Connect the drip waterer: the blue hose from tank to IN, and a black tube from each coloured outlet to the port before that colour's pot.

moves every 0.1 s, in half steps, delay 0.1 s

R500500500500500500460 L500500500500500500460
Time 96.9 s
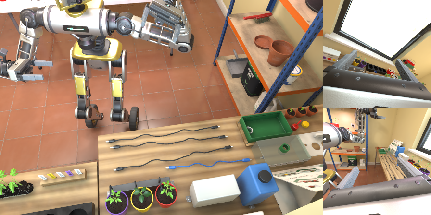C556 R387682421600507503505468405110e323733465 L503625413484507402410457512107e535689478

R496496498502502503460 L491500494500506500460
R488488494505506506460 L476502485498514501460
R477476490508512514460 L454502475498526504460
R468464487514520522463 L431502461499540506475
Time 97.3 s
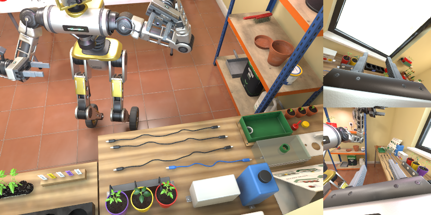C556 R385679420599513499502471404034e319729462 L497626409473506404413456522030e535689477

R464456485516526525500 L418502454496548508500
R462452483518530524500 L413500453494550515500
R468450487518534521500 L417498455492548523500
R473450490519536518500 L425498456493544528500
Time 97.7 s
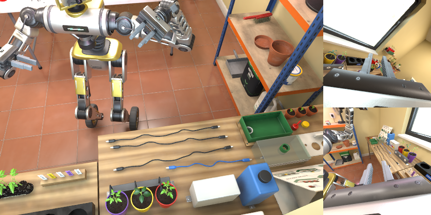C556 R377668416592532480484483403027e306714456 L479626399440498420432449552027e535686477

R482452493518534517500 L439498455493536530500
R494456495518534517500 L454500452494526535500
R506460498516536515500e488420467 L464510445496518538500
R517466502514536515500e501418464 L471520434500508540500
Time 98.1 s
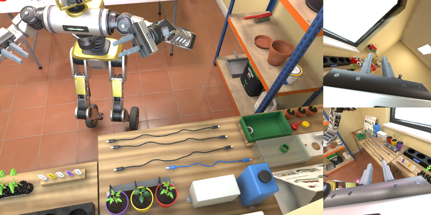C556 R376658415577549459457493410027e300696450 L467627386428474435462436567027e534685472

R530476503514536515500e513416460 L473536428503500538500
R537486502514536515500 L478552427506492535500
R537496502512532513500 L483558438510488530500
R532504503511526512500 L487546460510488517500
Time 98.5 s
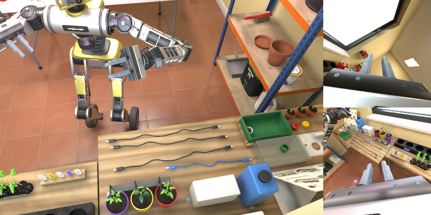C556 R383655416559561447436495423027e305679441 L462638371440462430476425561027e530691464

R528508504509524508500e518448484 L491538474509490508500e513460508
R527512502509524508500e511442492 L493540478510490507500e511448504
R529526498512530509500e515436494 L488556474515486506500e508450497
R530538497514536509500e522432493 L485570474520484507500
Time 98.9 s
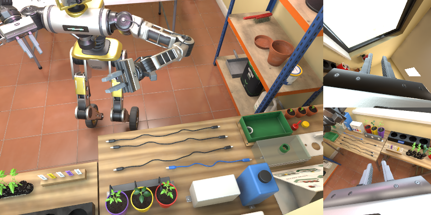C556 R390660416541570441421495439027e309666438 L460648366449465421475418552027e533681465

R526548495516540508500e524436495 L479588476530484503500
R518554491518542507500e526440498 L470598483534484499500
R509560488515544504500e524450499 L463604490538484497500
R502562489514544502500e526468495 L460608497542486493500
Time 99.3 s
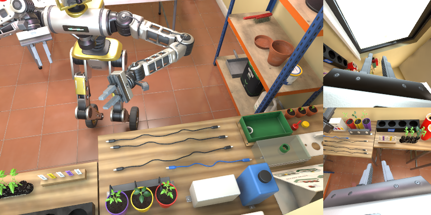C556 R393672414518578440406497467027e314653437 L453669363460488409470408526027e531679460

R493564490514544502500e524476495 L460610507547488493500
R486566488513546500500e519482496 L460610517550490490500
R482566489512548499500e515484496 L463606528550492487500
R476564491510548497500e514494495 L468602534551492485500
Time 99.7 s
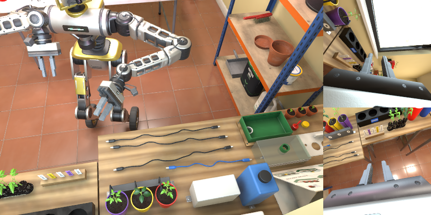C556 R390687411498584445400498502027e319648436 L445693367467526409461409488027e527678452

R471562492509548496500e509500496 L475598541551492482500
R468562494508548497500e506496498 L481592549552492479500
R465562496506548498500e504506495 L493584555551492475500
R462560496506548498500e501520492 L505576561550490470500
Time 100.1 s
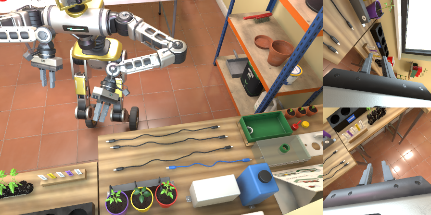C556 R383699410483586453406500534027e321649435 L442711377478559422450425457027e521676444

R460560497506548498500e498516494 L515564564548488467500
R457558499503548498500e497504500 L526552565545488464500
R455554503502548499500e494508499 L540538567543488461500
R454552505500548500500 L549524566541486457500e470470473
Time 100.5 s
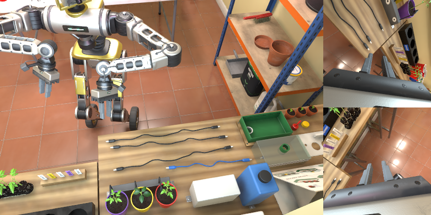C556 R372713410467588466428499569027e320652434 L449723393509586450438465430027e515672437

R453550507498546501500 L553510561535486456500
R456546508498542501500 L552498553529486458500
R469532506498532501500 L540494540522488469500
R481520504500520500500 L527494522513492480500e486480491
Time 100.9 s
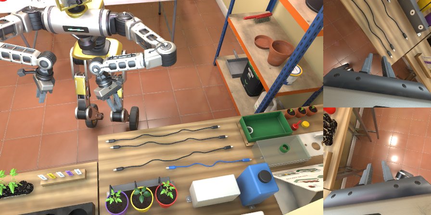C556 R365722411458587475449500586027e318658434 L458723403534588468439495421027e510668433

R491510502 L514498512506496491500
R497504500500502500500
R500500500 L500502500502500499500
hold
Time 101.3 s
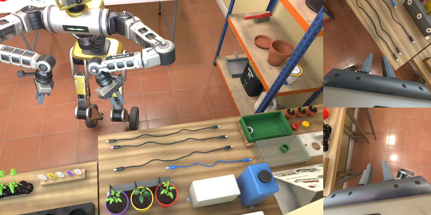C556 R363723411457587477452500588027e317658434 L459723405539587471440500420027e509666432

hold
hold
B500500504
B501500510
B502500517
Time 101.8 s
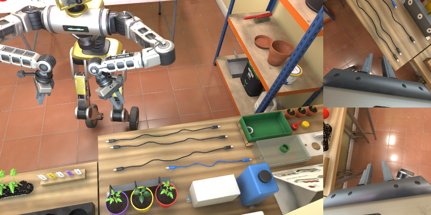C556 R365723410458587476450500587027e318658433 L461723406540587472442500419027e510666433

B502500524
B503500531
L503500500 B503500537
R502500499 B504500543
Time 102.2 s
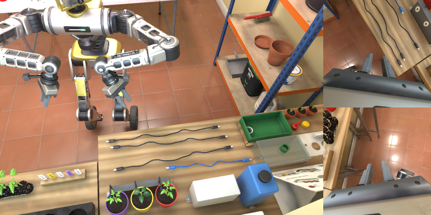C556 R375723405461587472442500581027e326658423 L472723410542587476450500413027e516666442

B504500548
B505500554
B505501559
B506501564
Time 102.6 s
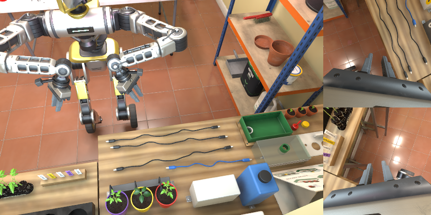C556 R391723399465587466430500572027e341658409 L485723419545587483464500407027e525666458

L501500502 B506500567
B506500571
R500500500 B506501574
B507501577
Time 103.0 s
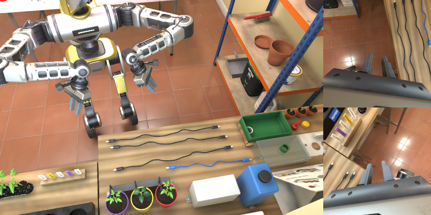C556 R415723395473587460416500555027e364658394 L503723435548587493485500401027e533666482

B507500580
R500500500 B507500581
B507501582
B507501582
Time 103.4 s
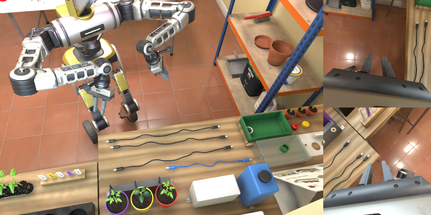C556 R443723397484587454405500532027e394658383 L518723457548587505510500400027e536666511

L501500502500498500500 B507500582
B507500582
R500500500 B508500581
L500500500 B507501579
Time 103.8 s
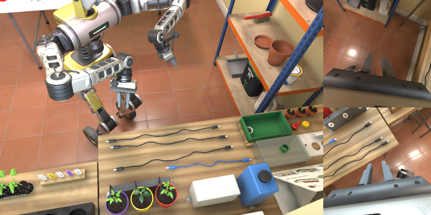C556 R473723408498587452400500504027e426658380 L528723487545588519538500408027e531666540

B507501576
B506501573
B506500570
B506500566
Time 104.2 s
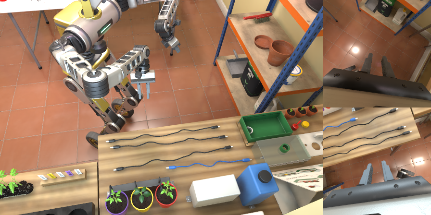C556 R493723422509587452402500482027e454658384 L529723511539588528558500418027e520666564

B506500562
B505500557
B504500552
R499500498 L500500497 B504500546
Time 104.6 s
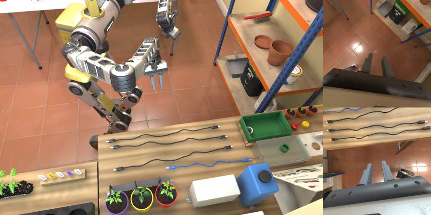C556 R505723434516587454406500467027e475658392 L527723528535588534570500428027e508666581

B504500540
B503500534
B502500528
L500500500500502500500 B502500522
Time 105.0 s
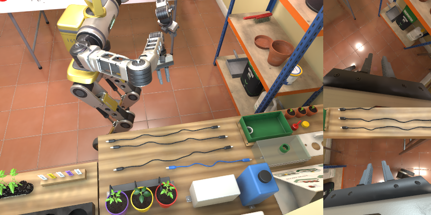C556 R512723443521587456410500457027e487658399 L524723539531588537577500436027e500666589

R499500498 B502500515
B501500508
L499498498 B502500502
L499498498 B508500500
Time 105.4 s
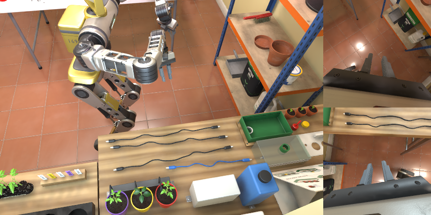C556 R514723446522587457411500454027e491658400 L523723542530588538578500438027e497666592

B519500500
B530500500
B539500500
B547500500
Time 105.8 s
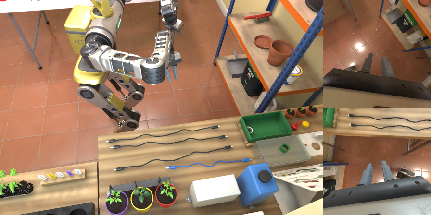C556 R529723444522587457411500454027e503658399 L538723540530587538578500438027e509666590

B554501500
B559501501
B563500501
B565499500
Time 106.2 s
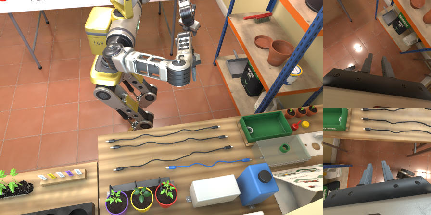C556 R556723442522587457411500454027e528658397 L565723538530588538579500438027e535666588

B566500500
B565500500
B562500500
B557500500
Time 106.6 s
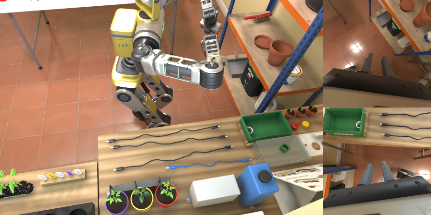C556 R581723440522587457411500454027e557658394 L590723535530588538579500438027e564666585

B550500500
B543500500
B535500500
B526500501
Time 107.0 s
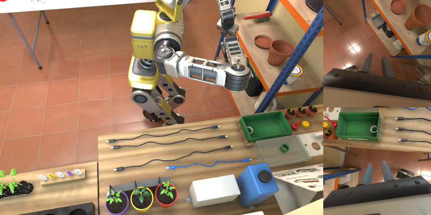C556 R601723438522588457411500454027e577658392 L610723533530588538579500438027e583666584

B515500501
B505500499
R497498500 B500500495
B500500489
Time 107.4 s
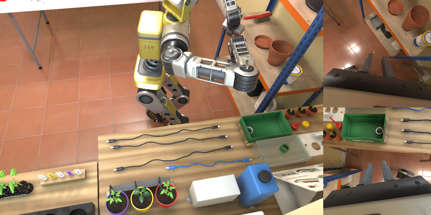C556 R604723437522587457411500455027e581658392 L614723532530588538578500437027e588666583

B502500481
B504500472
L502500499 B505500465
R499500498 B505500459
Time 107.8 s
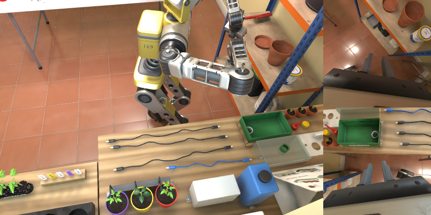C556 R601723430518587455408500462027e574658386 L619723524533588535573500432027e597666576

B505500452
L499500498 B505500446
B506500440
B507499435
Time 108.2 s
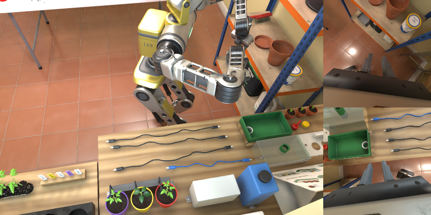C556 R592723413510587452402500480027e559658377 L627723502539588529559500419027e613666560

B507499431
R499500498 B507499428
L500500500 B508500424
B508500422
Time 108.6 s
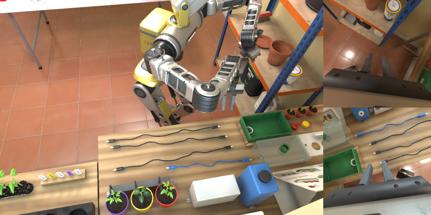C556 R576723395499587452400500503027e537658367 L631723474544588519539500408027e630666535

B508500420
B508499419
B509499419
B509499419
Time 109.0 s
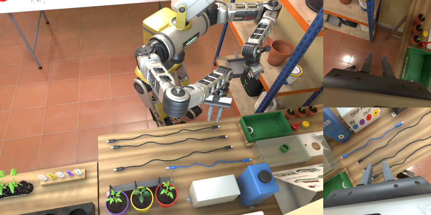C556 R556723381487587453404500527027e511658364 L628723444548588507515500401027e643666502

B508499420
B507500423
B507500426
L500500500 B507500429
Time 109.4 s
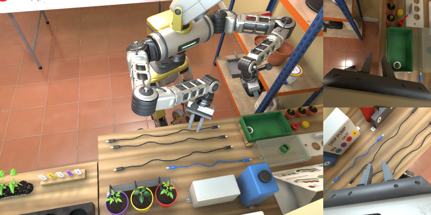C556 R536723373477587457412500547027e485658367 L620723420548588497494500400027e646666469

B507499433
B507499438
R500500500 B506500443
B505500449
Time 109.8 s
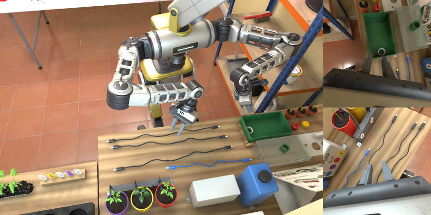C556 R515723369469588463424500565027e465658373 L607723397547588487472500404027e644666442

L501500502 B505500455
B504500462
R502500499 B503500469
L501500502 B502500476
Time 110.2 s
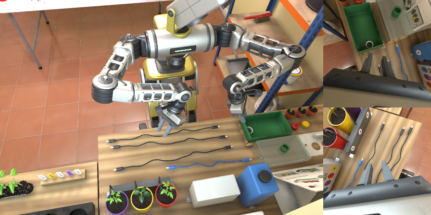C556 R504723369465587467431500572027e454658379 L599723387545588482463500407027e639666426

B502500484
R503500500 L501500502 B501500492
hold
hold
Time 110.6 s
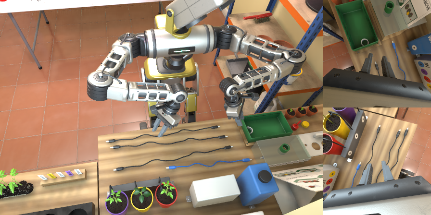C556 R502723369464587468433500574027e452658381 L596723385544588481460500408027e638666422

hold
hold
R508510491500506500500 L500510487499494498500e489494488
R519522478500516500500 L502522473500486497500e478488477
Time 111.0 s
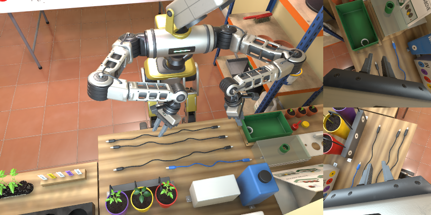C556 R502724369463587468435500576027e453659380 L596724384545587481462500408027e637665422

R536538461502528499500 L506536451501478494500e468502464
R549552449500536497500 L507550432500470493500e457524452
R557560440500542497500 L507558422498464491500e444530445
R559562439500544497500 L507562420497462490500
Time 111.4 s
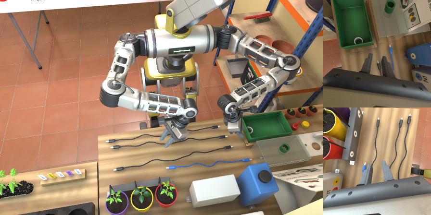C556 R514736356457588482461499592027e467666377 L598735368554584494487502401027e628668412

R559562439500544497500 L506560421496464491500
R555556444499540496500 L506556428497468492500
R542542459498530497500 L505542446498474494500
R524524475499518498500 L502526466498484497500
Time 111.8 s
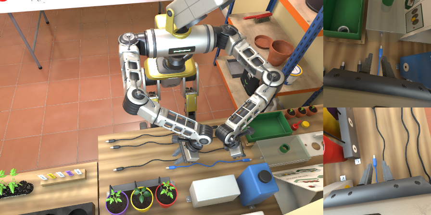C556 R524747346455589494486500599027e485677378 L599746354558581506509501400027e613677402

R509510488 L500512483
hold
L500500500500500500500
hold
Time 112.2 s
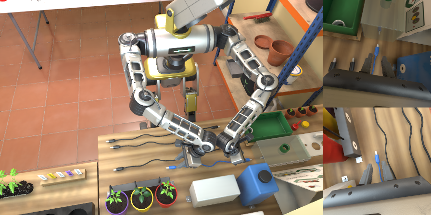C556 R525747345455589495488500599027e487678379 L599747353559581506511500401027e611679401

hold
R497510500 L506510501
R492522499500502500500 L514522502
R484534499500504500500 L522532503500498500500
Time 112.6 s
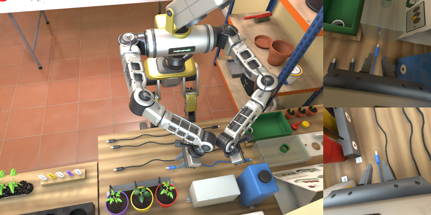C556 R524750345455589495488500599027e487680379 L601749353559581506511500401027e612680402

R480540497 L525538504
R482536496 L524536502
R484530499 L521528502
R490518500 L514518502
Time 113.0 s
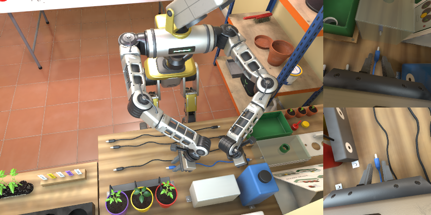C556 R520758345455589495489500599027e485684379 L606757354558581507512500401027e613684403

R494510499 L508510501
R497504500 L503504500
R500502500
hold
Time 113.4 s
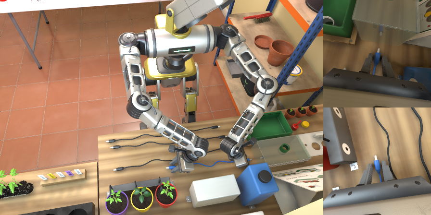C556 R519759344455589495489500599027e484684379 L607758354559581507512500401027e614684403

R500500500500500500473 L500500500500500500473
hold
R500500500
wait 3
R502496499499494498500 L499498498498508501500
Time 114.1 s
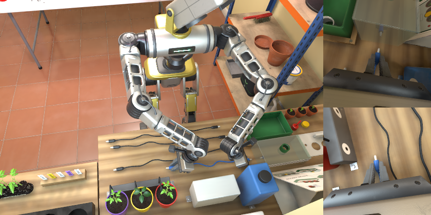C556 R519759344455589495489500599013e484684379 L607758354559581507512500401014e614684403

R502490499498484497500 L499494496497516502500
R502480496495470494500 L499488496494526505500
R504474495494460492500 L498486494492536506500e540472520
R512472496494454492500 L497484492490542507500e542470523
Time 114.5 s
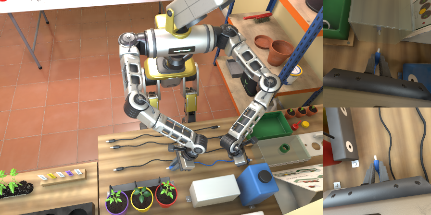C556 R520755344461591483469504595013e478680377 L607756353556583492492495400014e620681406

R523474498493452490500 L497482492490544507500
R546478501493452490500 L497482492490546507500
R566486505493452490500 L495484494492546506500
R580490507493450490500 L489482496490546507500
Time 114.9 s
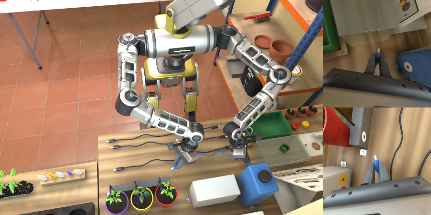C556 R527751344475591468441511580013e476676377 L606753351546584471463488408014e630676413

R587492510493450490500 L483482500490546507500
R591492512493452490500 L473482508490544507500
R592494513493452490500 L467484512492544509500
R590492513493450490500e531498504 L467486510490546507500
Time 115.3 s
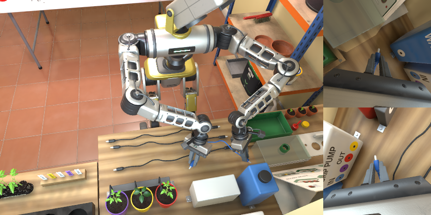C556 R549749346498590457414521547013e482676378 L600748352525583450431478430014e638674422

R588492511492450489500e528496504 L471492502490546507500e527494532
R582494506492452489500 L480500490490546507500e523496530
R569500499493452490500 L488506481490544507500e519500526
R548508487493452490500 L493510478490542507500
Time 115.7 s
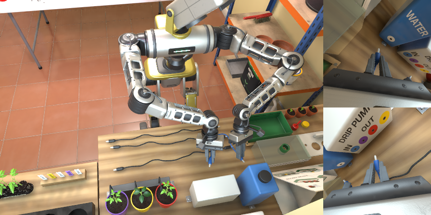C556 R566747348519587455405528516013e488676379 L596748351504580440415471456014e643673428

R529512476493456490500 L496510478492540506500
R515512476497468492500 L498506484495532506500
R507508482496480495500 L497502490496520505500
R503502490498490497500 L498502494498508501500
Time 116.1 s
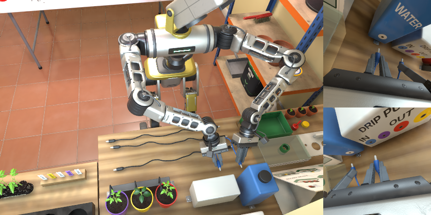C556 R572750344536584460407534487013e485679378 L595749347484576437408465482014e644672431

hold
L500500500500500500500
hold
R500502500
R501502492 L501500492
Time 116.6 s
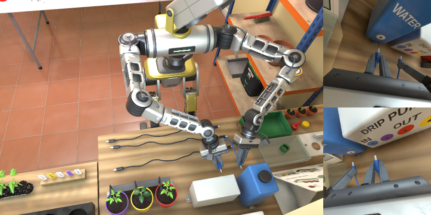C556 R572750343538583460408535484013e484679378 L595749347482576437408465484014e644672430

R504502482501500502500 L502500483
R505502474 L505500474
R506500468 L506500468
R504500469 L504500469
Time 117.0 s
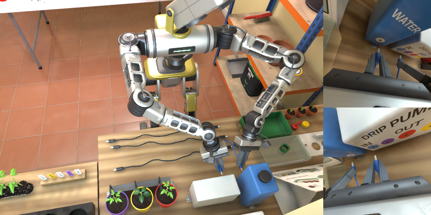C556 R573751339538584461407534484013e487681379 L596750342482576437408465484014e642671427

R504500475 L505500474
R503500478 L506498478499500498500
R502500479498502501500 L506498481
R498500481 L504500485
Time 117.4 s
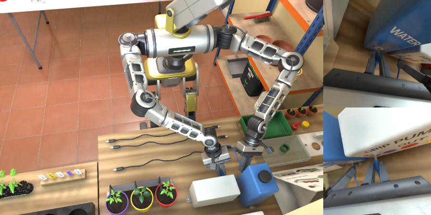C556 R573750333538584461407534484013e489682379 L597749337483576437407466484014e639671423

R497500480497502500500 L505498484
L505498486497498500500
hold
hold
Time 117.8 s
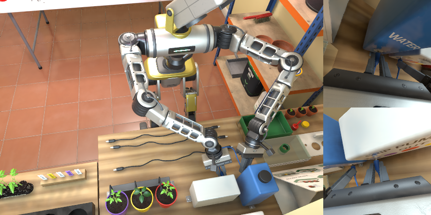C556 R574750332538584460407534484013e489682380 L597750336483576437407466484014e639670423

R494500479496504501500 L506498485
R494500469 L509498478496498498500
R491500462494504499500 L510498470
R490500453493506500500 L512496463494496499500
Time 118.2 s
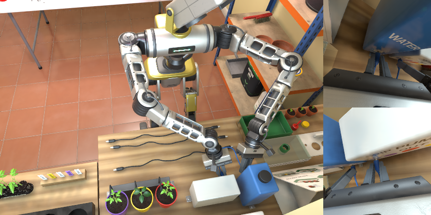C556 R574750332537584461407534484013e490683380 L597750335483576437407466485014e638670422

R489500448491506502500 L513496460492496499500
R488500447490506500500 L516494461
R487500445 L514494462
R489500451 L513496468
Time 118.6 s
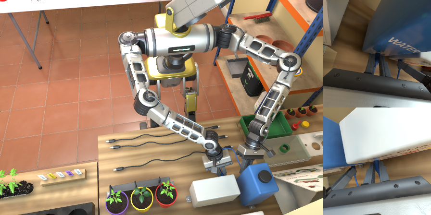C556 R574750331538584461407534484013e491684380 L597750334482576437407466485014e637670421

R494502479493506500500 L506498488496498498500
R499502506498502501500 L499500506500498500500e514516515
R501502512500500500500 L497500510e515516516
Le506508508
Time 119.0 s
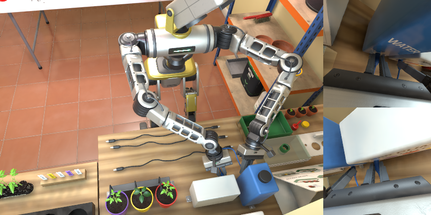C556 R574750331538584461407534484013e490682380 L597750334483576437407466484014e639672422

L498500507501502502500
hold
hold
R499502506501500502514 L499500506500500500514
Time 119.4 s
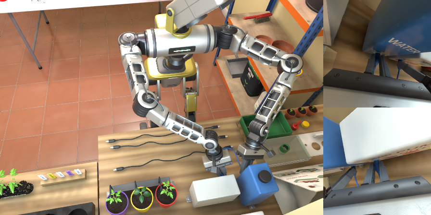C556 R574750331538584460407534484013e490682380 L597750334482576437407466484014e639672423

R500502503 L500500503
hold
hold
hold
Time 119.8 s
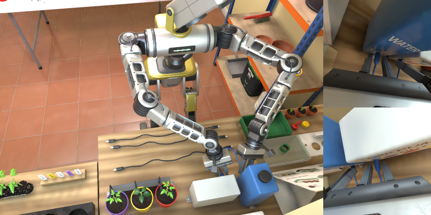C556 R574751331537584461407534484027e490682380 L597750335482576437407466484028e639672423

hold
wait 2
R498488507500508500500 L500496503502494499500
R491478514502516503500 L500492507504484499500
R471470522505526506500 L502486513507472500500
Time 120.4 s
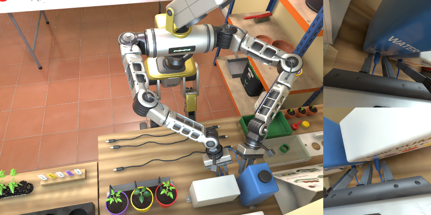C556 R572747333532585459406532493027e490680380 L597748336488577438409466476028e639672423

R449472525508536507500 L505480516510460497500
R417482519508542507500 L504476519513454498500
R391494511509544508500 L501478522513454498500
R376502508509546508500 L495486526513454498500
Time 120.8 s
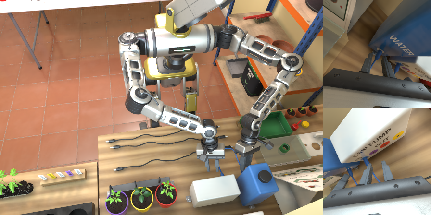C556 R556744337516588456406528521027e480673377 L598744340507582444420471447028e637670421

R370508507509546508500 L491494532513452498500
R369508505509546508500e433476500 L485502536513452498500e468492467
R370508507510546510500e435474503 L480506540513452498500e460494463
R369508508510546510500 L478506541513452498500
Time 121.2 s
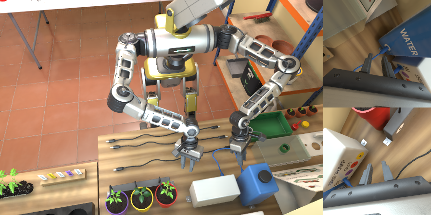C556 R524745339493592461420519557027e464669377 L594744349529587461448479417028e631669414

R369506508510546510500 L475508541513452498500
R370506510510546510500 L477510542513452498500
R371508511509546508500 L477508542513452498500
R371508511509546508500e436494521 L475506544513452498500
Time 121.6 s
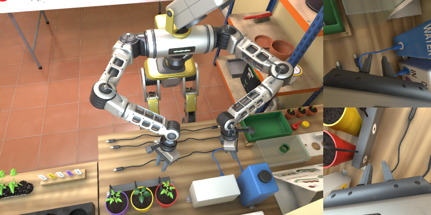C556 R495747341476593473445510583027e448669380 L589746358541590483482489402028e622671407

R374506512509546508500 L474506542513452498500
R380504510507544510500 L475506541513454498500
R389504508507540510500 L476506538512458499500
R416504508508530507500 L482504529509468498500
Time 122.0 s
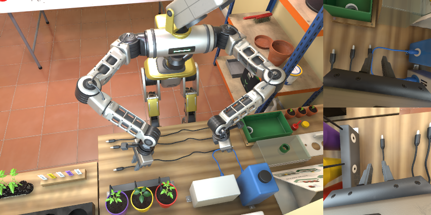C556 R469748343463592488473502596027e435668386 L583747367544589505515498401028e616674403

R448502507504518505500 L489504518506480498500
R477500502501508502500 L496502508
R494500499 L498500501501498502500
hold
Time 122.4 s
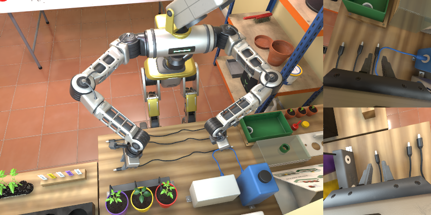C556 R465748343462592491479500598027e432669387 L582747369544589510521500402028e614675402

L500500500500500500500
hold
R500500500 L502502499500500500496
R497506500501502502500 L507514502e504498502
R494512499e503502498 L514528505
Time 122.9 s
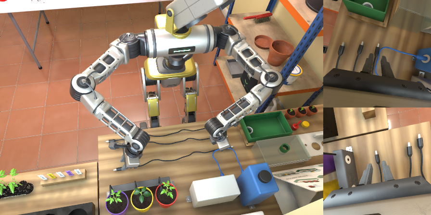C556 R464749343461592492479500598027e432669387 L583748369544589510522500402024e614675403

R492520499e502504499 L519534506
R489524498498500501500e502506499 L522538509
R487526500 L519532508
R490522497 L512518506
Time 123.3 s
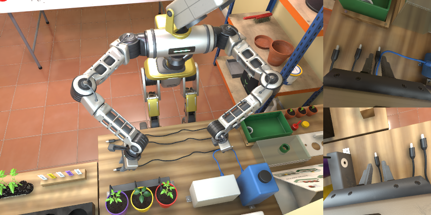C556 R462753343461592492479500598027e433671387 L587756370544589510522500402024e616678404

R490522500500502500500 L504510509
R492518499 L498504514
R493514498 L497502512
R494512499 L497504510
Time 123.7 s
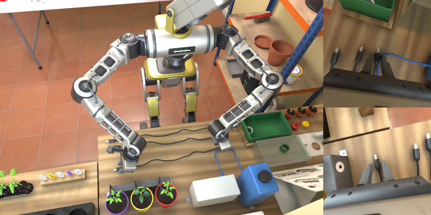C556 R460758343461592492480500598027e433673387 L587757373544589510522500402024e617679405

R497508500 L499506506
R497506500 L500508503500500500500
hold
hold
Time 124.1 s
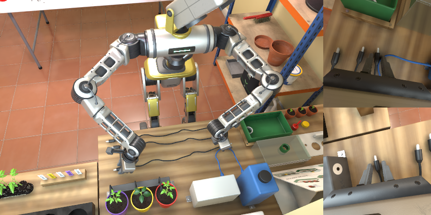C556 R460759343461592492480500598027e433673387 L587758373544589509522500402024e617679405

R502500499500500500473 L500504500500500500477
hold
hold
L500506503
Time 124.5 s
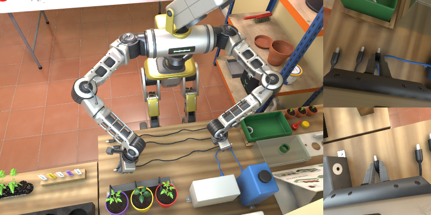C556 R460759343461592492480500598013e433673387 L587758373545589509522499402013e617679405

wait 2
R500496500500492500500 L500500500501508502500
R502492499500484500500 L500494500501516502500
R500486497500472500500 L500482497501528502500
R499482496500462500500 L498472494500540500500
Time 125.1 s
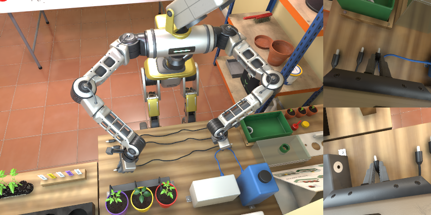C556 R460758342462592489472500596013e431672388 L587757373544589506513500401013e619678405

R502480496500456500500 L489470488500546500500
R504478495500454500500 L477472482498548501500
R506478498500454500500 L457480469498550501500
R513480500500454500500e482480516 L437488462498550501500
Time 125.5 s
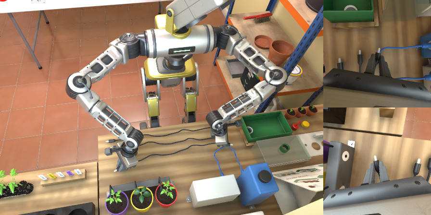C556 R461752341469592475438500578013e425669392 L582750369542590487473499404013e618674405

R524484505500454500500 L424490455498548501500e451486474
R537486510500454500500 L421490451498548501500
R546488515500454500500 L420492453498550501500
R552488516502454499500 L418494454498550501500
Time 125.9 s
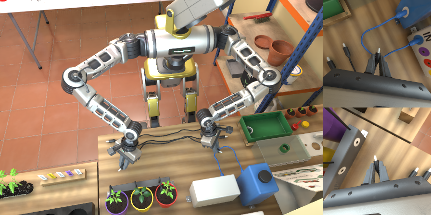C556 R467750343478592466417500555013e424666394 L567749360536590474443498418013e607672399

R552488513502454499500 L418494454498548501500
R548492511500452500500 L418494454500548503500
R538500501500452500500 L425496453500550503500
R527506490500454500500 L437500455498550501500
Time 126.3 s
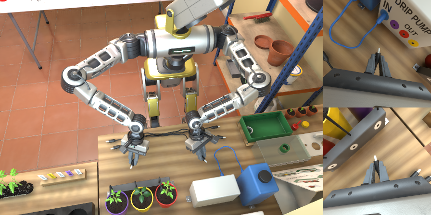C556 R479748346493592461401500517013e424666394 L547747348520590461414497449013e598673396

R517510480500456500500e491516504 L459506455498548501500
R509512476500460500500 L479512458498544501500
R504510479500470500500 L493514468498532501500
R503506488500480500500 L500512480500520500500
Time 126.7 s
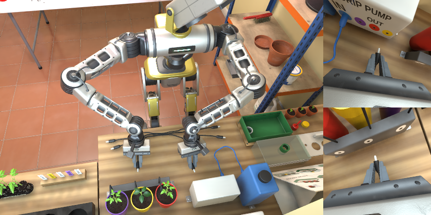C556 R481750341504592460401500490013e422668394 L541749340508590456403497476013e596674396

R501502494500490500500 L503504490500510500500
hold
R500500500
hold
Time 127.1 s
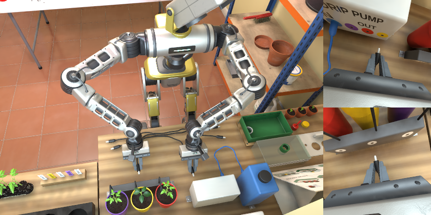C556 R482750340506592461401499483013e422668395 L541750338505590456402497483013e597675396

R502500499 L502498499
R504500492 L501498492
R504500482 L503498480
R505500474 L504498472
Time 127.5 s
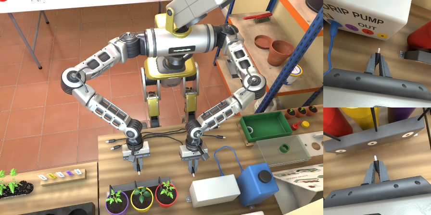C556 R482750339506592461401499483013e423668394 L541750337505590456402497483013e596675396

R506500468500500497500 L505498466
R506500471 L503498468
R504500475 L502500473
R503500478498500501500 L506500478497500500500
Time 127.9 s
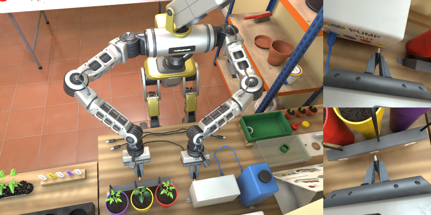C556 R483750333507592461401501483013e426669391 L542749330505590456402497483013e593676396

R503498480 L507500480
R502498483497500500500 L507498480
R503498480 L509498476494498499500
L509498476
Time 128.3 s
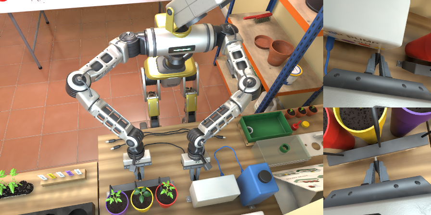C556 R483750330507592461401500483013e428669390 L542750328505590457402497483013e592677396

hold
L509496476
hold
hold
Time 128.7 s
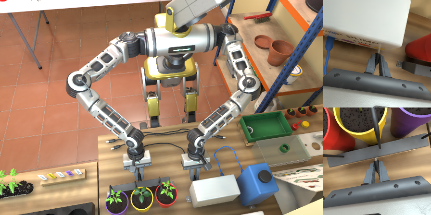C556 R484750330507592461401500483013e428669390 L542750328505590457402497482013e592677396

L509496478
L508496481
L506496485
L506496488
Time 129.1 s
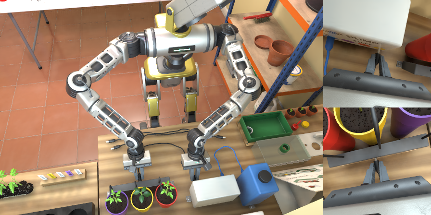C556 R484750330507592461401500483013e428669390 L542750328505590456402497482013e593677396

L507498490
L507496490
L508494491
hold
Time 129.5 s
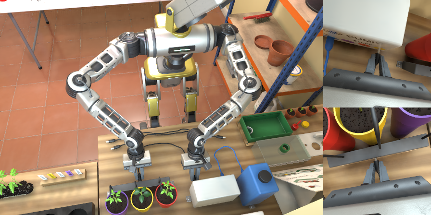C556 R484750330507592461401500483013e428669390 L542750328505589455402496483013e593677396

L507494490
L504494489
L502496489
L500496490
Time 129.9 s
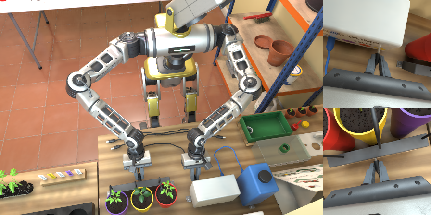C556 R484750330507592461401500483013e428669390 L543749328505589456402497482013e593677396

L499498488
L497500490
hold
L498502491
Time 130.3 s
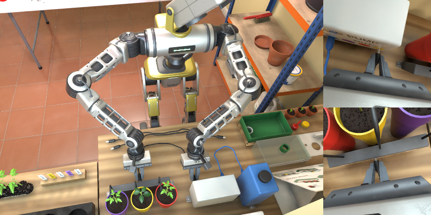C556 R484750330507592461401500483013e428669390 L542749328505589455402497482013e592677396

L501504492
L504506492
L507504492
L508504494
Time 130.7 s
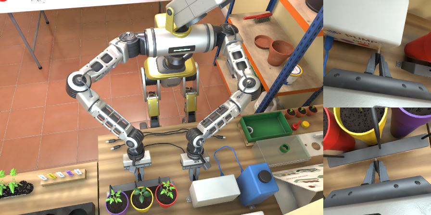C556 R484750330507592461401500483013e428669390 L542750328505589454402496483013e592677396

L511504494
L511502494
L504498495
L502498493
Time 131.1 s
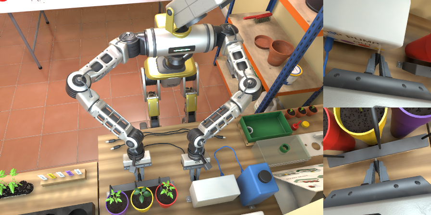C556 R484750330507592461401500483013e428669390 L542750328505589455402496483013e593678396

L502498493498498501500
L504498492497500502500
L503498490
L503498490494500499500
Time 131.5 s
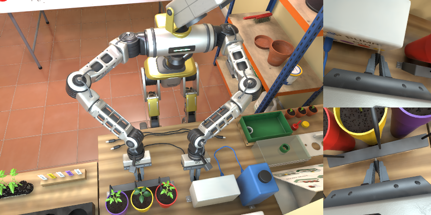C556 R484750330507592461401500483013e428669390 L542750327504589454402495483013e593678396

L504498489493500500500
L504498489493502500500
L503498488
L503496488494500499500
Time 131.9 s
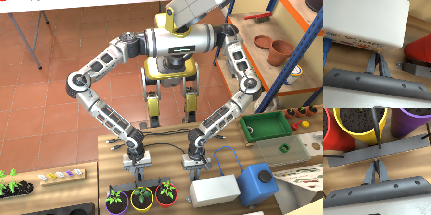C556 R484750330507592461401500483013e428669390 L542751327503588452401495484013e594678396

L504496485493500500500
hold
L503496488494500499500
hold
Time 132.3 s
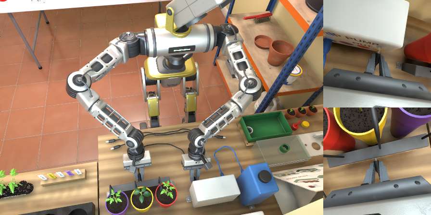C556 R484750330507592461401500483013e428669390 L542751327503587451401494484013e594678396

L503496490
hold
hold
L503498490
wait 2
L503498490496500501500
L504498492
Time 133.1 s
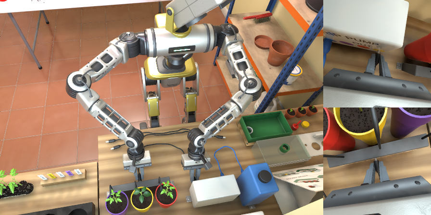C556 R484750330507592461401500483013e428669390 L542751327503587450401494484013e594678396

L504496492
L504494492
hold
L503492490
L500490490
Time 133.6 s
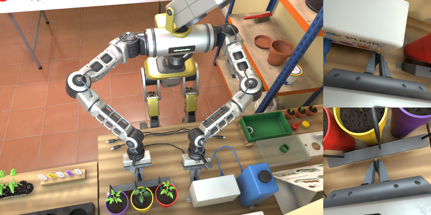C556 R484750330507592461401500483013e428669390 L542751327502587450401494484013e594678396

L500492490
hold
L497492490
hold
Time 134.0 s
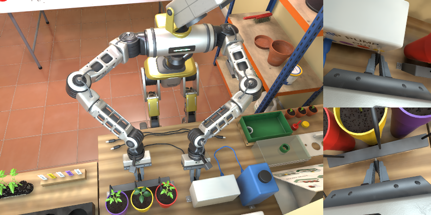C556 R484750330507592461401500483013e428669390 L542751327503587451402494484013e594678396

L497494490
hold
L500496490
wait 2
L501498492
L503498490
L504496492
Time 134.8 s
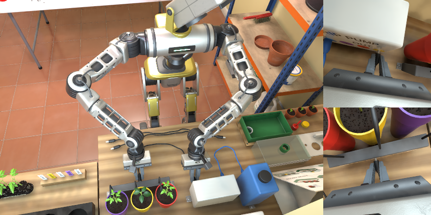C556 R484750330507592461401500483013e428669390 L542751327503587450401494484013e594678396

L504494492
L507494492
hold
L506490491
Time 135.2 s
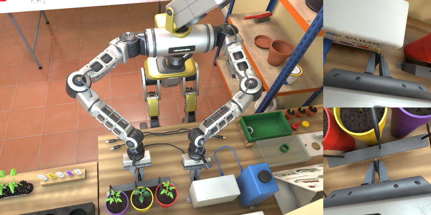C556 R484750330507592461401500483013e428669390 L542751327502587450401494485013e595678396

L507488492
L506488491
L506486491
L504484489
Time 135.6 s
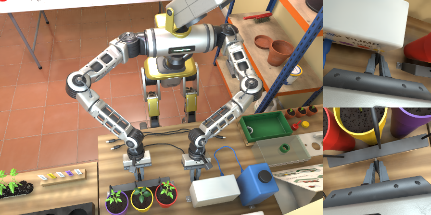C556 R484750330507592461401500483013e428669390 L543750327502587451401494485013e595678396

L502484489
hold
L502490489
L502494489
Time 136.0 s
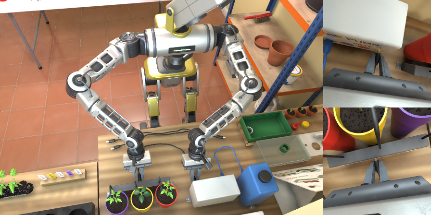C556 R484750330507592461401500483013e428669390 L543750327503587451401494484013e594678396

L503496490
L503496490
hold
L503498488496500501500
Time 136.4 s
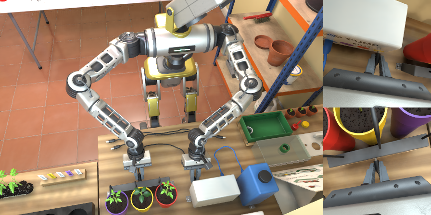C556 R484750330507592461401500483013e428669390 L543750327503587450401494484013e594678396

L503498488494502499500
L503496488494502499500
L505496486494500499500
L503496488
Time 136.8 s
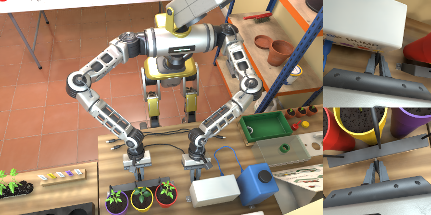C556 R484750330507592461401500483013e428669390 L543750326502586449401494485013e595678396

hold
L503496490
hold
hold
L503496490496500501500
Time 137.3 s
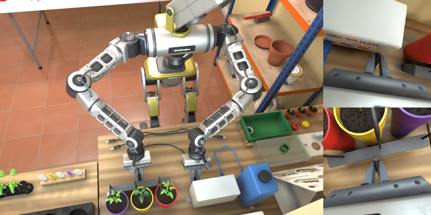C556 R484750330507592461401500483013e428669390 L543750326503586449401494485013e595678396

hold
L503496490494500499500
R500502497500500500500 L500502497500500500500
hold
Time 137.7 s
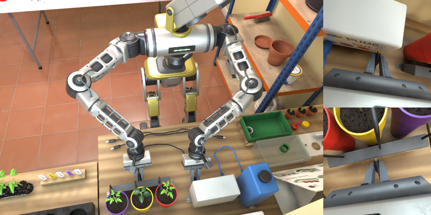C556 R484750330507592461401500483013e428669390 L543750326502586448401494485013e595678396

hold
R500502497
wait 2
R501500492 L504500489502498499500
R502500483497500500500 L510500480
R504500475494500499500 L516498471500496497500
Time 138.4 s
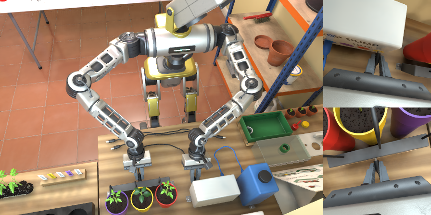C556 R484750330506592461401500483013e428669390 L543750326503587450401494485013e594679396

R505498466493500498500 L518498461499494496500
R504498462 L524498455498494494500
R506498458490500497500 L525498456496494495500
L525498456
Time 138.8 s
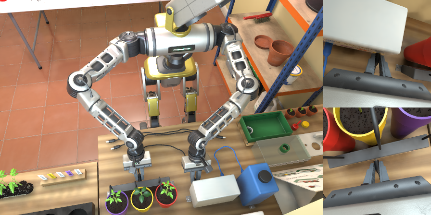C556 R484750329507592462401500483013e429670389 L543750325505589455402496483013e590679396

R504498465 L522498463
R500502487497500500500 L509498486494498499500
R498504511504500502500 L498500507500500500500
R498504514 L497500510
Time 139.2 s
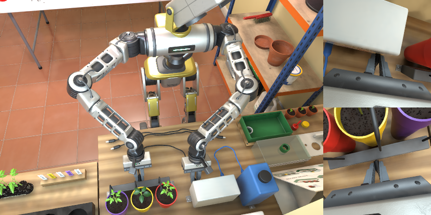C556 R484750328507592462401500483013e428669390 L543750325504589455402496483013e592679395

R500504513 L497500510
hold
L496500508
R498504511503500500514 L496500508502500499514
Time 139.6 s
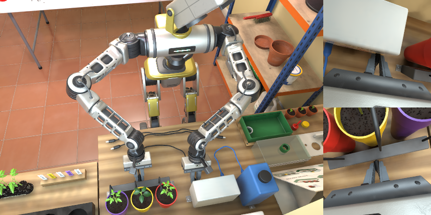C556 R484750328506592461401500483013e428669390 L543750325505589455402497482013e592679395

R500504510 L499500506
R500504507 L501498502500500500500
hold
R500500497
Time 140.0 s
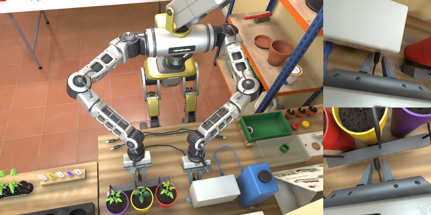C556 R484751329506592462401500483027e428670390 L543750325505589455402497483027e591679396

hold
hold
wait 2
R500488503 L500494503500494500500
R499472506 L502488509500486500500
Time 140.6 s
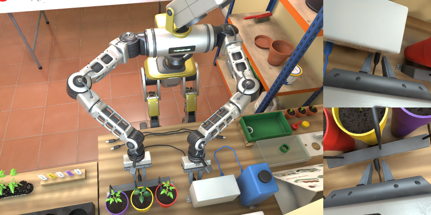C556 R484751329506593463401500483027e428669390 L543750325505589455402497482027e591679395

R496454511500502500500e488472511 L500478517500476500500
R495444516500506500500 L502472526502466499500e492474499
R488454524500520500500 L509474536502462499500
R482474529500532500500 L519482543502460499500
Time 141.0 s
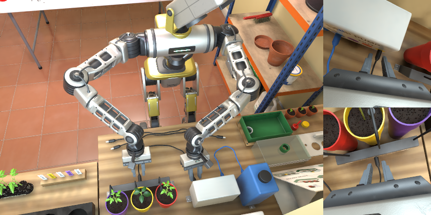C556 R482739333504592462400500491027e425663393 L544744331516589458409497459027e590674395

R475496534500542500500 L531494552502460499500
R472508539498548501500 L539500556500458500500
R471512542498552501500 L541506559502458499500
R471514542500554500500 L541508559502458499500
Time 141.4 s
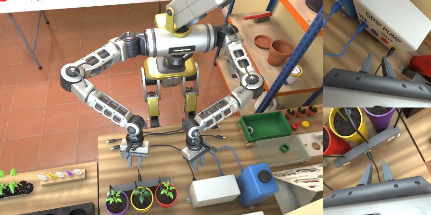C556 R476740341490592462403500526027e423664395 L552743343529590466426498432027e596673396

R471514542500552500500 L541508559503458500500
R472512543500552500500 L541506559503460500500e526496505
R472512543500554500500 L541506562502460499500
R471514544500554500500 L541506562502458499500
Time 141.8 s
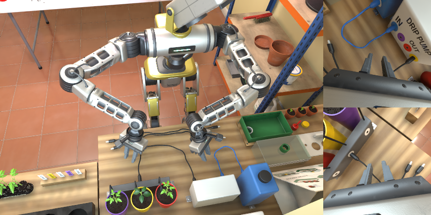C556 R470742351476592469422500562027e422666395 L561745357538590477451498413027e602672398

R471514544500552500500e497502502 L540506560502458499500
R472512543500552500500 L539506558502458499500
R473510545501552502500 L538506561503458500500
R473512545501552502500 L538506561500460500500
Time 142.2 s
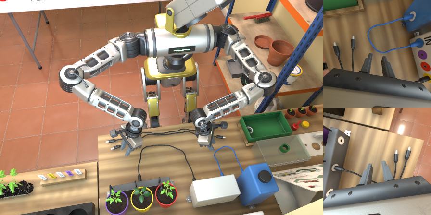C556 R464745360466592479448500585027e421667396 L568746368543590489477499403027e610674400

R475512544500550500500 L539506558502462499500
R477512540500546500500 L535506554502464499500
R484508529500534500500 L525504541502472499500
R490504520500522500500 L515502526502482499500
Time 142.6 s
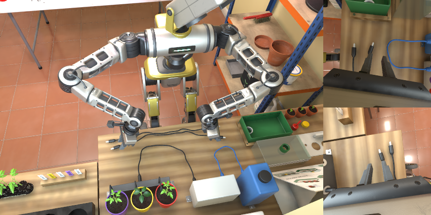C556 R459747369461592493481500598027e418670398 L576747381544590502505499400027e617676404

R494502509500512500500 L507502512
L501500502500498500500
hold
hold
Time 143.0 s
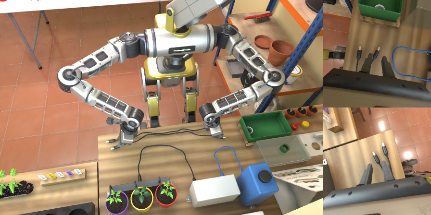C556 R458748370461592495489500599027e418670398 L578747383544590505511500401027e618677405

R497506500500490500500 L501506502500508503500
R494514499500482500500 L501514502500516507500
R492522499501474502500 L501522504502526509500e517496510
R489528498501468502500 L504526505500532510500e520500513
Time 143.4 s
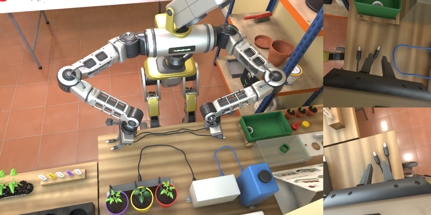C556 R457752370461592490474499596027e417671399 L578751384540592499496500400027e620677406

R486534498500472500500 L507532502499526508500
R485536496500482500500e490522513 L511538502501516504500e510508507
R488530497 L510532500501508502500e510512507
R492520496 L506518498
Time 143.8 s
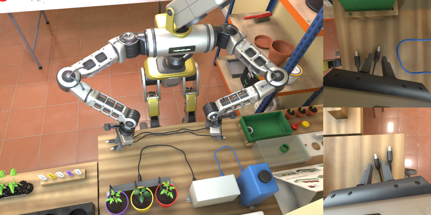C556 R454758370463592486463499593027e415674401 L580757384537593495485500401027e623679408

L504508499
hold
R500500500
R500500500500500500473 L498500501500500500473
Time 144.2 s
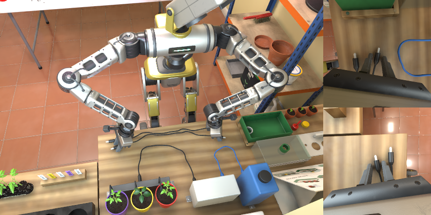C556 R454759369462592486463499593027e415675401 L580758384537593495485500401027e623680408

hold
hold
hold
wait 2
R500494500500492500500 L500494500500508500500
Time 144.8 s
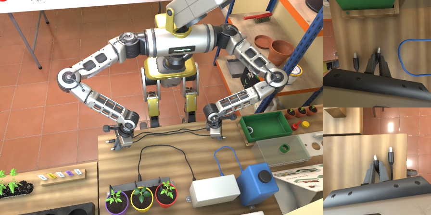C556 R454759369463592485462499593013e415675401 L580758384537593494484500401013e623680408

R502486499499482498500 L500486497498516501500
R505474496499468498500 L500476493497528500500
R512466493500456500500 L494468489499540498500
R535468484498450501500 L482468476498546497500
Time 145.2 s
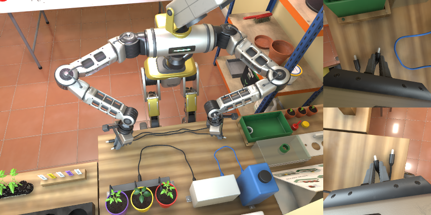C556 R456753368468592476439500579013e412673405 L579752382534593484461499408013e625676409

R561474475499446498500 L467474455496548498500
R586482468500446500500e538488457 L449482435497550500500
R604488462500446500500e556484441 L436486421497550500500
R612490459499446498500e566486441 L430490413496550498500
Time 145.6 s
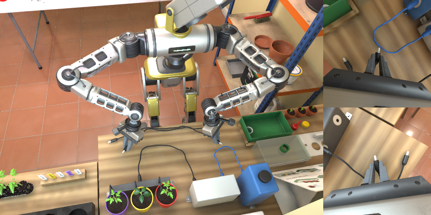C556 R473749362479592466414500552013e420670396 L569749369528592472433498426013e618672405

R613490461499446498500 L429490411496550498500
R610490460499446498500 L431492414496550498500
R603494461500446497500 L439496418496550501500e457494482
R581502457500448497500 L458504427496548501500e472500489
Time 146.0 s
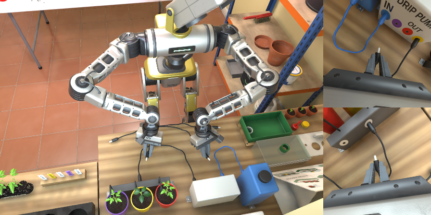C556 R499748352498592460400501507013e434669386 L553747348515590460408498461013e607672399

R555510457499452498500 L475510436496544498500
R530512463499464498500 L489514456497534500500
R511512474500478500500 L498512474498522501500
R502506489500490500500 L503504488
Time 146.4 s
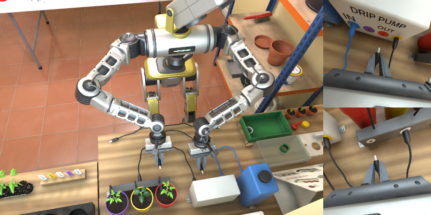C556 R505750345507592461401501484013e438670384 L551750340506590456402498482013e605673399

L503502498500502500500
hold
hold
R500500490e508494497 L501500492
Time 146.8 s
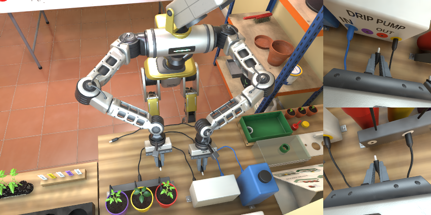C556 R505750344508592461401502483013e437670384 L551750339506590456401498483013e605674399

R503500480 L501500482
R504502472 L504500472500500497500
R506502468 L503502468
R506500468 L504500469
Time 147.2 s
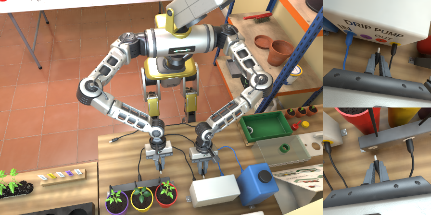C556 R506750339508592461401501483013e440670383 L552750334507590457401499483013e602675398

R505500474 L505500474
R503500478498498501500 L503498478
R503498480 L504498479497500500500
R502498483497500500500 L505498484
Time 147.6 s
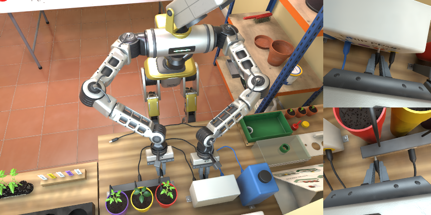C556 R507750334508592461402501483013e442670382 L553750329507590457401499483013e600676397

R501498482 L507498482
L506498485
L506498488494498499500
hold
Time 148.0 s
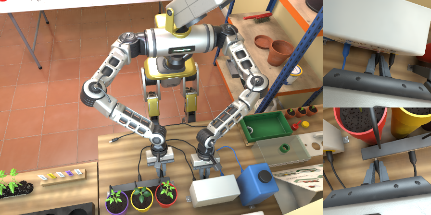C556 R507750334508592461402501483013e443671382 L553750328507590456401499483013e600676397

hold
R500498480494502499500 L510498483
R500498473 L512498476494498499500
R502496466492500499500 L516498468
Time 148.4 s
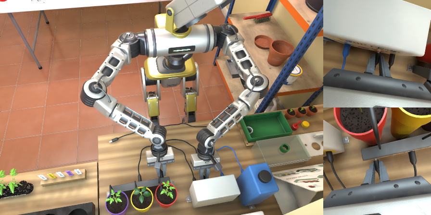C556 R507750333508592461402501483013e443671382 L553750328506590457401499483013e600677397

R502496459 L519496458490498497500
R501494454492502499500 L521496454
R501494454489502498500 L522498459490496497500
R500494453
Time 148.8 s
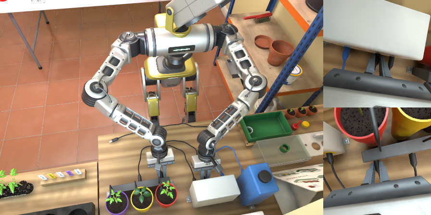C556 R507750332508592461402501483013e444671382 L553750326506590456401499483013e599677397

R501494457489502498500 L521498464
R500498480494502499500e498492501 L509500486496498498500
R500500503499500498500 L498502507500500500500
R500500507500500500500 L496502511
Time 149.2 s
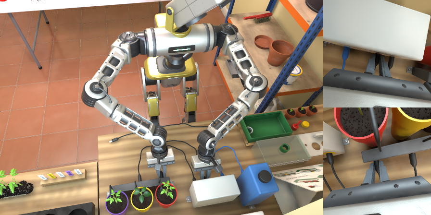C556 R507750332508592461401501483013e443670382 L553750326506590456401499483013e600676397

R499500506 L496502511502500499500
L497502510
hold
R501500504500500500514 L497502510503500500514
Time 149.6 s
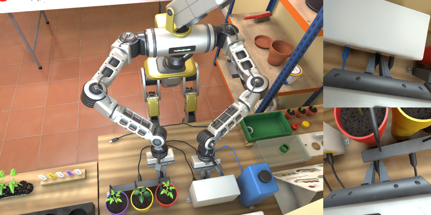C556 R507750332508592461401501483013e443670382 L553750326507589455401499483013e600676397

R500500503 L498502507
R499500498 L500498500
R499500496 L502500496
hold
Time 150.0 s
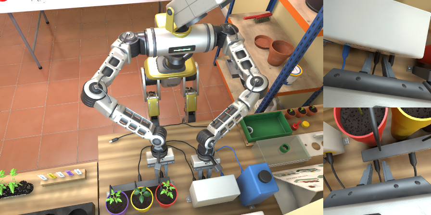C556 R507751332508592461401501483027e443670382 L553750327507590457401499483027e599676397

hold
hold
R500488503 L499490508
R499474506 L499478518500498500500
R496456511500502500500 L501466534500490500500
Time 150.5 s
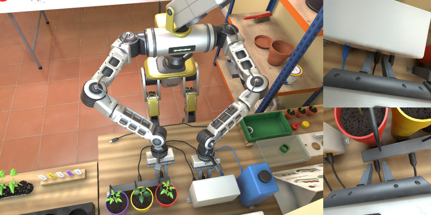C556 R507749332508592461401501483027e443669382 L553748328507590457402499483027e601675397

R491446514500506500500e488486507 L505464551500480500500e522464506
R478454524500516500500e480468513 L514470562500466500500
R462472533500528500500 L523484570500454500500
R449492538498538501500 L523490575500448500500
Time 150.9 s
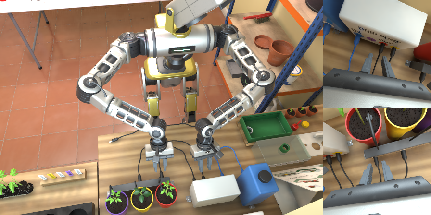C556 R503739337504592460400501492027e438663385 L555742340515590458407499464027e605669399

R441508544500546500500 L523492575502446499500
R437514547500550500500 L522492576503446500500
R437514549501550502500 L523494578503444500500
R437514549501550502500 L524494579502444499500e504494502
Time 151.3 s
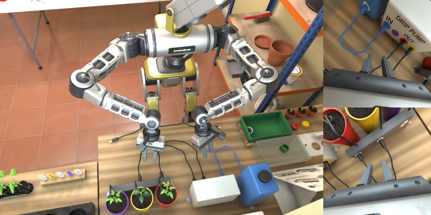C556 R490740347490591461404501527027e431664389 L560740357530590468429498430027e608668400

R437514549500550500500 L523494580502446499500
R437514549500550500500 L521492579502444499500
R439514548501550502500e474506519 L521494579503444500500
R439514548501550502500e471504522 L521494579503444500500
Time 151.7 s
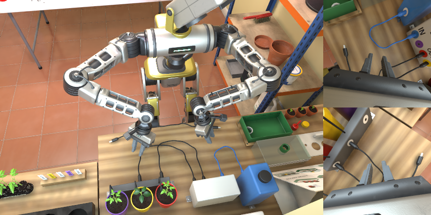C556 R475743359474591469424501565027e424666393 L565738377541590486469499405027e610668401

R438512551500550500500e468506527 L521494579502446499500
R439512553500550500500 L516498575500448500500
R440514550501550502500 L514510569501454502500e513500508
R443512547501548502500 L511530549503466500500e508496504
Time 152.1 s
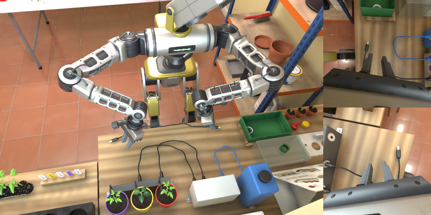C556 R463746369466591479450501586027e417669400 L569738392543590501503499400027e614668403

R447512547500544500500 L506544528502480499500e499512498
R461508534500534500500 L502542513500490500500
R474504522501520502500 L501532502
R488502511501510502500 L502520499
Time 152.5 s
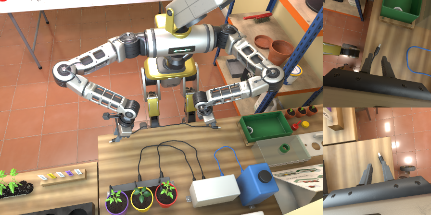C556 R452748378460591490478501598027e411671406 L570747397543590507517500401027e614672402

hold
hold
hold
R500508500500492500500 L503506500500508500500
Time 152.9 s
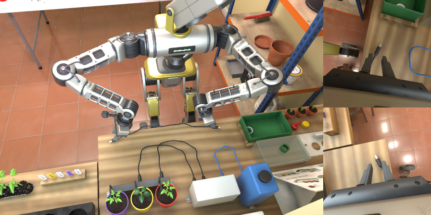C556 R452748379460591491479501598027e411671407 L570748397542590507516500401027e614672402

R500514503500482500500 L508514501502516499500
R502522506502472499500 L512522503502524499500
R502528506502468499500e491518512 L517528502500528500500e503504500
R497534502500474500500e494516509 L518534501500522500500e509510506
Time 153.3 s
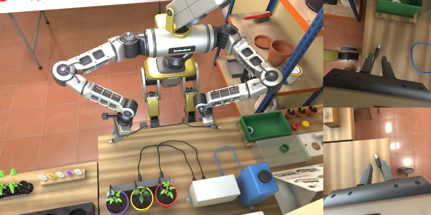C556 R452754380463592484459500591027e410673408 L574753398544590499498500400027e615673403

R490536497500486500500e496512505 L518536501500512500500e509514506
R492528496500494500500e498510504 L513528500e508516504
R495518496e498508501 L509518498e505510504
R496508498
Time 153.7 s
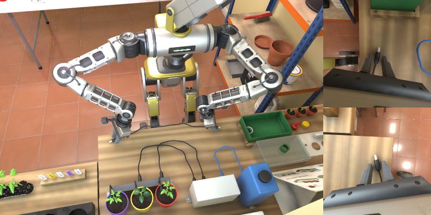C556 R450759379464591482455500589027e409676409 L576758398544590498495500400027e616676404

hold
hold
R500500500500500500473 L501500502500502500474
hold
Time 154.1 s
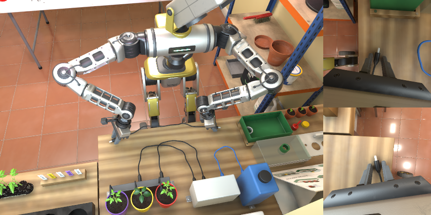C556 R450759379464591482455500589013e409676409 L576759398544590498494500400014e616676404

L500500500500500500500
hold
hold
hold
R502494499500492500500 L500494500500508500500
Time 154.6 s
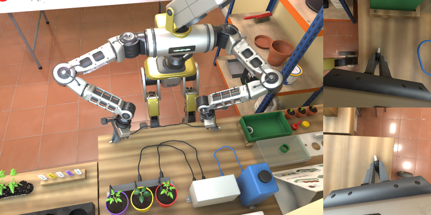C556 R450759379464591482455500589013e409676409 L576759398544590498494500400013e616676404

R502488499500484500500 L499484498500518500500
R502478499500470500500 L498474494500530500500
R502470493500458500500 L496466485500542500500
R504470479500452500500 L490468463500550500500
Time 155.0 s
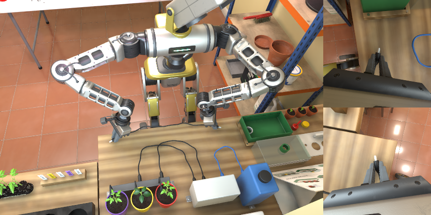C556 R451755378469592475437500578013e406674414 L576753396542590488472500404013e617671404

R508472464497450500500 L482474439500554500500
R510480440500450500500 L473482413500554500500
R513484420500450500500e504486492 L467488395498554501500
R515488409500450500500e510484483 L466492388500554500500e491488494
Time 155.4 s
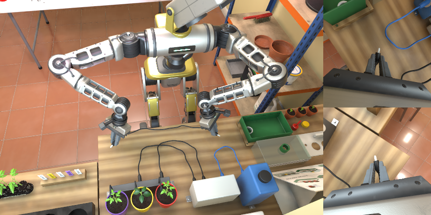C556 R453750366480592465412500548013e405672416 L570749378534590473436501423013e615666403

R513488408500448500500e512486479 L465490386500554500500e478486491
R515490409500448500500 L465492389498554501500e478488491
R515494416497450500500 L468494394498554501500
R515504429497450500500 L479504408498552501500
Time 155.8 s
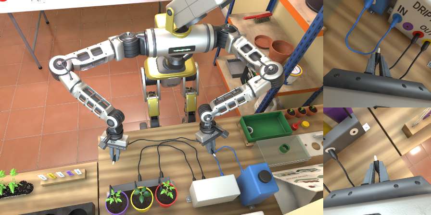C556 R457748344497591459400500507013e408669411 L562747351518590461409501460013e610664401

R513512443498454501500 L487510425498548501500
R508512461500466500500 L495514449498536501500
R506508478500478500500 L500512470500522500500
R503504490498488501500 L502506489500512500500
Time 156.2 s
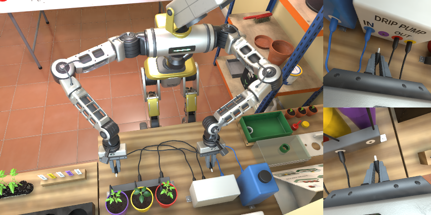C556 R458750336506591460401500485013e411670407 L561749342509590457402500481013e610667401

L500502497
R500500500500500500500
hold
R499500498 L500502500
R501500492 L501502492
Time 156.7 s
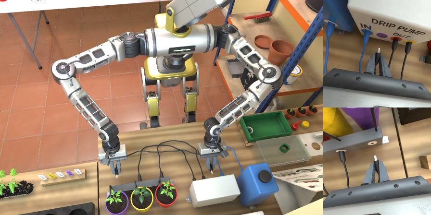C556 R458750336507591459401500483013e411670407 L562750341508590457401500483013e610667401

R502502483 L502502483
R504502475502500499500 L505502474
R506502471 L506500468501500502500
R506500471 L504500469
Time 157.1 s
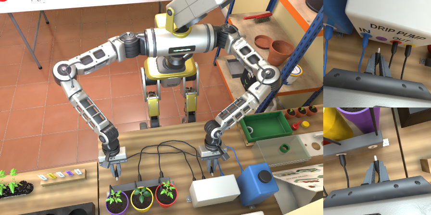C556 R459751332507591460401501484013e414670403 L562750337507590457401500483013e609669400

R505500474 L505500474
R503500478e515496484 L505500476499500498500
R503498480e514496485 L504498479
R502498483498498501500e510496490 L507498480497500500500
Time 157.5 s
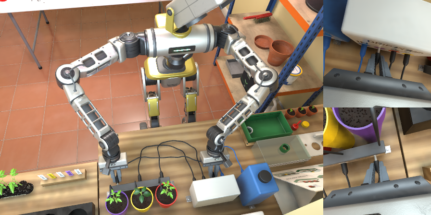C556 R460751327507592460401501484013e417670400 L563750332508590458401500483013e607670399

R502498483 L507502482
L507502482494498499500
R502500486496500498500 L507502482
L508500487497500500500
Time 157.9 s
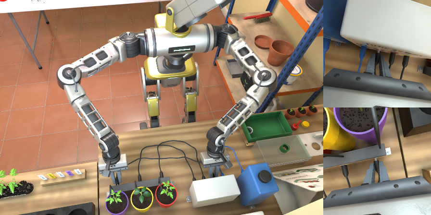C556 R460751325507592460401500483013e417669399 L563750330507590457402500483013e606671399

L506500488
hold
hold
R502498483 L508500481496498498500
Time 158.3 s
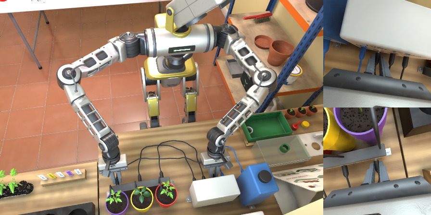C556 R460751325508591460401501483013e417669399 L563750330507590458401500483013e607671399

R505496476494500499500 L511500474
R506496468492500499500 L515500466493498498500
R508494461 L517498460490498497500
R509494456490498497500 L521498454489498498500e493498498
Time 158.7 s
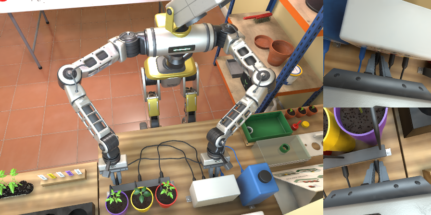C556 R460751324507592460401500483013e419670398 L563750329507590458401500483013e605672399

R510494453488498497500 L523498450
R509492458 L521496454488498497500
R508494461 L520498460
R502498483494500499500 L510498483494498499500
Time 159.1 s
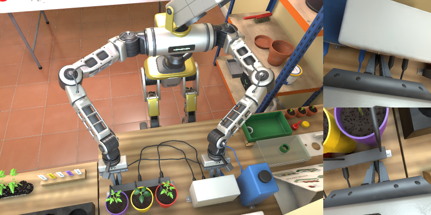C556 R460751324507592461401501483013e419670398 L564750328507590457401500483013e605671399

R498502504500500500500 L499500506500500500500
R498502507501500502500 L497502510
R499502506 L499502508502498499500
hold
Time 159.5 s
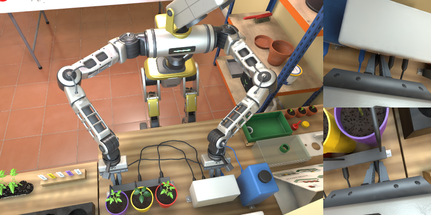C556 R460751324507592461401500483013e418670398 L563750328507590458401500483013e606671399

hold
R500500497499500498500 L503500500499500498500
R503500488496500498500 L508500491497500500500
R506498478494500499500 L513498480494498499500
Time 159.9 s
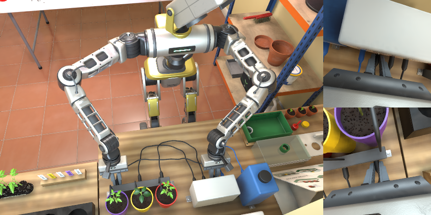C556 R460751324507592460401501483013e418670398 L563750328507590457401500483013e606671399

R507494470492498499500 L517498470493498498500
R508494461488498497500 L521496462490498497500
R511492454 L524496455488498497500
R510492453 L523496453
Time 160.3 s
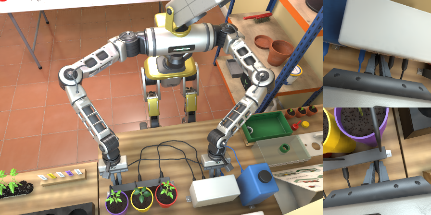C556 R461751324507592461401500483013e419670398 L564750328506590457401499484013e605672399

R510492453485498496500
R511492452 L523496458488496497500
R511492457488498497500 L521496462489496496500
R503496480493500498500 L509498486495498496500
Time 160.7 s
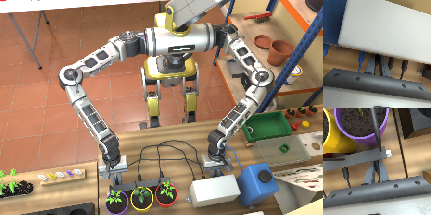C556 R461751324507592461401500483013e419670398 L564750328507590458401500483013e605672399

R498502504500500500500e492492509 L500502510499498498500e508488504
R498502507 L498502514500500500500e503488500
R499502506501500502500
L500502513
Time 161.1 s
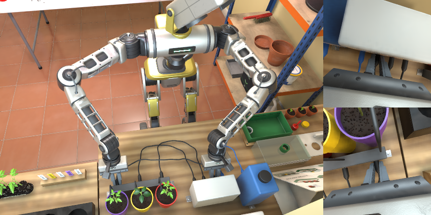C556 R461751324507592461401500483013e418670398 L564750328507590457401499483013e606670399

R499502506 L498502511
R498502507502500499514 L498502511504498499514
R498502504 L500502510
R500500500500500500500 L503496500499500498500
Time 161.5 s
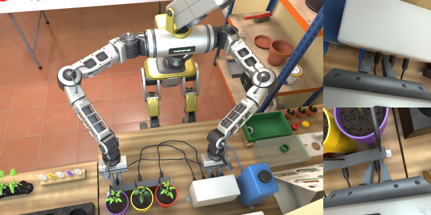C556 R460751325507592461401501483027e418670399 L563750329507591458402500483027e605670399

hold
hold
hold
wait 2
R500490507 L499490506
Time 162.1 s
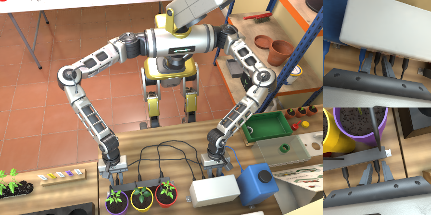C556 R460751324507592461401500483027e418670399 L564750329508590458401500483027e606670399

R498478517 L498478517
R494458535 L494460535
R490444550 L491444549
R489436563 L489434563
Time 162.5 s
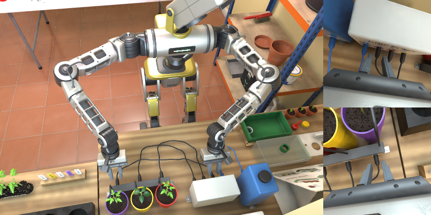C556 R459742331507591460401500483027e412667406 L562742336507590458401500483027e610664401

R488436571 L488434571
R488436571e462494566 L488438571e525448524
R487442567 L487442567
R491458552 L491456552
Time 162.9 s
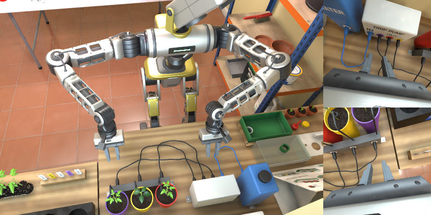C556 R456727348507591460401501483027e403667420 L559726353507590457401500483027e616653406

R495474534 L495472534
R498486514 L498488517
hold
R500502500
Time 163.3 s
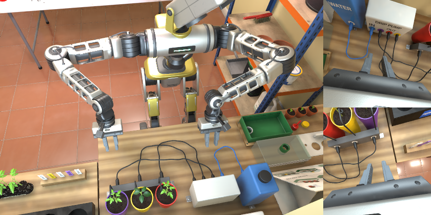C556 R456724351507592460401500483027e401668424 L559724356508590458401500483027e617650408

hold
hold
R500500500
hold
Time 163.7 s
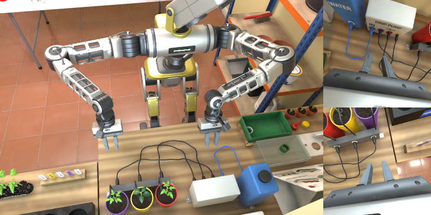C556 R456725351507592461401501483027e401668424 L559724356508590458401500483027e617650408

hold
hold
hold
hold
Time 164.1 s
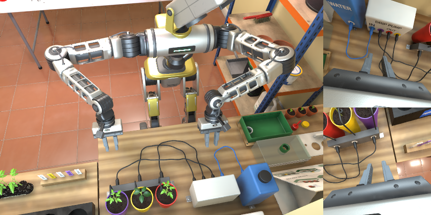C556 R456724351507592461401501483027e401668424 L559724356508590458401500483027e617650408

done
